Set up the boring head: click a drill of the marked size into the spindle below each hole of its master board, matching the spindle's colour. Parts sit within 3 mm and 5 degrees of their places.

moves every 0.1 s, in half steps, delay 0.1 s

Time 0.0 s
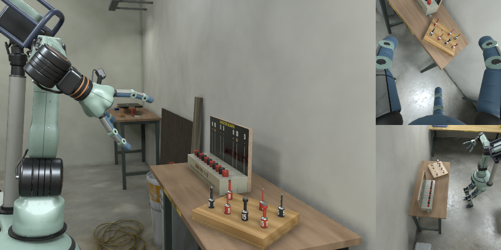C510 R459534466558557558572497431142t500418647i571541647m429541647e389489510

hold
B502502499
B507506495
B515511489
B523517483
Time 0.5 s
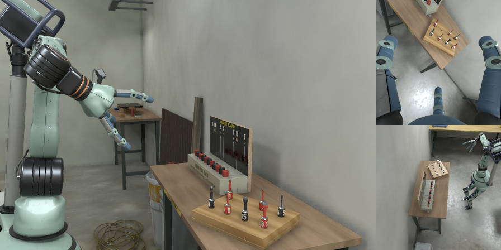C510 R459534467559557557572497430142t500418647i571541647m429541647e390489511

B529521479
B535526475
B539529472
B543532469
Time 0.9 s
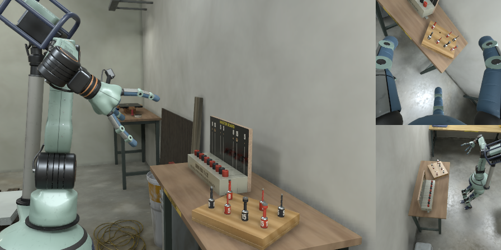C510 R463534479562557553567497425142t500418647i571541647m429541647e396489526

B546533467
B547534467
B547534467
B545532468
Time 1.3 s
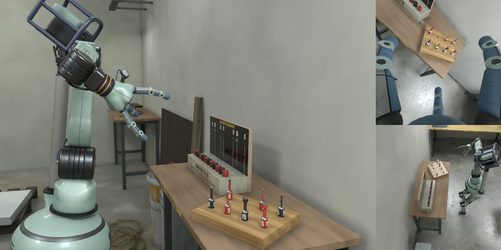C510 R470534496567557547559497419142t500418647i571541647m429541647e407489548

B542530469
B539528472
B534525475
B528521479
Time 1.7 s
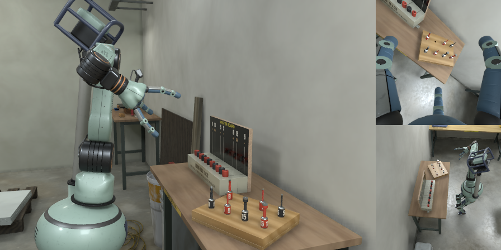C510 R478534510571557540551497414142t500418647i571541647m429541647e420489568

B521517484
B514511490
B507505495
hold
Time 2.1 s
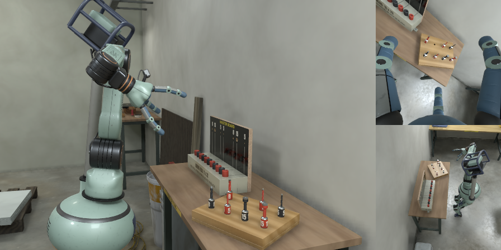C510 R482534517573558537547497412142t500418647i571541647m429541647e428489579

hold
hold
hold
hold
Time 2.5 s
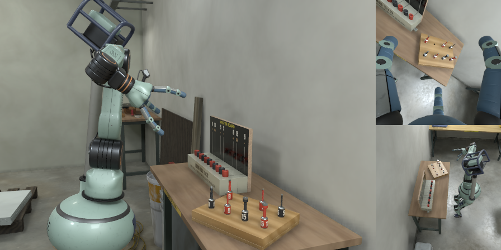C510 R481534516573557537547497412142t500418647i571541647m429541647e428489579

hold
hold
R505504497496496501500t500507500i494497500m506497500
R510508492491490503500t500512500i490494500m510494500
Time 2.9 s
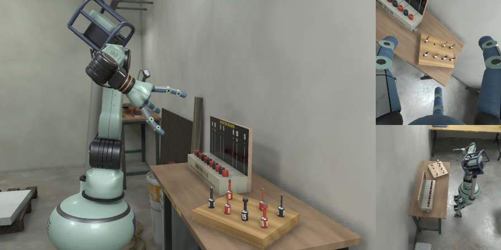C510 R482534516573558537548496412142t500419647i570541647m430541647e429489579

R515512486487484504500t500511500i490494500m510494500
R519518483485478505500t500509499i491495499m509495499
R525522482481474505500t500506500i491495500m509495500
R529524483479472504500t500505500i490495500m510495500
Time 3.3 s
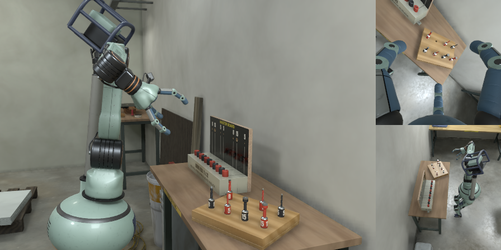C510 R485537513565564541560489421117t500433647i557533647m443533647e428488574

R529526483479472504500t500505500i490494500m510494500
R531526485479472502500t500507500i490494500m510494500
R532526489479472502500t500508500i490494500m510494500
R532528491479470502500t500508500i490494500m510494500
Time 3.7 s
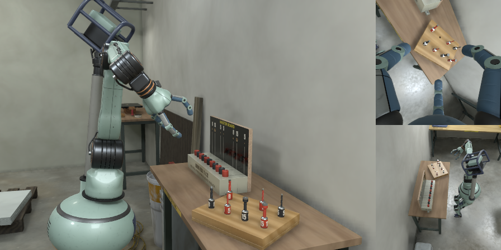C510 R491543510555571543574481436096t500439647i547527647m453527647e429487565

R532528493481470503500t500508500i490494500m510494500
R534528494482470501500t500509500i490494500m510494500
R535528496482470501500t500508500i489494500m511494500
R535528500482470501500t500511500i489494500m511494500
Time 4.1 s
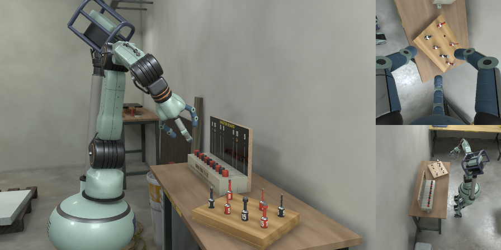C510 R499550508543579543588474461067t500451647i533519647m467519647e432487559

R534530502482470501500t500512500i489494500m511494500
R534530504482468499500t500512500i495497500m505497500
R533530506482468499500t500513500i496497500m504497500
R535528508484468499500t500512500
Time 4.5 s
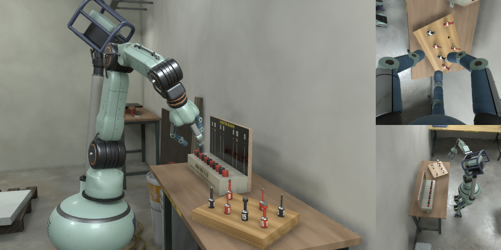C510 R506557509532585541595470488042t500466647i523513647m477513647e436488554

R535528510484468499500t500505498i491494496m510494496
R533528510484468499500t500504500i499500500m501500500
R532530514486468500500
R534530516486468500500
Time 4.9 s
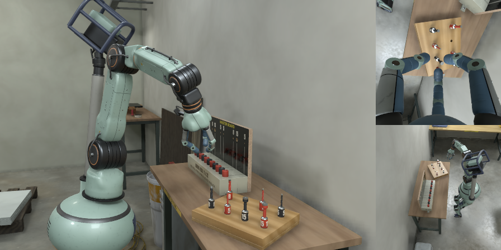C510 R513563511522590537594470515029t500475646i518510646m482510646e441489551

R533528518486468498500t500501500
R531526520486466498500
R529526521486466498500
R528528523486468498500
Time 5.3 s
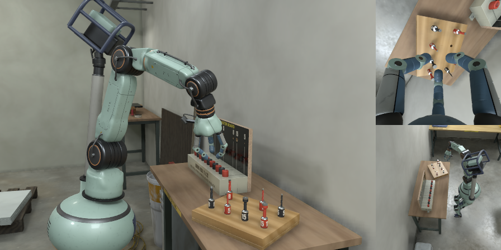C510 R520570515514594532587472542031t500476647i520512647m480512647e446490549

R530528526488466498500
R530526526488466498500
R528526527488466498500
R525524529488466498500
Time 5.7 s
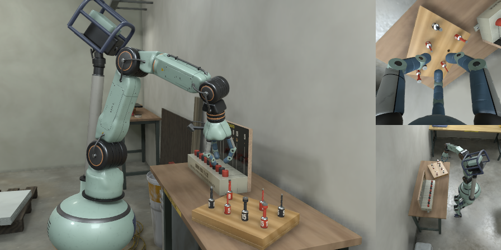C510 R526576520508596526572476565031t500476647i520512647m480512647e450492549

R523524530488466498500
R523526532490466498500
R522526534490466496500
R522522534490466496500
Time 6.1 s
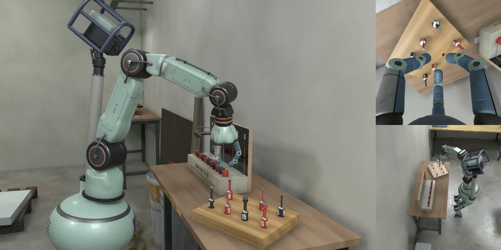C510 R531582527503598520552482583031t500476647i520512647m480512647e454493551

R520522536490466498500
R518524538490466498500
R516522537490466496500
R515522539490464496500
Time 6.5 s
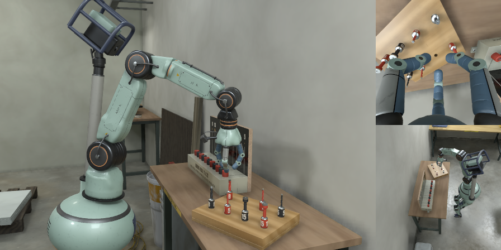C510 R535587535501599513528488595031t500476647i520512647m480512647e457494553

R513520539492464499500
R513520541492464499500
R511520541492466499500
R509520542492466499500
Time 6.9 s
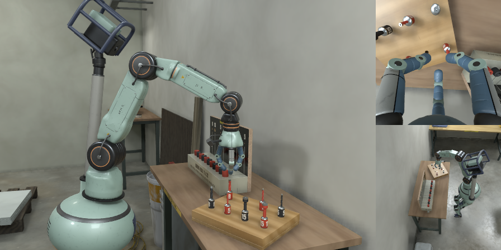C510 R538591543499600506500494600031t500476647i520512647m480512647e460495556

R508518538494468497500
R506516534494472497500
R503512527494478499500
R502506521496484499500
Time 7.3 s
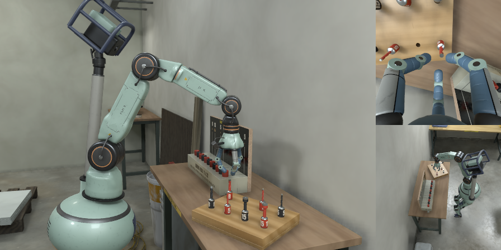C510 R540595551500600501478499597031t500476647i520512647m480512647e461496559

R502502511500492500500
hold
hold
hold
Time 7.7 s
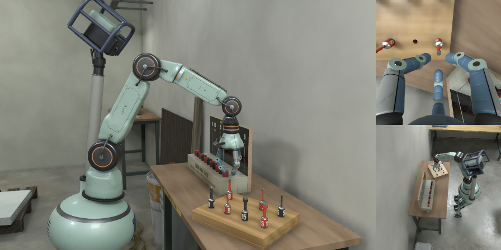C510 R540596553500600500472500596031t500476647i520512647m480512647e462496560

R498514500
R496534497
R496560497
R496582497
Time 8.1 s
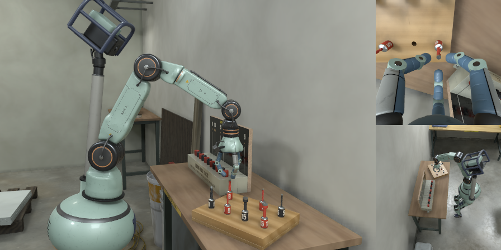C510 R540601553500600500473500596031t500476647i520512647m480512647e463497560

R498582500
R500568500t500505500i495497500m505497500
R500550500
R500530500t500505500i495497500m505497500
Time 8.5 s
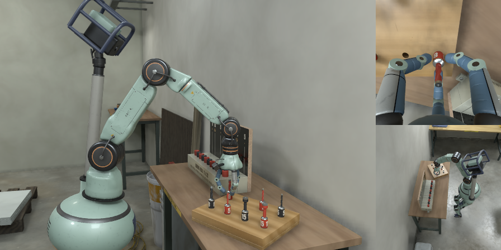C510 R539617553500600500473500596026t500479647i518511647m482511647e470501559

R500514500t500505500i495497500m505497500
R500504500t500505500i495497500m505497500
Rt500504498i494496497m506496497
Rt500513493i483490489m517490489
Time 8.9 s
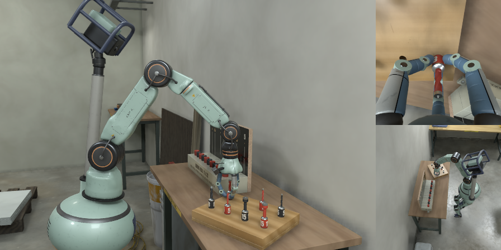C510 R539620553500600500473500596018t500483647i515509648m485509648e472502559

Rt500521487i474485480m526485480
Rt500523487i472485479m528484479
R500498500t500522487m527484480
R500486500
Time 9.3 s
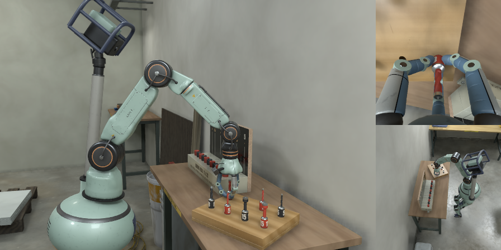C510 R539620553500600500473500596015t500484646i514507646m487508646e472502559

R500470500
R498448500
R498428500
R500408502
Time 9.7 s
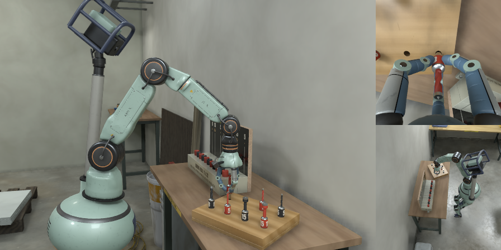C510 R539612553500600500473500596015t500484646i514507646m487508646e469500559

R498398510
R494412532
R488436557
R484468582
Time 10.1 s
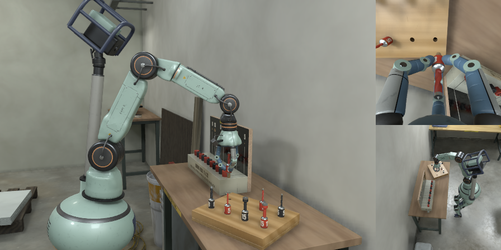C510 R538592557500600500473500596015t500484646i514507646m487508646e459495561

R480490600
R477500608500498500500
R477502610
R477502608
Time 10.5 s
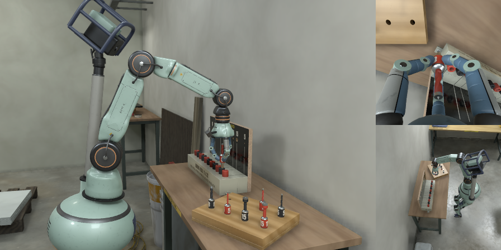C510 R534590579500600499472501596015t500484646i514507646m487508646e455493566

R479502608
R479502608
R477502608502498500500
R477502608
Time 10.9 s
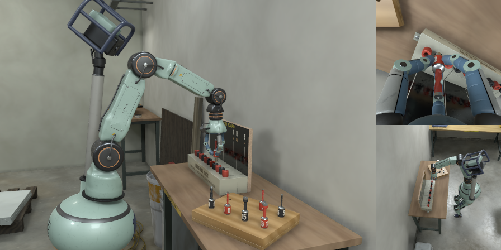C510 R529590603500600499472501596015t500484646i514507646m487508646e454494572

R479502608
R479502608
R477502606504498501500
R477502608
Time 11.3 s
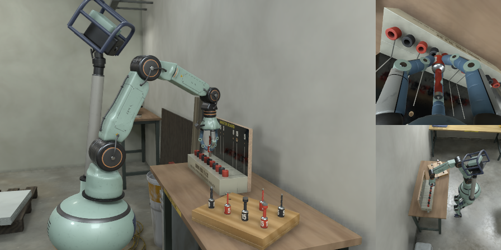C510 R524591627500600499471501596015t500484646i514507646m487508646e457496580

R477502608
R479502608i472486479m526483480
R477500608
R477500608
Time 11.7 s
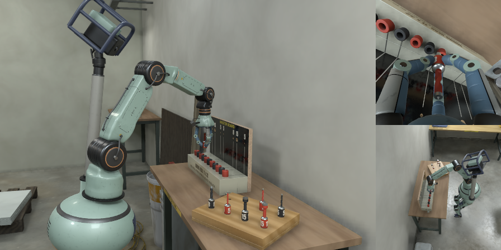C510 R519591651500600500470500595015t500484646i514508646m487508646e460501591

R477502608
R479502608
R479502606
R478506602
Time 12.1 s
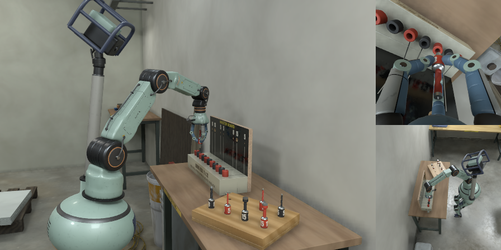C510 R514591675500600500470500595015t500484646i513508646m487508646e462510605

R480512592
R487518563
R494520533
R498512512
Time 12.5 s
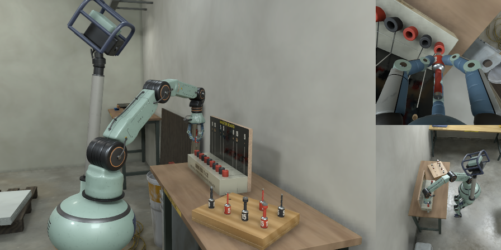C510 R510594692500600500470501595015t500484646i513508646m487508646e464522618

hold
hold
hold
hold
R501506496
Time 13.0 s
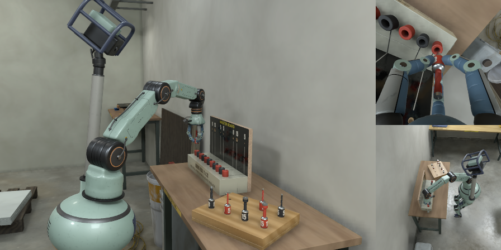C510 R510595693500600500470500595015t500484646i513508646m487508646e464523619

R503514494
R503520496
R500524498
R500524500
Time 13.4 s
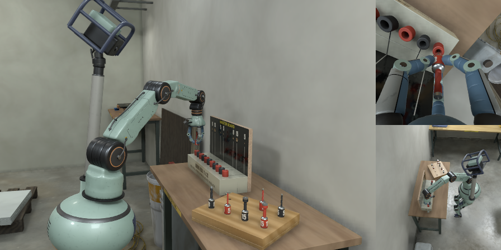C510 R510598692500600500470500595015t500484646i513508646m487508646e464523619

R500522500
R500524500
R500526500
R500524500
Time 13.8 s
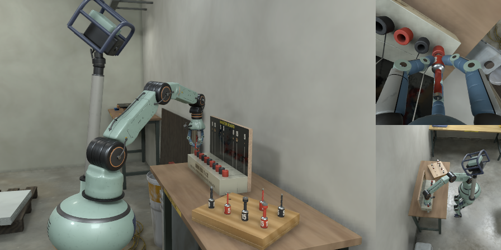C510 R510603692500600500470500595015t500484646i513508646m487508646e464524619

R500524500
R500526500
R500522500
Ri472486481
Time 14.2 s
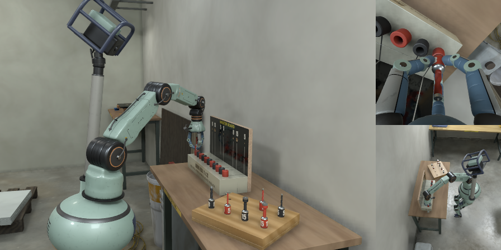C510 R510605692501600501470500595015t500485645i513508645m487508646e465524620

hold
Ri473484480m527484480
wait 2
R500510502
R500502500
R500498500
R500496500
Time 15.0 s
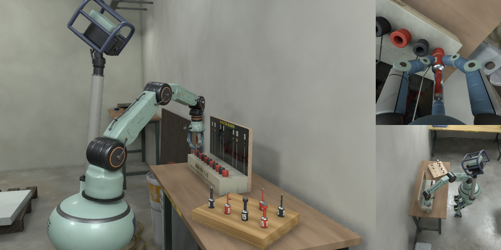C510 R510605692501600501470500595015t500485645i513508645m487508646e465524619

hold
R500496500
hold
hold
R500500500
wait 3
Rt500513494i482490490m517490490
Rt500502499i497498499m503498499
Rt500498500i501501500m499501500
Rt500497500i503502500m497502500
Rt500495500i504503500m495503500
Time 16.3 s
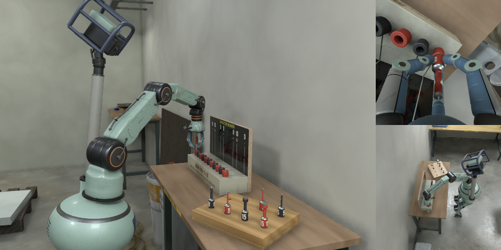C510 R510605692500600500470500595020t500482646i515509647m485509647e465524620

Rt500494500i505503500m494503500
Rt500496500m496502500
Ri502501500
R500494500
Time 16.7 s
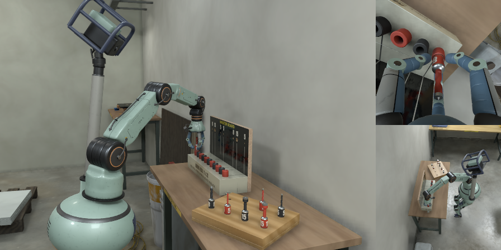C510 R510605692500600500470500595031t500477646i520512646m480512646e465524620

R500480500
R500458500
R500430500
R499416496
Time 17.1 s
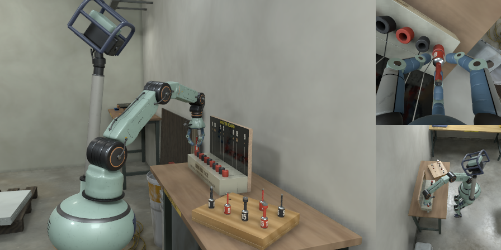C510 R510601692500600500470500595031t500476646i520512646m480512646e464523619

R500422490
R505440472t500500501
R512464441
R517484414
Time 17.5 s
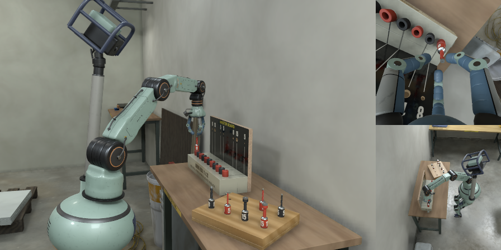C510 R511583687500600500470500595031t500476647i520512646m479512646e463519616

R522496400
R522504396
R521508394
R520508396
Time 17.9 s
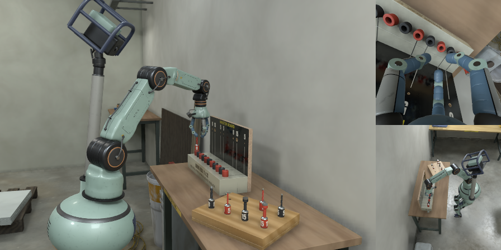C510 R516583665500600501470499595031t500476647i520512646m479512646e461507601

R521508394
R523506394
R522506396
R520508396
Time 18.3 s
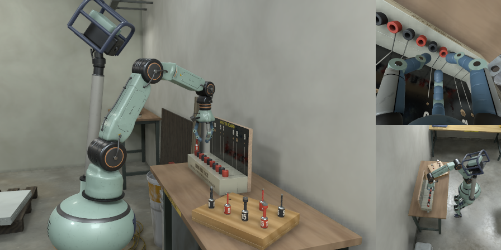C510 R520584642500600501470499595031t500476647i520512646m479512646e458499587

R520508396
R520506398
R522506398498502500500
R523506394
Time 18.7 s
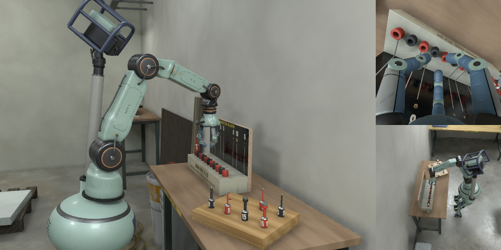C510 R525586619500600501470499595031t500476647i520512646m479512646e455495577

R521508394
R520508396
R520508396
R522506398
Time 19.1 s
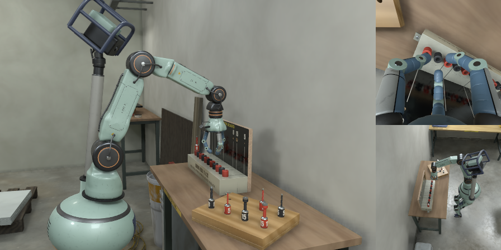C510 R529588596500600501471499596031t500476647i520512646m479512646e453493570

R522506396496502499500
R521506394
R520508396
R520508396
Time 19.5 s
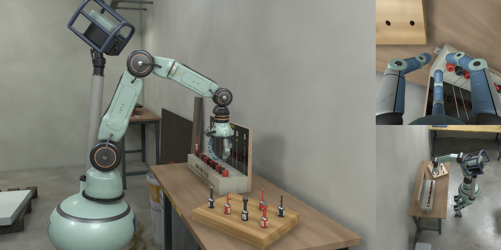C510 R533589576500600501472499596031t500476647i520512646m479512646e454493565

R520508396
R520508396
R520506396
R522506396
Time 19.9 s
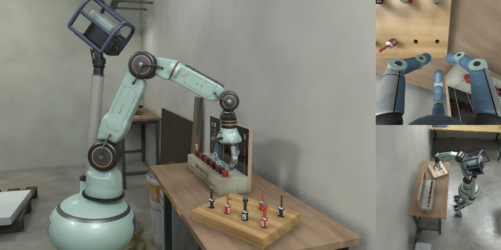C510 R538591550500600501472499596031t500476647i520512646m479512646e458494560

R522508398
R520508398
R521508394
R520512398
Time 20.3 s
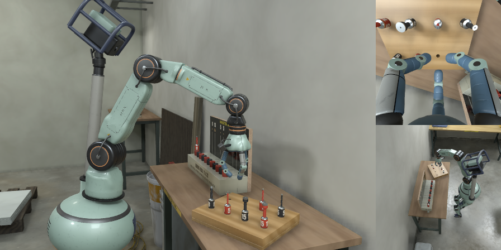C510 R543592527500600501472499596031t500476647i520512646m479512646e465498552

R519522406
R515530424
R510532453
R503524482
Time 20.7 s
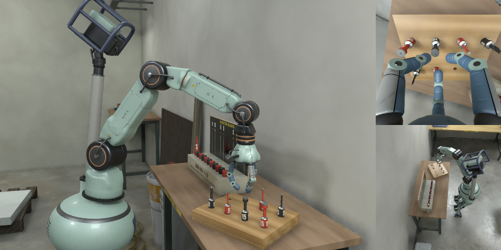C510 R547598508500600501472499596031t500476647i520512646m479512646e472504543

R501512496
hold
hold
hold
R500512502
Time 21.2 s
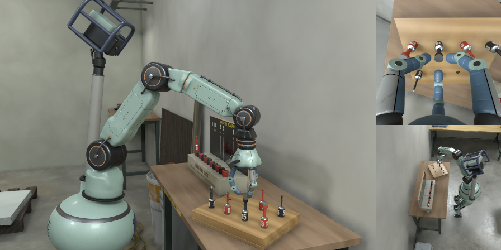C510 R547600507500600500472500596031t500476647i520512646m479512646e474505542

R500528502
R500550500
R500568500
R500568500
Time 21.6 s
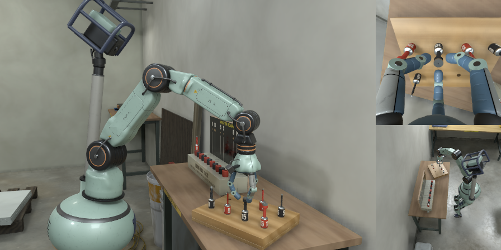C510 R547606507500600500472500596031t500476647i520512646m479512646e476507541

R500558500t500506500i496498500m504497500
R500538500
R498526500t500506500i496498500m504498500
R500514500t500506500i496497500m504498500
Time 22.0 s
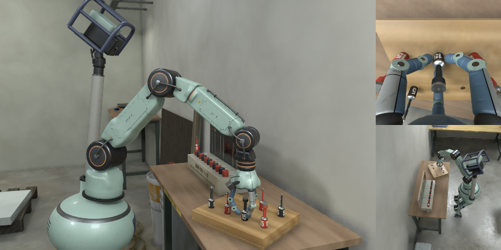C510 R547618507500600500472500596027t500480647i519511647m481511647e480511539

R500504500t500506500i496497500m504498500
Rt500500499i500499500m504497500
Rt500509495i489494494m510494494
Rt500517490i479488487m520488487
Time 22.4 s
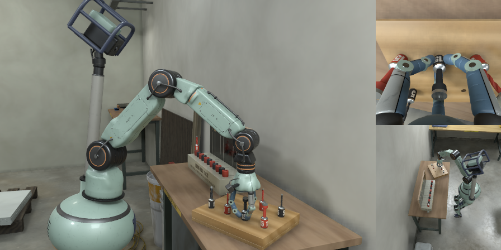C510 R547620507500600500472500596019t500484648i516509647m485509647e480511539

Rt500518491i479488487
R500498500
R500486500
R500470500t500516492m519489488
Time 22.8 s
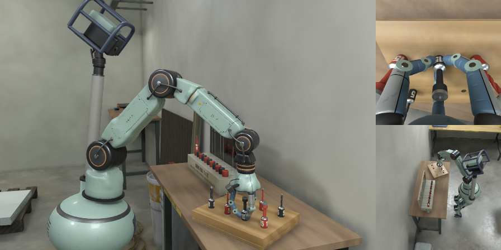C510 R547620507500600500472500596016t500486646i515509646m486508646e480511539

R498450500
R500430500t500517491i479487486m520488487
R500410502t500519489i476485484m523486484
R499400508t500521488i474484482m525485482
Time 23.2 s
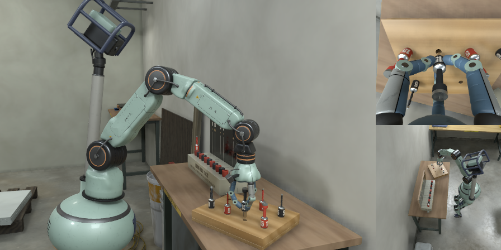C510 R547610507500600500472500596016t500486646i515509646m486508646e476508541

R493412531t500522487i473483480m526485481
R488434555
R486464581
R482488600
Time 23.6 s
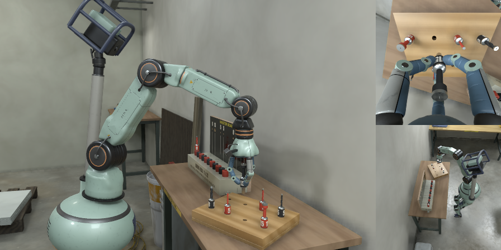C510 R546591514501600500472500596015t500486646i514509646m486508646e469501546

R481500608
R479502610
R479500608
R479500608
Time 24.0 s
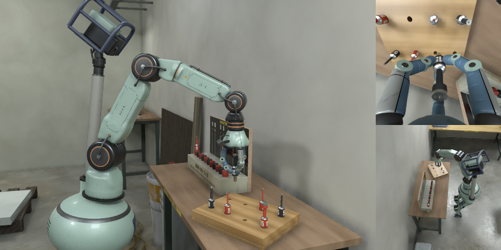C510 R541590537500600499472501596015t500486646i514509646m486508646e462496555

R479502608
R481502606502498500500
R481500608
R479500608
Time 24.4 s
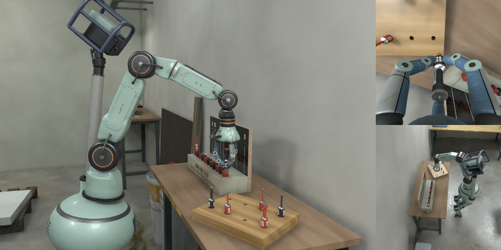C510 R537590560500600499471501596015t500486646i514509646m486508646e456494562

R479500608
R481502608
R481502606
R481502606
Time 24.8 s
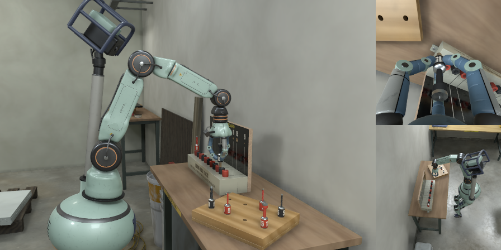C510 R532590584500600499471501596015t500486646i514509646m486508646e454493568

R479500608502498500500
R479500608
R479502608
R481502608
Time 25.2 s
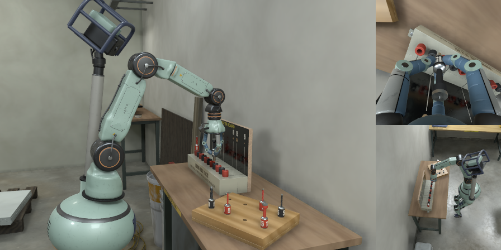C510 R528591608500600499470501595015t500486646i514509646m486508646e455494574

R481500608
R479500608
R479502606
R479502606
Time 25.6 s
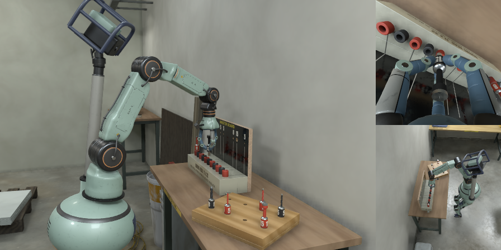C510 R523591632500600499470501595015t500486646i514509646m486508646e458498583

R479502606
R479500608504498501500
R479500608
R481502606502500500500
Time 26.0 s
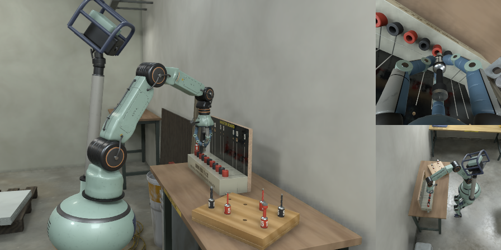C510 R518591656500600499470501595015t500486646i514509646m486508646e461504595

R482506600
R482512592
R487516565
R494518533
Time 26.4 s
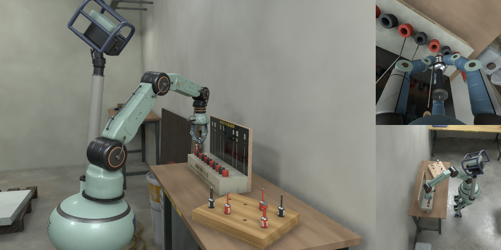C510 R514593678500600500470500595015t500486646i515509646m486508646e463514609

R498512512
hold
hold
hold
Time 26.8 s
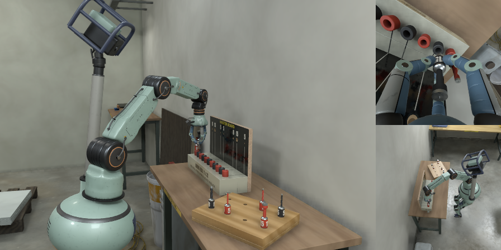C510 R513595682500600500470500595015t500486646i515509646m486508646e464517612

R501506496
R501514494
R501520496
R500522500
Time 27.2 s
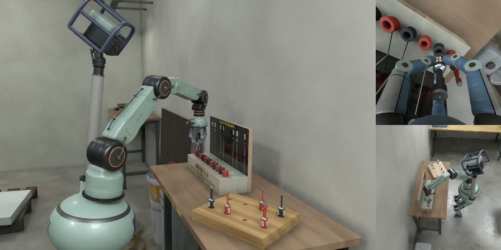C510 R514597682500600500470500595015t500486646i515509646m486508646e464517612

R500524502
R500524500
R500524500
R500526500
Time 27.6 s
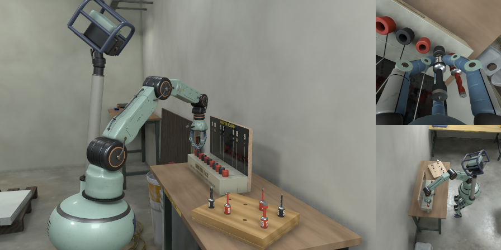C510 R513602682500600500470500595015t500486646i515508646m487508646e465518613

R502526500
R500524500
R500526502
R500524502t501521488m525484482
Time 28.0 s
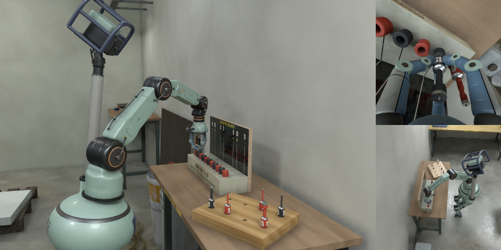C510 R513605682500600501470499595015t500486646i514508646m487508645e465518613

R500518500t500522487i473484481m526485481
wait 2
R500510500
R500502500
R500498500
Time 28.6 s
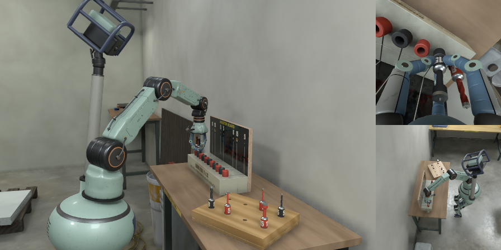C510 R514605682500600501470500595015t500487646i514509646m486509645e465519613

R500496500
R500496500
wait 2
Rt500512494i485491492m514491492
Rt500501500i499500500m501500500
Rt500498500i502501500m498501500
Rt500496499i503502499m497502499
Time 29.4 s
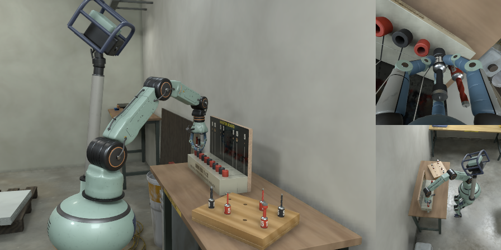C510 R514605682500600500470500595017t500486646i515509646m486509646e465519613

Rt500493499i505502499m495503499
Rt500493500i505502500m495502500
Ri502501501m497501501
hold
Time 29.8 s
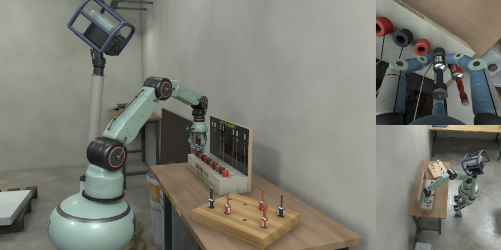C510 R514605682500600500470500595029t500479646i520512646m481512646e465518613

R500492500
R500478500
R500454500
R500428500
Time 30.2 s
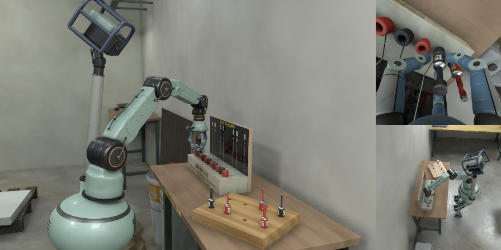C510 R514602682500600500470500595031t500477646i520512647m480512646e465518613

R501418494
R502424486
R511446463
R524470433
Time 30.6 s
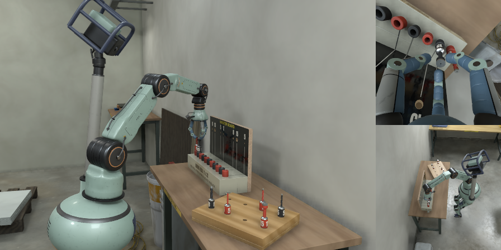C510 R514586681500600500470500595031t500477646i520512647m480512646e463514610

R532488408
R534500400
R532506398
R534508398
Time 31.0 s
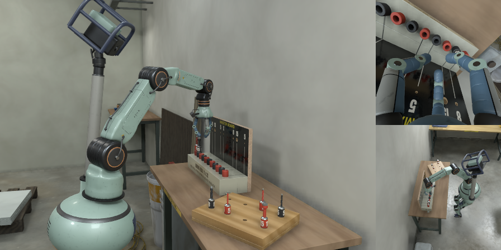C510 R520582663500600501470499595031t500477646i520512647m480512646e462506598

R534508396
R534508396
R534508396498502500500
R534508398
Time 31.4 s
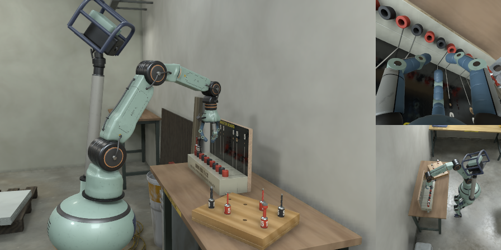C510 R527584643500600501470499595031t500477646i520512647m480512646e461501587

R534508398
R534506398
R536508399
R536508397
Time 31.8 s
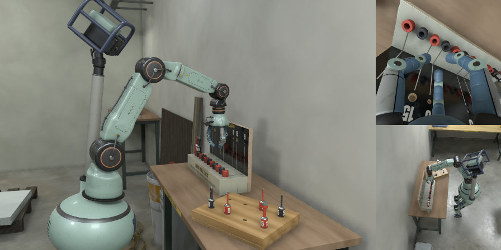C510 R535586617500600501470499596031t500477646i520512647m480512646e461498578

R538506399
R538508399498502500500
R540508399
R542508400
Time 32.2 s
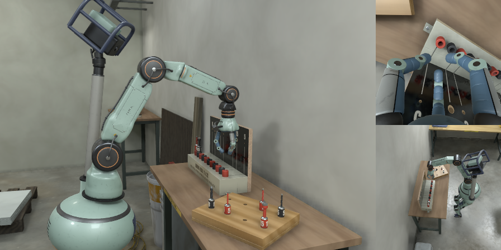C510 R543588595500600501471499596031t500477646i520512647m480512646e464498572

R544508402
R546508402
R546508402
R546508402
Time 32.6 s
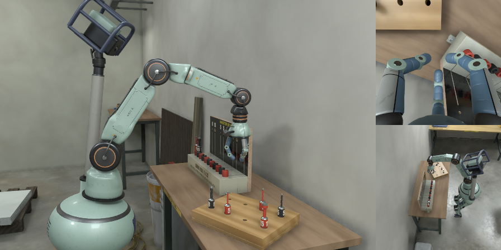C510 R553589573499600501471499596031t500477646i520512647m480512646e470501565

R546508402
R544508402498502498500
R544508402
R546508400498500500500
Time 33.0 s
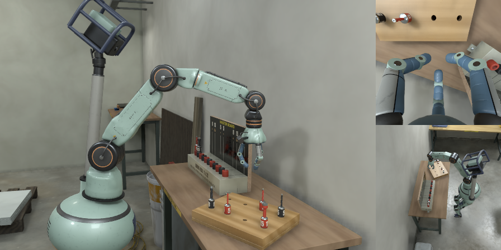C510 R562591554500600501471499596031t500477646i520512647m480512646e479507558

R546508402
R545508404
R543514408
R540524412
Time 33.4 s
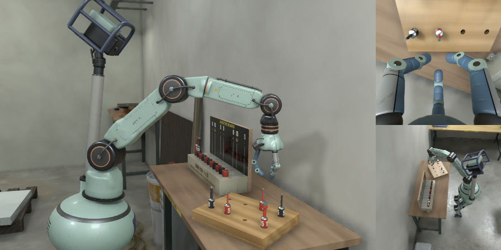C510 R573593530500600501472499596031t500477646i520512647m480512646e489518548

R530530432
R516532464
R506524489
R502510498
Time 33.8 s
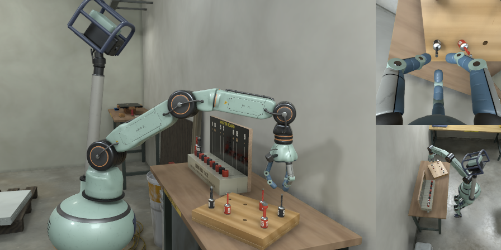C510 R579599515500600501472499596031t500477646i520512647m480512646e496530540

hold
hold
R498512500
R498528498
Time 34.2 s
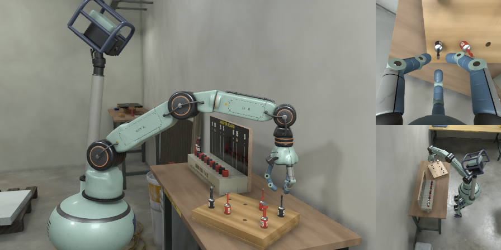C510 R580600515500600500472500596031t500477646i520512647m480512646e497530539

R498550498
R500568498
R502566500
R500556500t500504500i496497500m504497500
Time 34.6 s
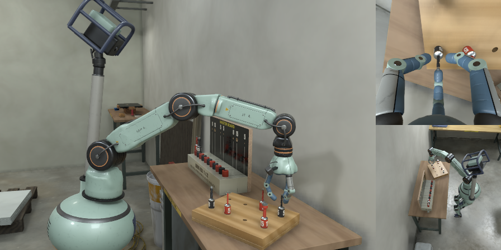C510 R579610514500600500472500596031t500477646i520512647m480512646e498532539

R500540500
R500526500t500504500i495497500m504498500
R500512500t500504501i495497500m504498500
R500504500t500504501i495497500m504498500
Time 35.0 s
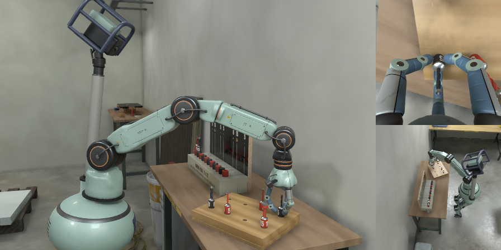C510 R579620514500600500472500596023t500480646i517509647m483510647e499534539

Rt500505500i499500500m500501500
Rt500508496i489494494m511494494
Rt500516490i478488485m522488486
Rt500522487i471483478m529483479
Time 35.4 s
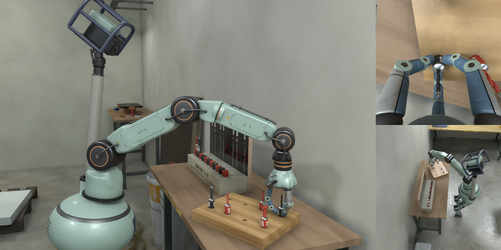C510 R579620514500600500472500596018t500484647i514509647m484509647e499534539

R500498500t500521487
R500488500t500518490i476485483m526486483
R500472500t500514493i481488488m521490488
R500452500
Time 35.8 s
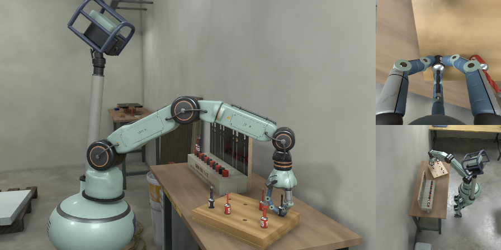C510 R579619514500600500472500596015t500485646i512508646m485508646e499534539

R500432500i481487488
R498412502t500516491i479486485m524488485
R497402508t500519489i476484482m526487482
R490410525t500521488i473483480m529486480
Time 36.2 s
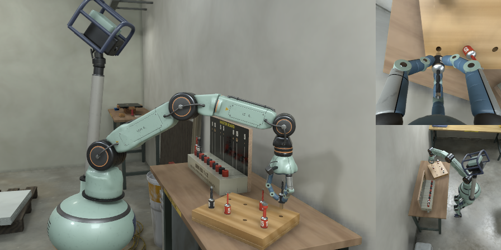C510 R579605514500600500472500596016t500484646i513508646m485508646e497530539

R480432545
R469460570i474483480
R460484588
R459498596
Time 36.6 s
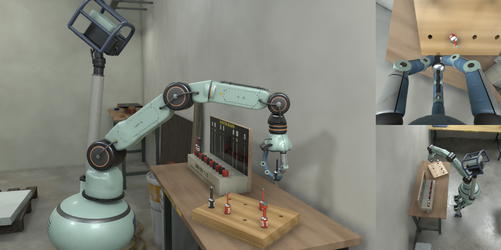C510 R575590524500600500472500596015t500485646i513508646m485508646e491520545

R458500598
R456502598
R456502598
R456500598
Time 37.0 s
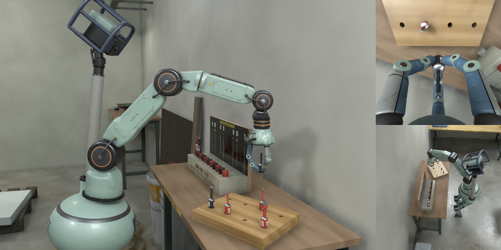C510 R566590545500600500472500596015t500485646i513508646m486508646e481509556

R459500596
R458502598502498500500
R458502598
R458500598
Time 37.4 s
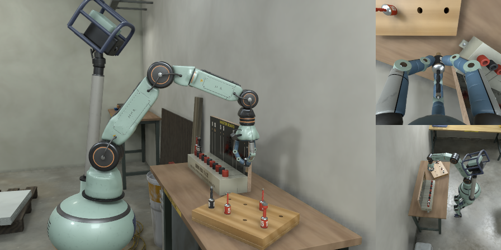C510 R556590567500600500471500596015t500485646i513508646m486508646e473503564

R458500598
R461500597
R460502599
R460502601502498500500
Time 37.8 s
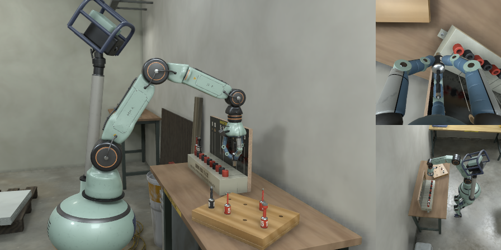C510 R547590588501600500471500596015t500485646i513508646m486508646e467499570

R462500601
R464500601
R464502601
R464502601
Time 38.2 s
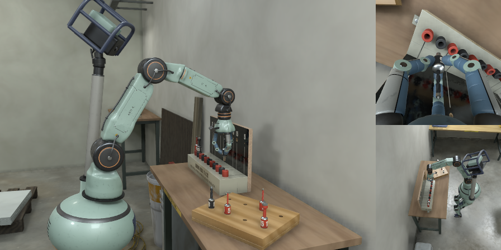C510 R539591611501600500470500595015t500485646i513508646m486508646e463499577

R464500599
R462500599
R462502599502498502500
R464502601
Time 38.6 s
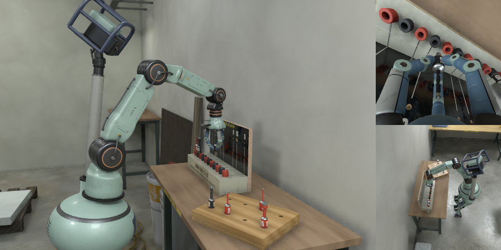C510 R531591633501600500470501595015t500485646i513508646m486508646e463501585

R464504599
R465506595m529487481
R469510586
R480516557
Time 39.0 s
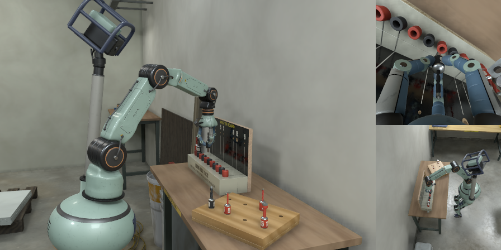C510 R523592655500600500469500595015t500485646i513508646m486508646e463505596

R489518529
R496512511
hold
hold
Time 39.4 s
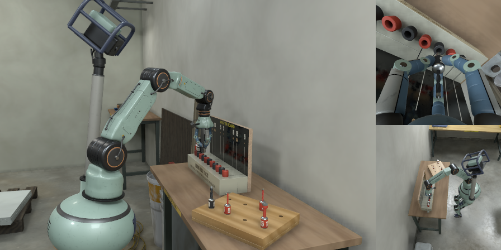C510 R519595663500600500469500595015t500485646i513508646m486508646e464509601

hold
R498506500
R498514500
R498518500
R500522500
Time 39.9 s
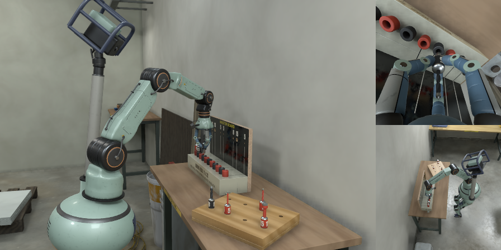C510 R519597663500600500469500595015t500485646i513508646m486508646e464509601

R500522500
R500522500
R500524500
R500526500
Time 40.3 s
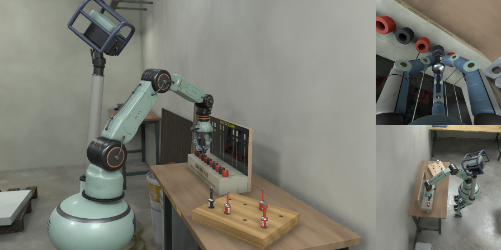C510 R519601663500600500469500595015t500485646i513508646m486508646e465510602

R500526500
R500524500
R500524500
R500522500
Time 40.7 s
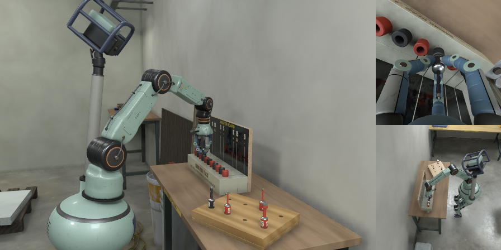C510 R519605663500600501469499595015t500485645i513508646m486508646e465510602

Ri473484480m527484481
hold
hold
R502510500
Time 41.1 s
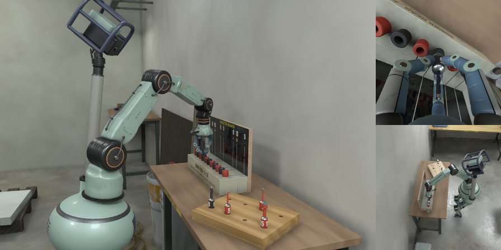C510 R519605663500600501469499595015t500485645i513508645m485508646e466511602

R502502500
R500498500
R500496500
hold
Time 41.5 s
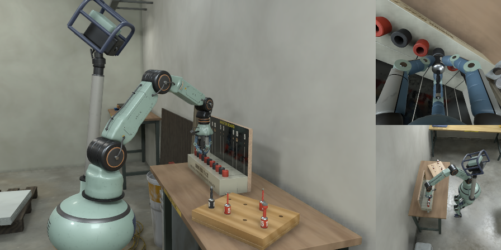C510 R519605663500600500469500595015t500485646i512508646m485508646e465511602

R500496500
hold
hold
R500500500
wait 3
Rt500513494i483490490m518490490
Rt500502499i497498499m503498499
Rt500498500i501501500m499501500
Rt500497500i503502500m497502500
Rt500495500i505503500m496503500
Rt500494500i506503500m496503500
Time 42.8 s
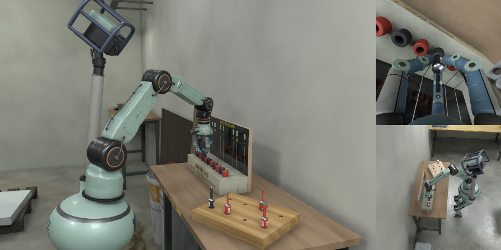C510 R519605663500600500469500595021t500482646i515509646m483509646e465510602

Rt500496500
Ri502501500m499501500
R500494500i501500500
R500478500
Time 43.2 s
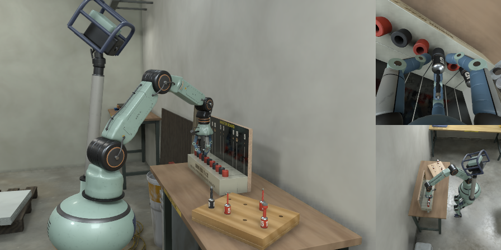C510 R519605663500600500469500595031t500477646i520512646m479511646e465510602

R500456500
R500430498
R501418496
R502424488
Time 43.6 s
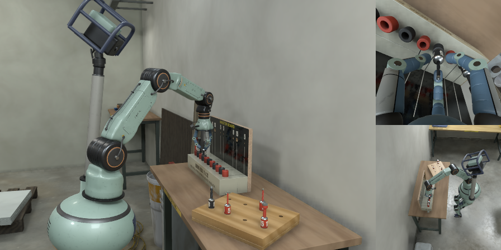C510 R519595663500600500469500595031t500477646i520512646m479512646e464508600

R509444469
R523468437
R532490412
R533502402
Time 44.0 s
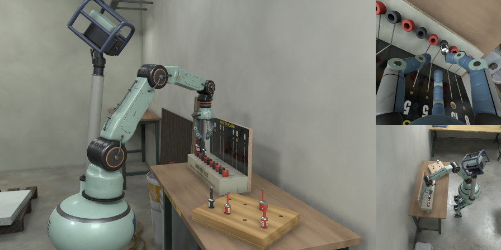C510 R522583656500600500469500595031t500477646i520512646m479512646e462504594

R534508400498502500500
R536510397
R536508397
R536508397
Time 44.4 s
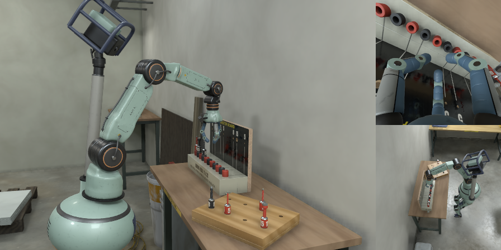C510 R529584634500600500470500595031t500477646i520512646m479512646e461500584

R536510399
R536512399
R536510399
R536508397498502500500
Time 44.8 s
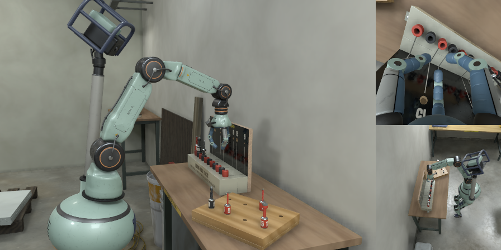C510 R537586611500600501470499595031t500477646i520512646m479512646e462498576

R534508396
R534510398
R536510399
R536510401
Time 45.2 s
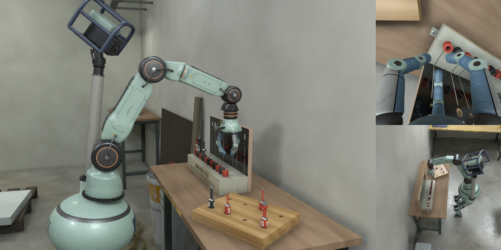C510 R544588592499600501471499596031t500477646i520512646m479512646e465498570

R536510401498502498500
R534510398
R534510396
R536508399
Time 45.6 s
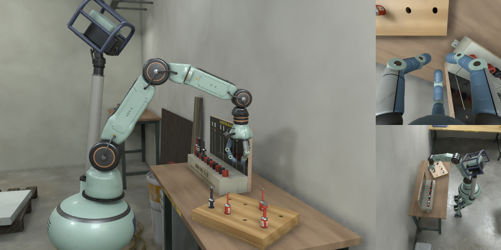C510 R553590566500600501472499596031t500477646i520512646m479512646e470501563

R536510399
R536512399498500500500
R533514402
R532522408
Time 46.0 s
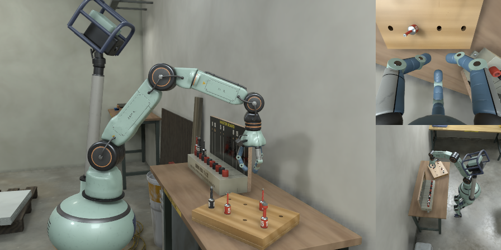C510 R561592544500600501472499596031t500477646i520512646m479512646e478506555

R527530426
R515532458
R505526485
R501512496
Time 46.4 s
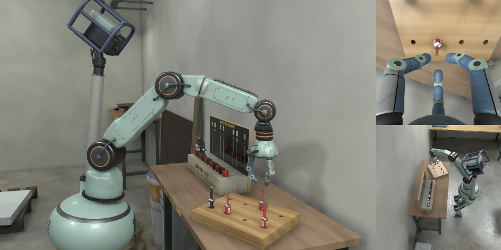C510 R566598528500600501472499596031t500477646i520512646m479512646e485513548

hold
hold
R498512500
R496528499
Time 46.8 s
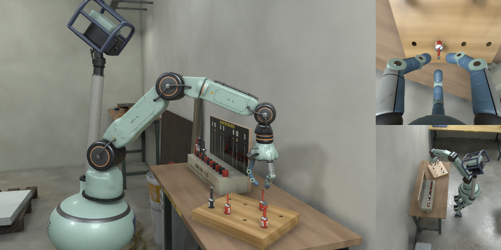C510 R566600527500600500472500596031t500477646i520512646m479512646e485514548

R498552500
R500568500
R500566500
R500556500t500504500i496498500m504498500
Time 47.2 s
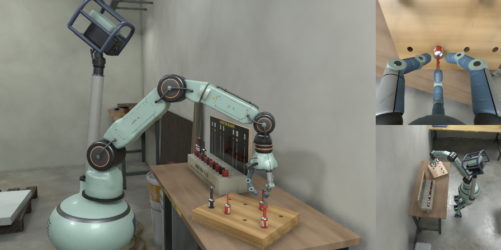C510 R566610527500600500472500596031t500477646i520512646m479512646e487516547

R500540500
R500528500t500504500i496498500m504498500
R500514500t500504500i496497500m504498500
Rt500504500i496497500m504498500
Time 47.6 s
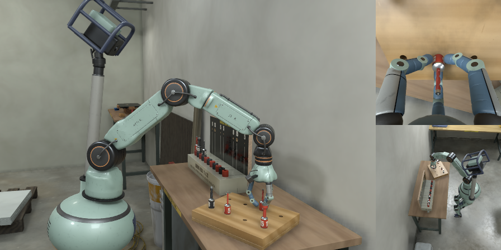C510 R566620527500600500472500596023t500480646i517510646m483510646e490519547

Rt500504500i496497500m504498500
Rt500504498i494497497m506497497
Rt500512494i483491490m517491490
Rt500520488i474485481m526485481
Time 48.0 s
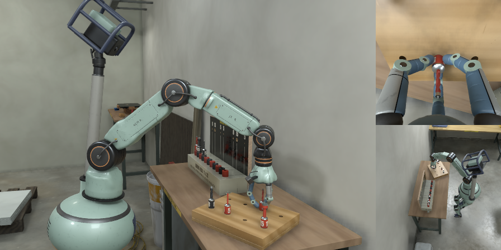C510 R566620527500600500472500596018t500483647i515509647m485509647e490519547

R500498500t500521488i473484480m527484480
R500486500m527485481
R500472500
R500454500
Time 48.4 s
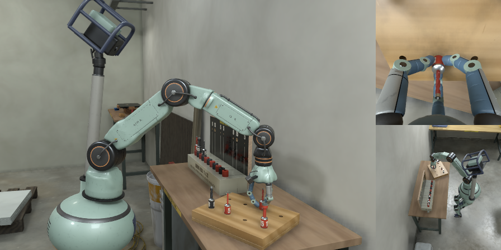C510 R566619527500600500472500596015t500484646i513508646m486508646e490519547

R498436500
R500416502
R497404506
R492410521
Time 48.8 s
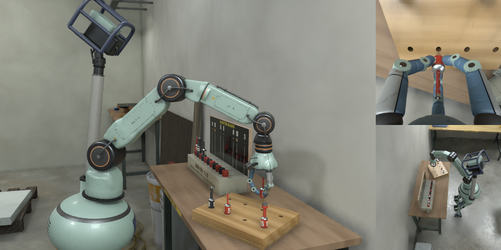C510 R566606527500600500472500596015t500484646i513508646m486508646e486514548

R485426542
R478456569
R470484588
R467498598
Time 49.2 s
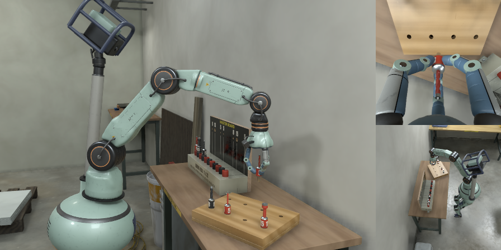C510 R564591534501600500472500596015t500484646i513508646m486508646e479508552

R466500600
R466502600
R467502598
R466502600502498500500
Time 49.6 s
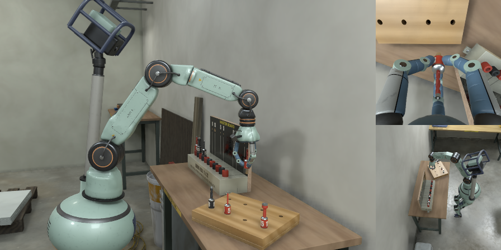C510 R555590558500600499472501596015t500484646i513508646m486508646e472502561

R466502600
R466500600
R466500600
R467500598
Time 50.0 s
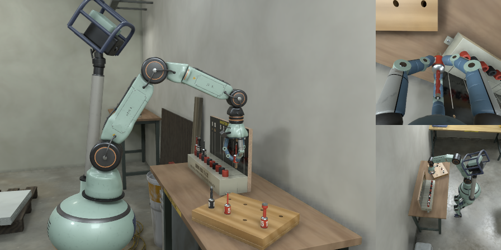C510 R548590580501600500471501596015t500484646i513508646m486508646e466499568

R467502598502498500500
R466502600
R466502600
R467502598
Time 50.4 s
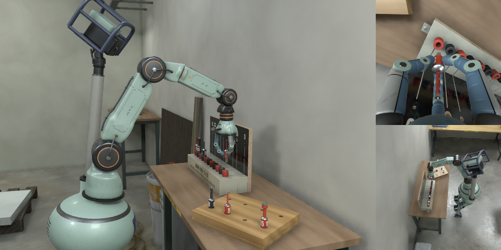C510 R540591602501600500470501595015t500484646i513508646m486508646e463498574

R464502599
R464502599
R466500600502498502500
R466500600
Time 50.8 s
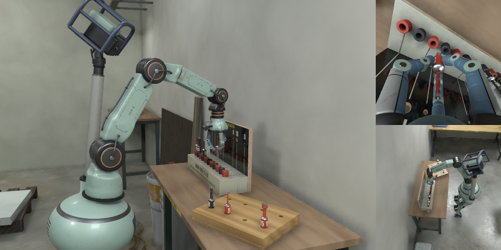C510 R532591624501600499470501595015t500484646i513508646m486508646e462499581

R466504600
R467506594
R471512582i475483481m527486481
R482516556
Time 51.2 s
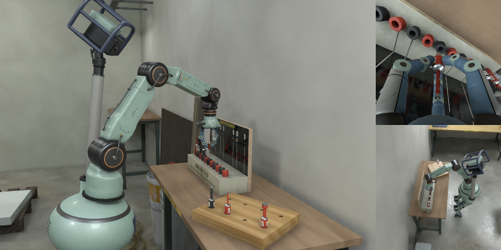C510 R525592646500600499469501595015t500484646i513508646m486508646e463503591

R491518529
R496512510
hold
R500500500
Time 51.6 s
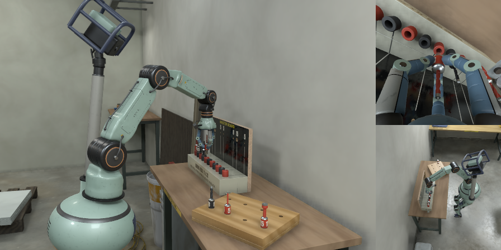C510 R522595654500600500469500595015t500484646i514508646m487508646e464506596

hold
hold
R500506500
R500514502
R500520502
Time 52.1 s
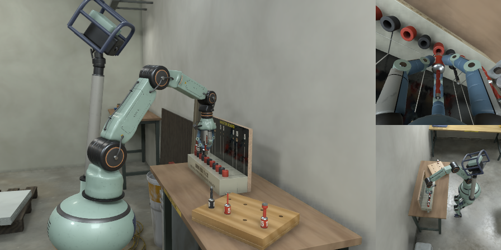C510 R522596654500600500469500595015t500484646i514508646m487508646e464506596

R500524500
R500524498
R500524500
R500524500
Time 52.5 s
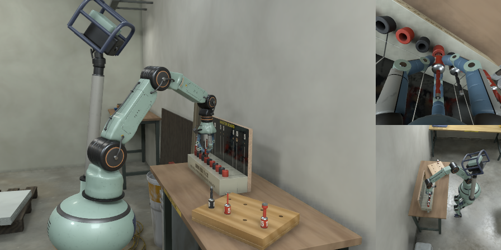C510 R522601654500600500469500595015t500484646i514508646m487508646e465507597

R500526500
R500524500
R500524500
R500526500
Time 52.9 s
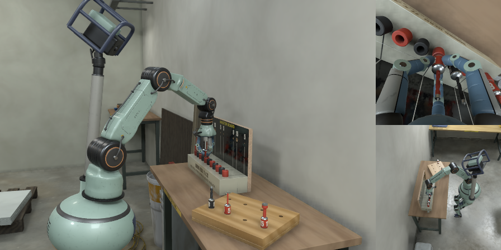C510 R522604654500600500469500595015t500485645i514508646m487508645e466508597

R500522500
R500518500i474485481m526485481
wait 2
R500510500
R500502500
R500498500
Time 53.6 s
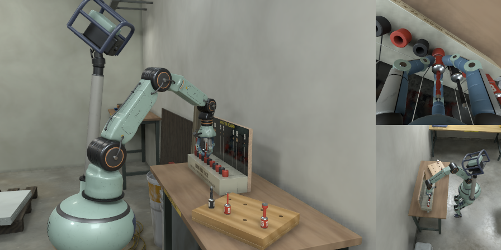C510 R522605654500600500469500595015t500485645i513508645m487508645e466508598

R500496500
R500496500
hold
R500496500
hold
R500500500
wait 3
Rt500518490i477487484m523487484
Rt500508497i490494495m510494495
Rt500499500i501500500m499500500
Rt500497500i502501500m498501500
Rt500496500i503502500m497502500
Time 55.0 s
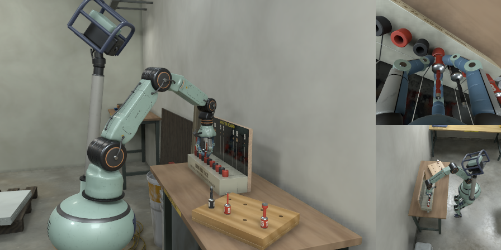C510 R522605654500600500469500595017t500484646i514508646m486508646e466508598

Ri503502500
Rt500498500m498501500
Rt500498500i502501500m498501500
Rt500498500i502501500m497501500
R500486500
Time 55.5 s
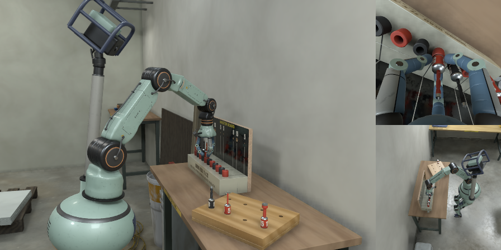C510 R522605654500600500469500595026t500479646i518511646m482510646e466508598

R500468500t500498501m498501501
R500440500
R500416498
R497418491
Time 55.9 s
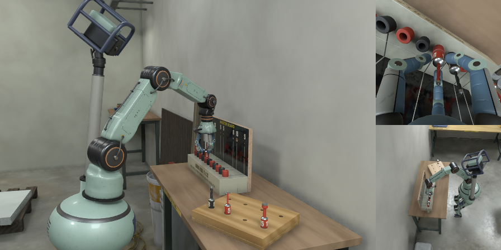C510 R522598654500600500469500595030t500477647i520511646m480511647e464506596

R499432482
R500456451
R500480419
R498498398
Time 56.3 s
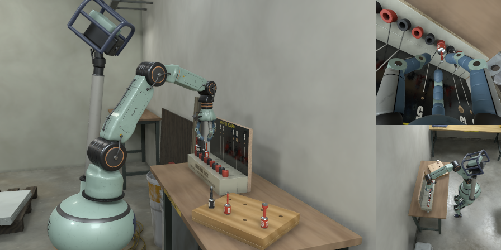C510 R522583649500600500469500595031t500476647i520511646m479512647e460501590

R499508392500502500500
R499510392
R499512390
R499512390
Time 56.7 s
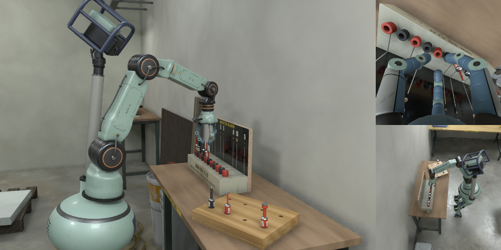C510 R522584626500600501470499595031t500476647i520511646m479512647e454495578

R499510392
R499510392498502500500
R499512390
R499512390
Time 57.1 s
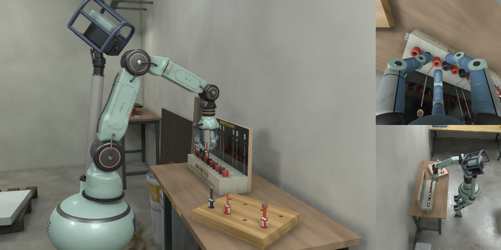C510 R521586602500600501471499596031t500476647i520511646m479512647e447491569

R499512390
R499512390496502499500
R497512390
R499512392
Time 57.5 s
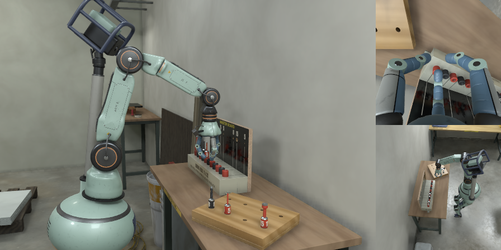C510 R521589578500600501472499596031t500476647i520511646m479512647e443489564

R501510392
R499512390
R499514390
R500520396
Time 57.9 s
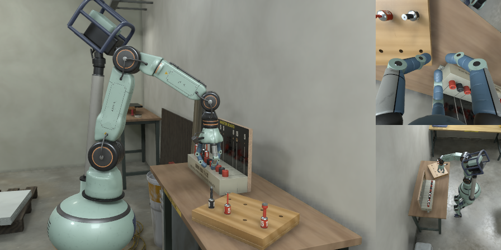C510 R521592554500600501472499596031t500476647i520511646m479512647e443489561

R500528407
R501534435
R502532468
R502520490
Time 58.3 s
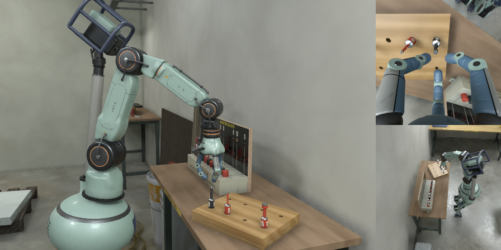C510 R520597534500600501472499596031t500476647i520511646m479512647e449491557

R500508498
hold
hold
R502512500
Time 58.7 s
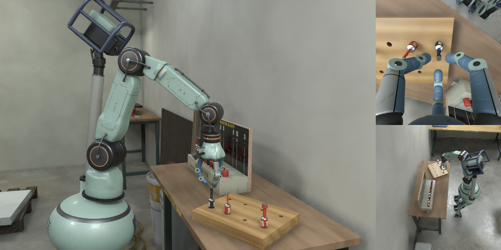C510 R520600533500600500472500596031t500476647i520511646m479512647e450491556

R500528500
R500550500
R500568502
R500568500
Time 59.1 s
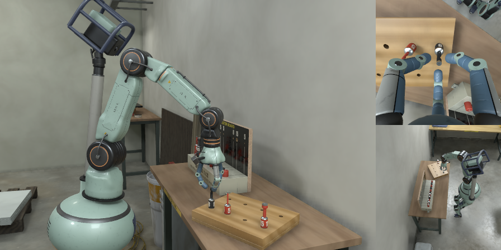C510 R520606533500600500472500596031t500476647i520511646m479512647e453492555

R498556500t500506500i497498501m505497500
R498538500
R498526500t500506500i496498500m505497500
R500514500t500506500i495497500m505497500
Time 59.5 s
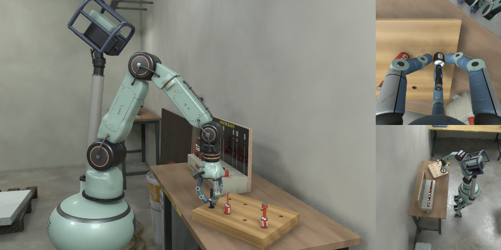C510 R520618533500600500472500596024t500481647i518510647m482510647e460495553

Rt500506500i495497500m505497500
Rt500502499i498499499m502499499
Rt500509494i487493492m513493492
Rt500518489i477487484m523486484
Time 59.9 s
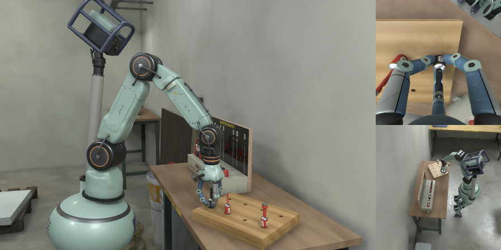C510 R520620533500600500472500596018t500484648i516509648m485509648e461496553

Rt500523486i472484479m529483478
R500498500m528484479
R500486500
R500470500i473484481
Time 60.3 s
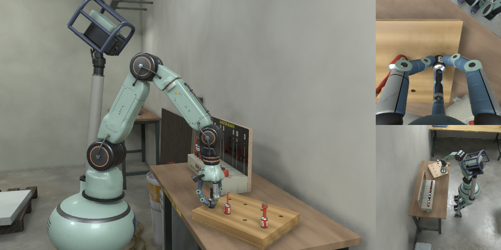C510 R520620533500600500472500596015t500486646i514508646m486508646e461496553

R500450500
R500430500
R500410502
R500400510
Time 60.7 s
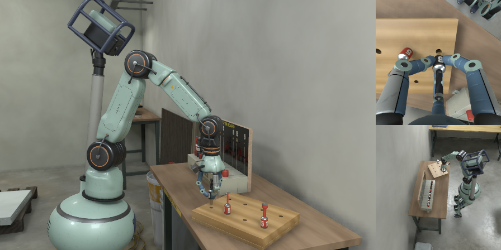C510 R520610533500600500472500596015t500486646i514508646m486508646e455493555

R503410531
R506436556
R510466581
R513490600
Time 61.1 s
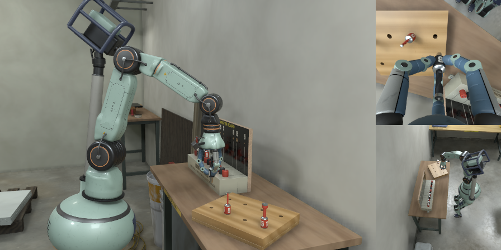C510 R521591540500600500472500596015t500486646i514508646m486508646e445489559

R514502608
R515504612502498500500
R513504612
R513504610
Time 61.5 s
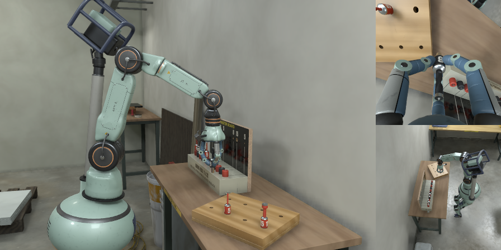C510 R524590562500600499471501596015t500486646i514508646m486508646e445490563

R515504610502498500500
R515504610
R513504610
R513504610
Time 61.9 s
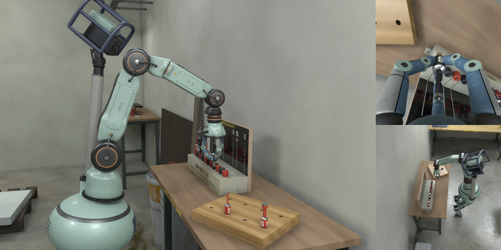C510 R527591586500600499470501595015t500486646i514508646m486508646e450491567

R513502610
R513504610502498498500
R512508604
R512512595
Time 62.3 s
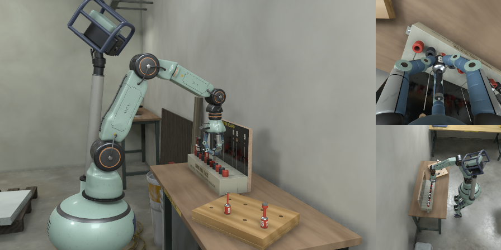C510 R529591610500600499470501595015t500486646i514508646m486508646e457495575

R509518565502500500500
R506520536
R502514513
hold
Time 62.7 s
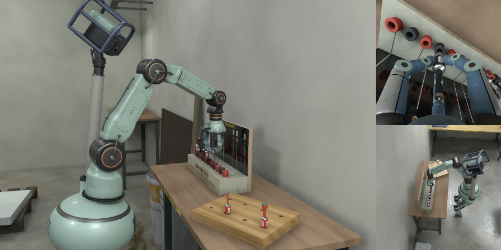C510 R531595625500600499469501595015t500486646i514508646m486508646e463500583

hold
hold
R502506500
R502514500
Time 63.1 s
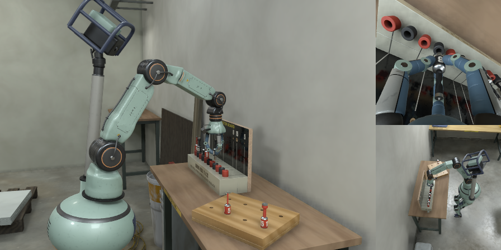C510 R531595626500600500469500595015t500486646i514508646m486508646e463500583

R500520500
R500524500
R500524500
R500522500t500521488i473484480m528483479
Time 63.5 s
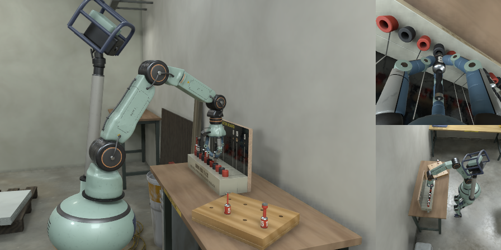C510 R531600626500600500469500595015t500486646i514508646m486508646e464501583

R500522500
R500526500
R500524500
R500522500
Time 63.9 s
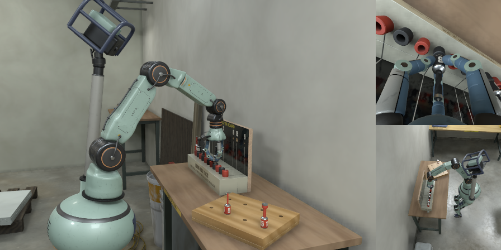C510 R531604626500600500469500595015t500486646i514508646m486507646e466502584

R500520500
R500518500
Rt500522487m528485480
hold
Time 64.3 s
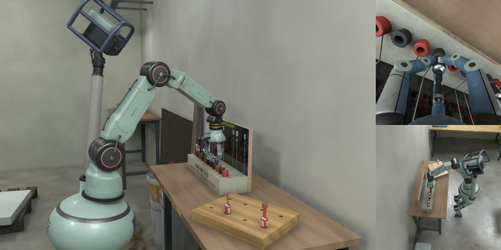C510 R531606626501600500469500595015t500486645i514508645m487508646e466502585

hold
R500510500
R500502500
R500498500
R500496500
R500496500
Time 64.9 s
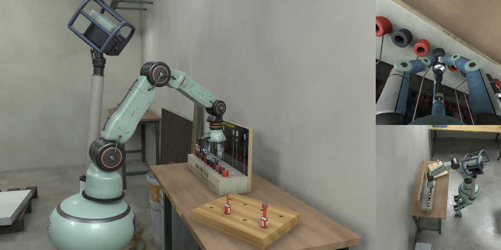C510 R531605626500600500469500595015t500486645i514508646m487508646e466502584

hold
R500496500
hold
Rt500517491i479488486m522487486
Rt500506497i492495496m508495496
Rt500499500i501500500m499500500
Rt500497500i502501500m498502500
Rt500496500i504502500m496502500
Rt500494500i505503500m495503500
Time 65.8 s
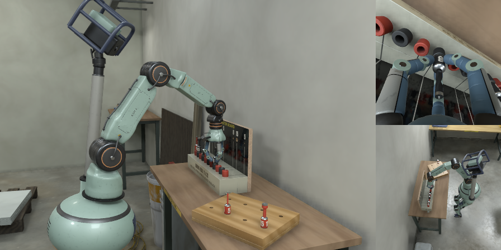C510 R531605626500600500469500595021t500483646i517510646m484509647e466502584

Ri504502500
Ri502501500
R500498500
R500486500t500499500
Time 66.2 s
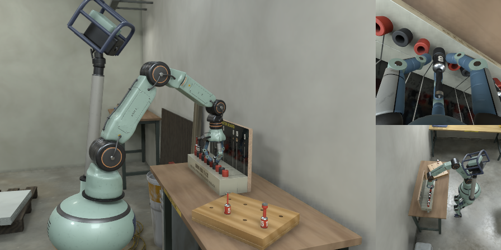C510 R531605626500600500469500595031t500477646i521512646m480512647e466502584

R500468500
R498438500
R498416498
R502416490
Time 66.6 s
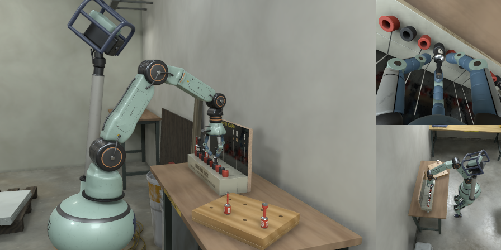C510 R531594626500600500469500595031t500477646i521512646m479512647e463500583

R506436477
R514462446
R519486414
R522500396
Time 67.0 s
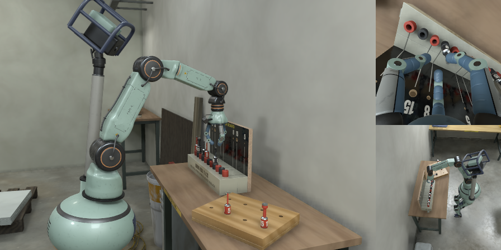C510 R533582617500600500469500595031t500477646i521512646m479512647e459497578

R525508391
R525512393
R523512394498502500500
R523510392
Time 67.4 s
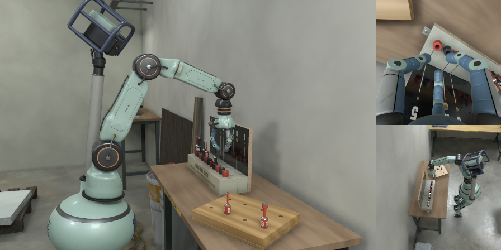C510 R538584594500600501470499595031t500477646i521512646m479512647e459495571

R523510390
R525510391
R525510393498502500500
R525512395
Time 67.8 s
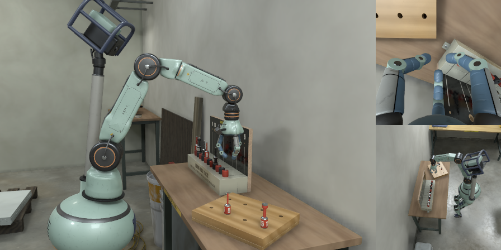C510 R544586570500600501470499596031t500477646i521512646m479512647e461496565

R525510395
R523510392
R523510392
R523512392
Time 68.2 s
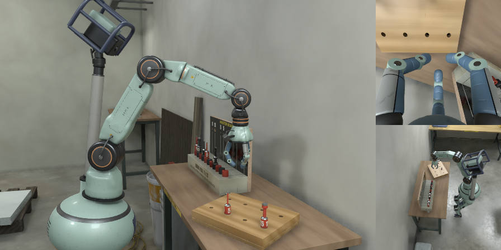C510 R548588549500600501471499596031t500477646i521512646m479512647e466498558

R525510393498502500500
R525510393
R523512392
R523512394
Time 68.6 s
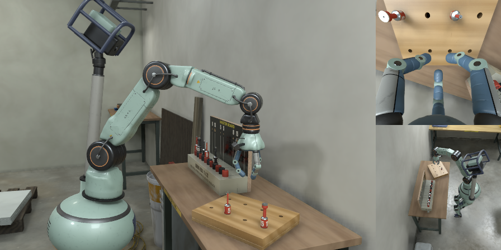C510 R554591523500600501472499596031t500477646i521512646m479512647e474504549

R523512394
R522520400
R519530412
R514534444
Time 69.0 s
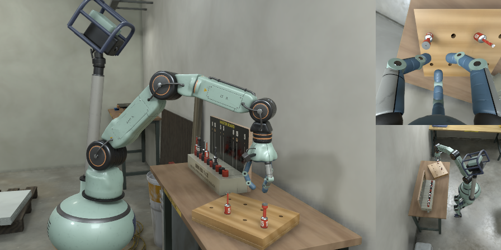C510 R559595500500600501472499596031t500477646i521512646m479512647e481513538

R506530475
R501516494
R500506500
hold
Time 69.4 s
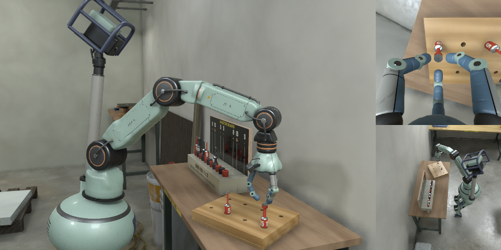C510 R560600495500600500472500596031t500476646i521512646m479512647e485518533

hold
R500512500
R500526500
R500550500
R498568500
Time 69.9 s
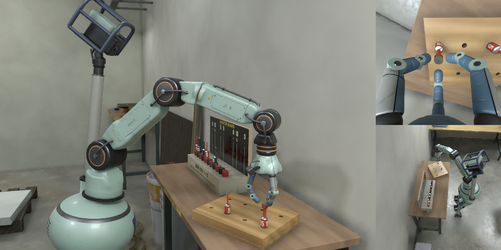C510 R560602495500600500472500596031t500476646i521512646m479512647e485518533

R498568500
R500556500t500504500i496498500m505497500
R500540500
R500526500t500504500i496498500
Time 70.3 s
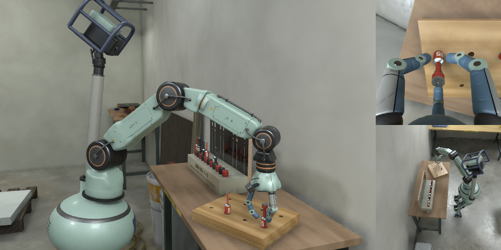C510 R560617494500600500472500596030t500477646i520512646m480511647e488522532

R500512500t500504500i496498500m505497499
Rt500504500i496498500m505497499
Rt500504500i496498500m504497500
Rt500504498i494497497m505497497
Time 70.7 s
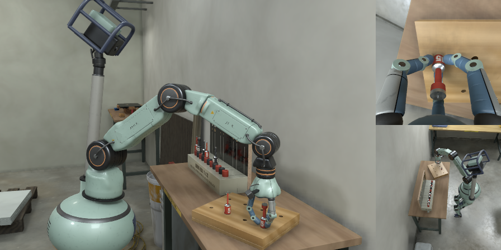C510 R560620495500600500472500596020t500482646i516509647m485509647e489523531

Rt500512494i484490490m516491490
Rt500520488i475485482m526485481
R500498500t500522487i473485480m527485480
R500486500t500516492i480489487m520488487
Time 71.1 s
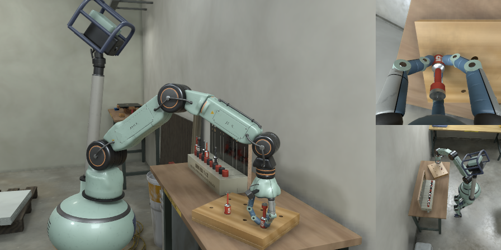C510 R560620495500600500472500596015t500484646i514508646m487507646e489523531

R500472500t500514493i481489489m519489488
R500452500
R500434500
R498414502t500516491i478488486m521487486
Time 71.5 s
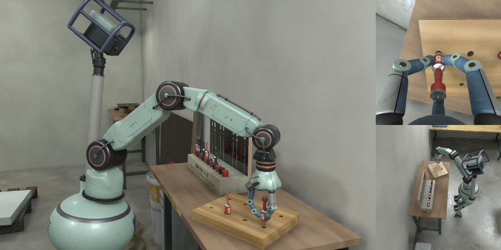C510 R560612494500600500472500596016t500484646i514508646m487508646e487521532

R497402508t500519489i476486483m524486483
R494410525t500521488i474485481m526485481
R490430547
R485458575
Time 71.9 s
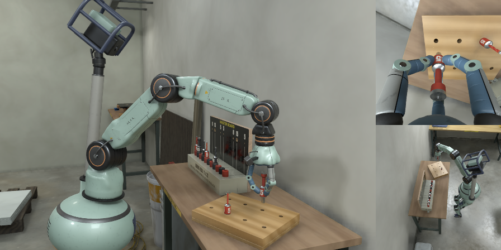C510 R559593498500600500472500596015t500484645i514508646m487508646e483515535

R481484594
R480498602
R478502604
R478502604
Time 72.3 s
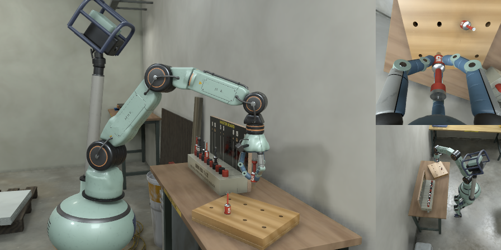C510 R555590519500600500472501596015t500484645i514508646m487508646e476506545

R478502604502498500500
R478502604
R478502604
R479500606
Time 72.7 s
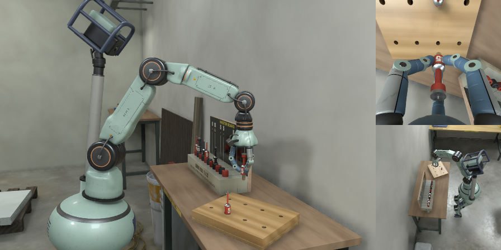C510 R551590539500600500471500596015t500484645i514508646m487508646e469500555

R480500604
R478502604502498500500
R478502602
R478500604
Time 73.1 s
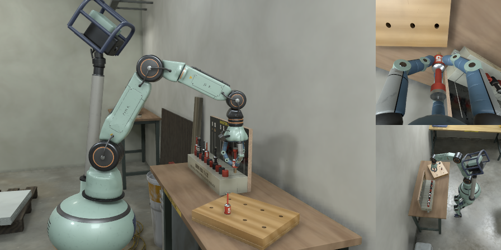C510 R546591562500600500471501596015t500484645i514508646m487508646e464497562

R477502606
R480502604
R480502604502498500500
R478500604
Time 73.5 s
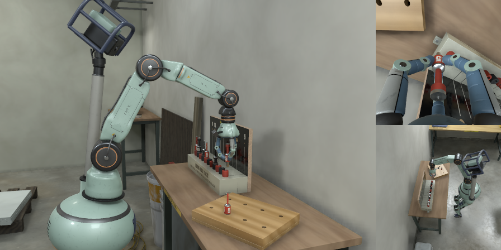C510 R540591588500600499470501595015t500484645i514508646m487508646e461496569

R478502604
R479506598
R482512588
R487516561
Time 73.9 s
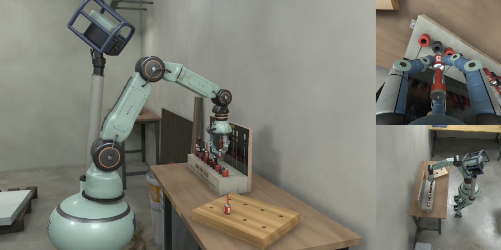C510 R536592610500600500469501595015t500484645i514508646m487508646e461497576

R494518533
R498512512
hold
hold
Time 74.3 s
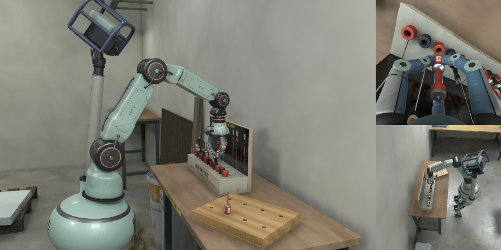C510 R534595617500600500469500595015t500484645i514508646m487508646e463499579

hold
R500500500
R500504500
R500510500
R500518502
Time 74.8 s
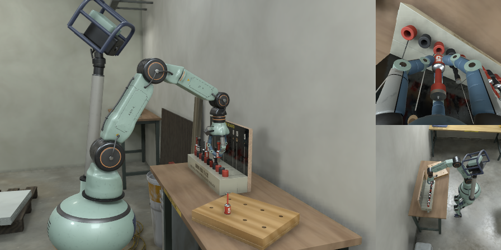C510 R534596617500600500469500595015t500484645i514508646m487508646e463499579

R500522502
R500524500
R500524498
R500522500
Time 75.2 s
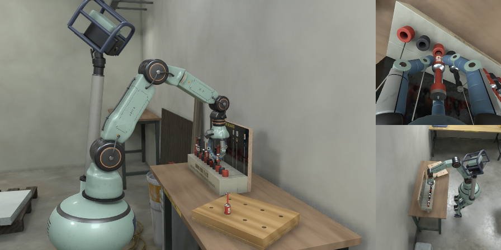C510 R534600617500600500469500595015t500484645i514508646m487508646e464500580

R500524500
R500526500
R500524500
R500524500
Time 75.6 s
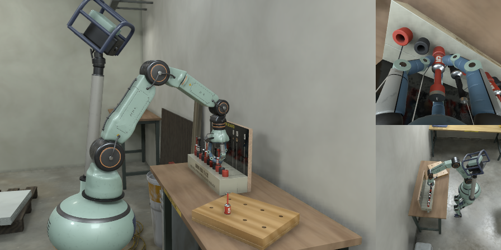C510 R534604617501600500469500595015t500485645i514508645m487507645e466501581

R500522500
R500520500
hold
hold
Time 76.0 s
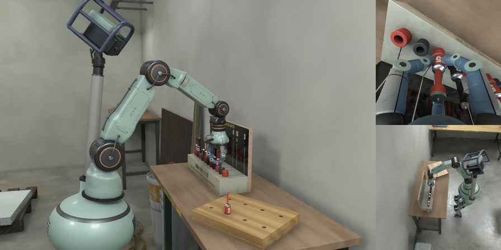C510 R534605617501600500469500595015t500485645i514508645m487508645e466501581

R500510500
R500502500
R500498500
R500496500
R500496500
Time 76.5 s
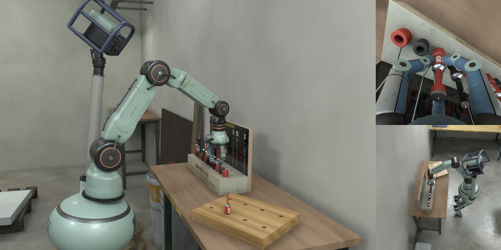C510 R534605617500600500469500595015t500485645i514508645m487508646e466501581

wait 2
Rt500511495i486492492m514492492
Rt500501500i499500500m501500500
Rt500498500i502501500m498501500
Rt500496500i503502500m497502500
Ri503501499m497501499
hold
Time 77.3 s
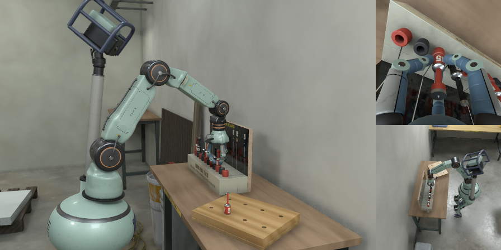C510 R534605617500600500469500595021t500482646i516510646m485509646e466501581

Rt500498500i502501500m497502500
Rt500497500i502501501m497502501
R500492500
R500478500t500498501m498501501
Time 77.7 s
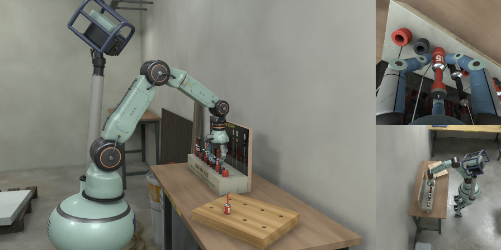C510 R534604617500600500469500595028t500478646i519511646m481511646e466501581

R500454500
R498426500
R499416496
R498424486
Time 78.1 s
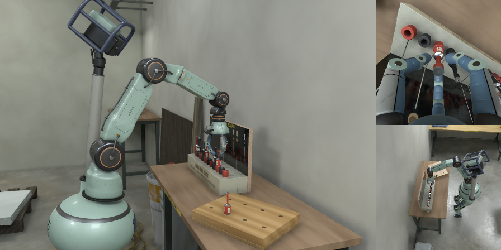C510 R534595617500600500469500595030t500476647i520511646m480512647e462499579

R501450462
R500476429
R501496403
R501508392
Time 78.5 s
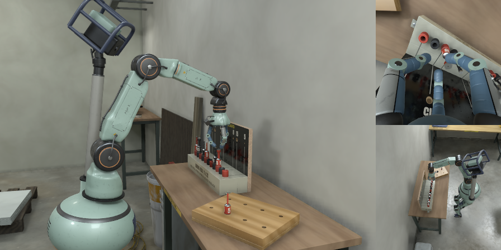C510 R534583605500600501469500595030t500476647i520511646m480512647e457495574

R499514392498502500500
R499516392
R498514394
R501514391
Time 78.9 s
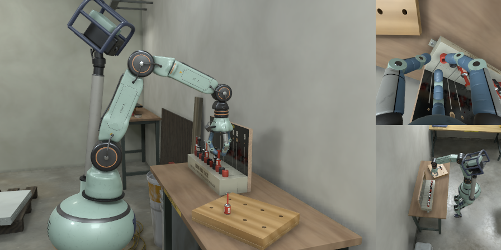C510 R534586582500600501470499595030t500476647i520511646m480512647e454493567

R501514391498502502500
R501516391
R501514392498502500500
R499514392
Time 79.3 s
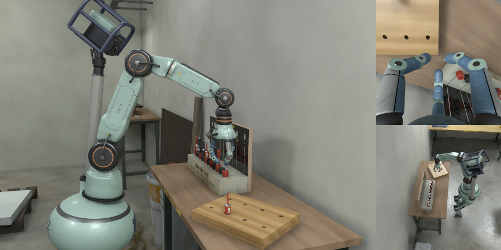C510 R534589557500600501471499596030t500476647i520511646m480512647e454492562

R499516392
R499516392
R500520396
R501530403
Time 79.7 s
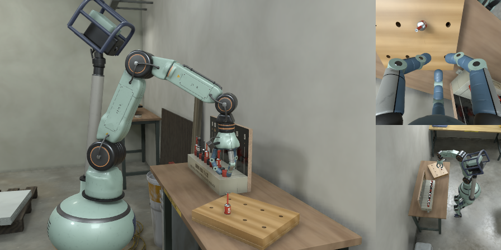C510 R534592534500600501472499596030t500476647i520511646m480512647e457494556

R501534427
R501534460
R500524486
R500512498
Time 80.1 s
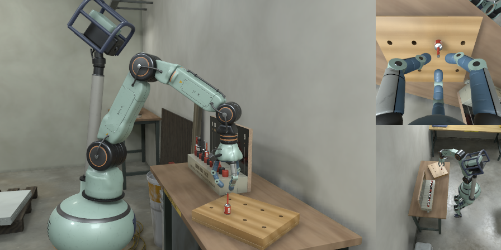C510 R534599520500600501472499596030t500476647i520511646m480512647e462496550

hold
hold
R498512502
R496526501
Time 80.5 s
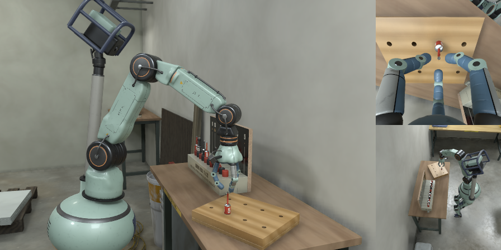C510 R534600520500600500472500596030t500476647i520511646m480512647e462497550

R496550499
R498568498
R500568500
R500556500t500506500i496498501m505497500
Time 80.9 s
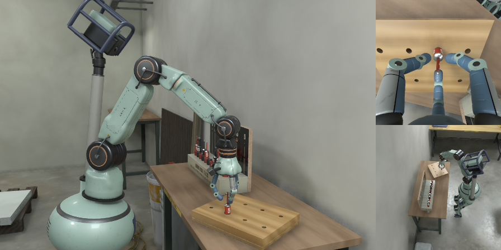C510 R533610520500600500472500596030t500476647i520511646m480512647e466499548

R500540500
R500526500t500506500i496497500m505497500
R500514500t500506500i494497500m505497500
Rt500501500i495497500m501499500
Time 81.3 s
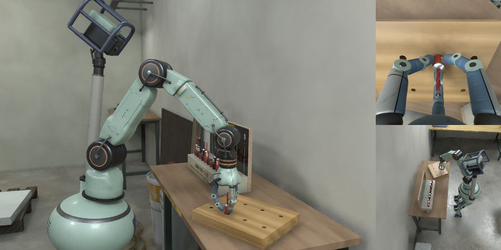C510 R533620520500600500472500596020t500483647i516509647m485509647e471502547

Rt500504498i494496497m506496497
Rt500513493i483490489m517490489
Rt500522488i474485481m527485481
Rt500523486i472484479m528484479
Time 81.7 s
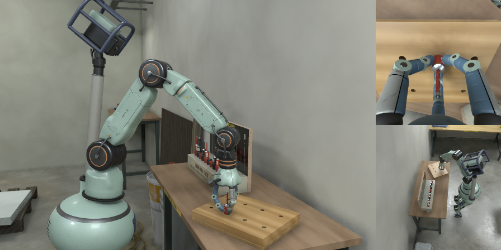C510 R533620520500600500472500596016t500484646i514508647m486508646e471502547

R500498500
R500488500t500522487
R500472500
R498452500
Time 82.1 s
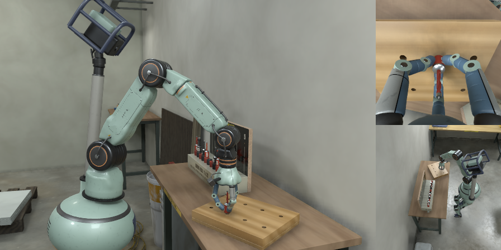C510 R533618520500600500472500596015t500485646i514508646m486508646e470502547

R500432500
R500412502
R501402508
R501412527
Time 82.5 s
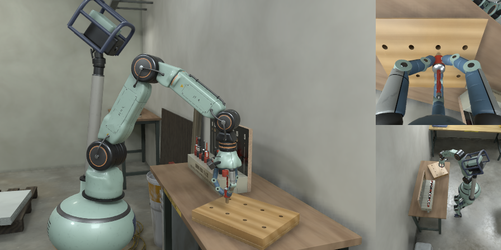C510 R533602520500600500472500596015t500485646i514508646m486508646e464498549

R504430549
R507460576
R509488597
R510502603
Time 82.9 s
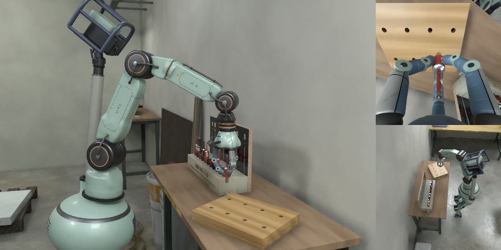C510 R534590533500600500472500596015t500485646i514508646m486508646e457494555

R512502606502498500500
R510502605
R510504607
R510504607502498500500
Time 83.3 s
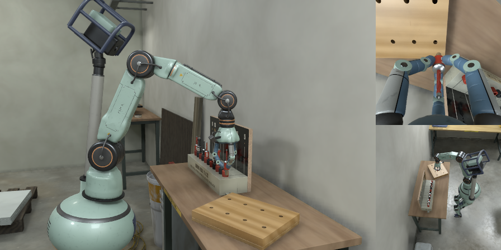C510 R536590557500600500471500596015t500485646i514508646m486508646e456493560

R510502607
R510502605
R510504605
R511508599
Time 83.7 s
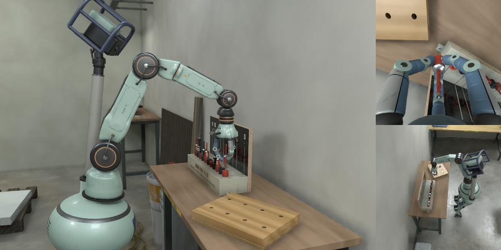C510 R538591577500600500470500595015t500485646i514508646m486508646e459495566

R508512591
R505518564
R503520531t500521488i472484479m527483480
R502512511
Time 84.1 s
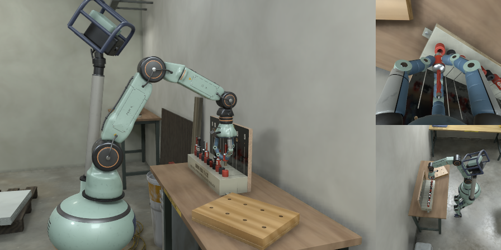C510 R540594597500600499470500595015t500485646i514508646m486508646e463498572

hold
R500500500
hold
R500502500
R500508500
R498514500
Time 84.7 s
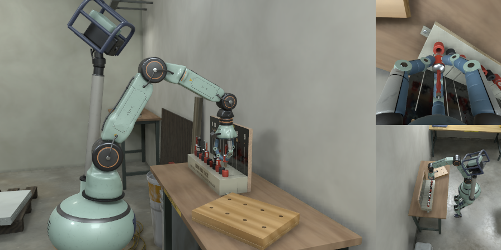C510 R540595598500600500470500595015t500485646i513508646m486508646e464498573

R498518500
R500522500
R500524500
R500524500
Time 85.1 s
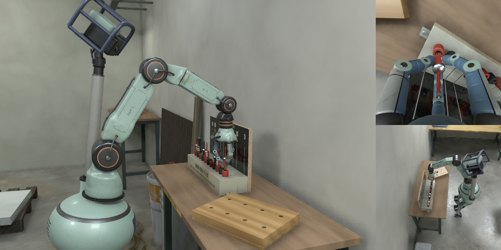C510 R540599598500600500470500595015t500485646i513508646m486508646e465499573

R500522500
R500526500
R500524500
R500524500
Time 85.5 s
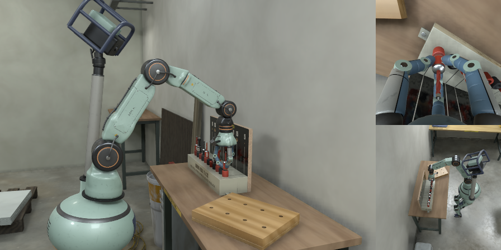C510 R540604598500600500470500595015t500485646i513508646m486508646e467500574

R500520500
R500520500
hold
R502520500
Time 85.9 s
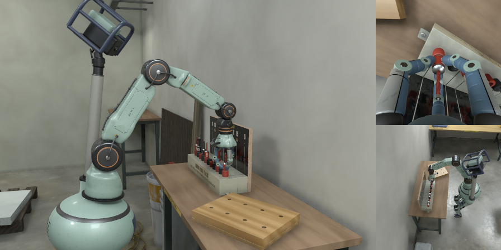C510 R540605598500600500470500595015t500485646i513508646m486508646e467501574

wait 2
R500512500
R500502500
R500498500
R500496500
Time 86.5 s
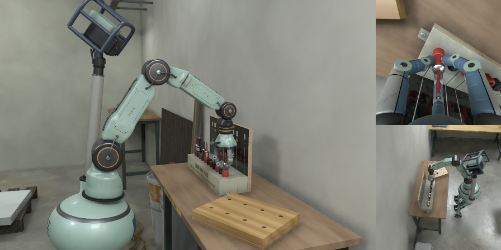C510 R540605598500600500470500595015t500485646i513508646m486508646e467501574

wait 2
Rt500512495i485491492m515491492
Rt500500499i499500500m501500500
Rt500498500i502501500m498501500
Rt500496499i503502499m497502499
Rt500494500i505503499m495503499
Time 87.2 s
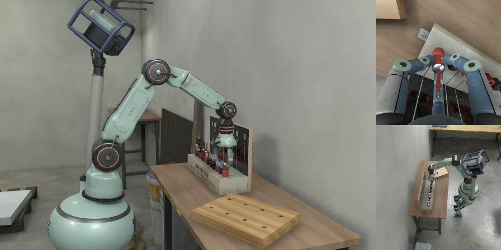C510 R540605598500600500470500595018t500483646i515509647m485509647e467500574

Ri505503500
R500500500m497502501
hold
R500492500
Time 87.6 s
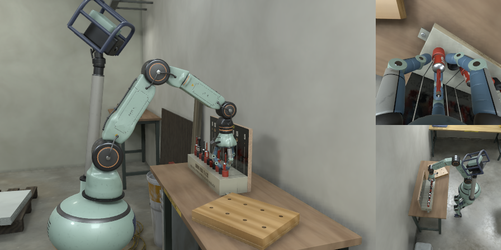C510 R540604598500600500470500595030t500477646i520512646m480512646e467500574

R500478500
R500454500
R500426500
R494412499501498494500
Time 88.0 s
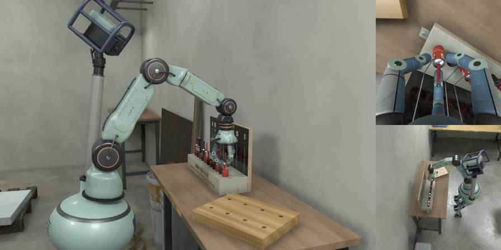C510 R540599598500600500470500595031t500477646i521512647m480512647e465499573

R487418496505498483500
R479436492508500475500
R473456491509502469500
R471468491510500465500
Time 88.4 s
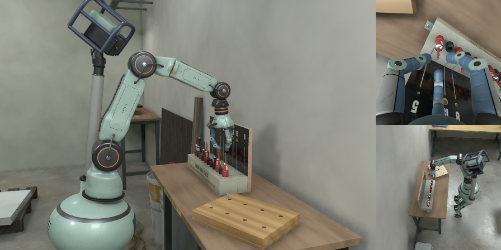C510 R539583597509600503469500595031t500477646i521512647m480512647e452492569

R469474491512500466500
R469478491512500466500
R467482490510500465500
R464482488510500465500
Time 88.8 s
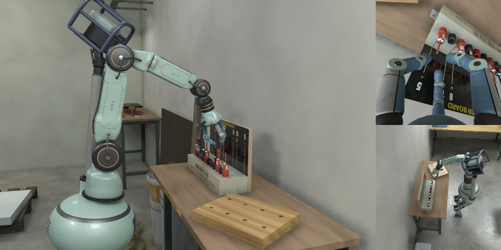C510 R532576595537592512470500595031t500477646i521512647m480512647e432487563

R458480486512500466500
R458480486509500471500
R464484488505500485500
R477490492503500492500
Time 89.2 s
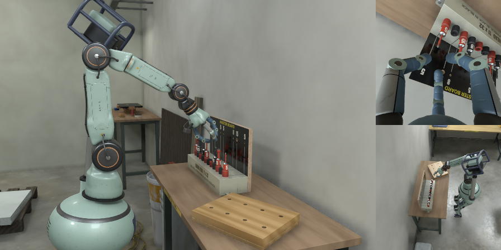C510 R524571593559579519470500595031t500477646i521512647m480512647e412486556

R490496496
hold
hold
hold
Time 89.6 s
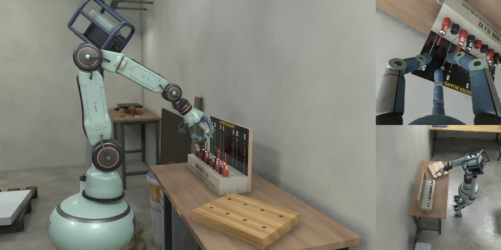C510 R521570591562576520470500595031t500477646i521512647m480512647e406487555

hold
hold
hold
hold
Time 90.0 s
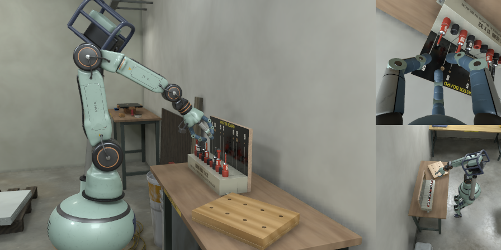C510 R521570591561576520470500595031t500477646i521512647m480512647e406487555

hold
hold
hold
hold
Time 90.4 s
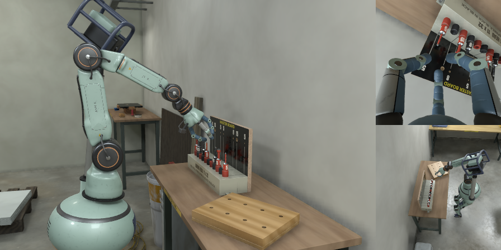C510 R521570592561576520470500595031t500477646i521512647m480512647e406487555

done
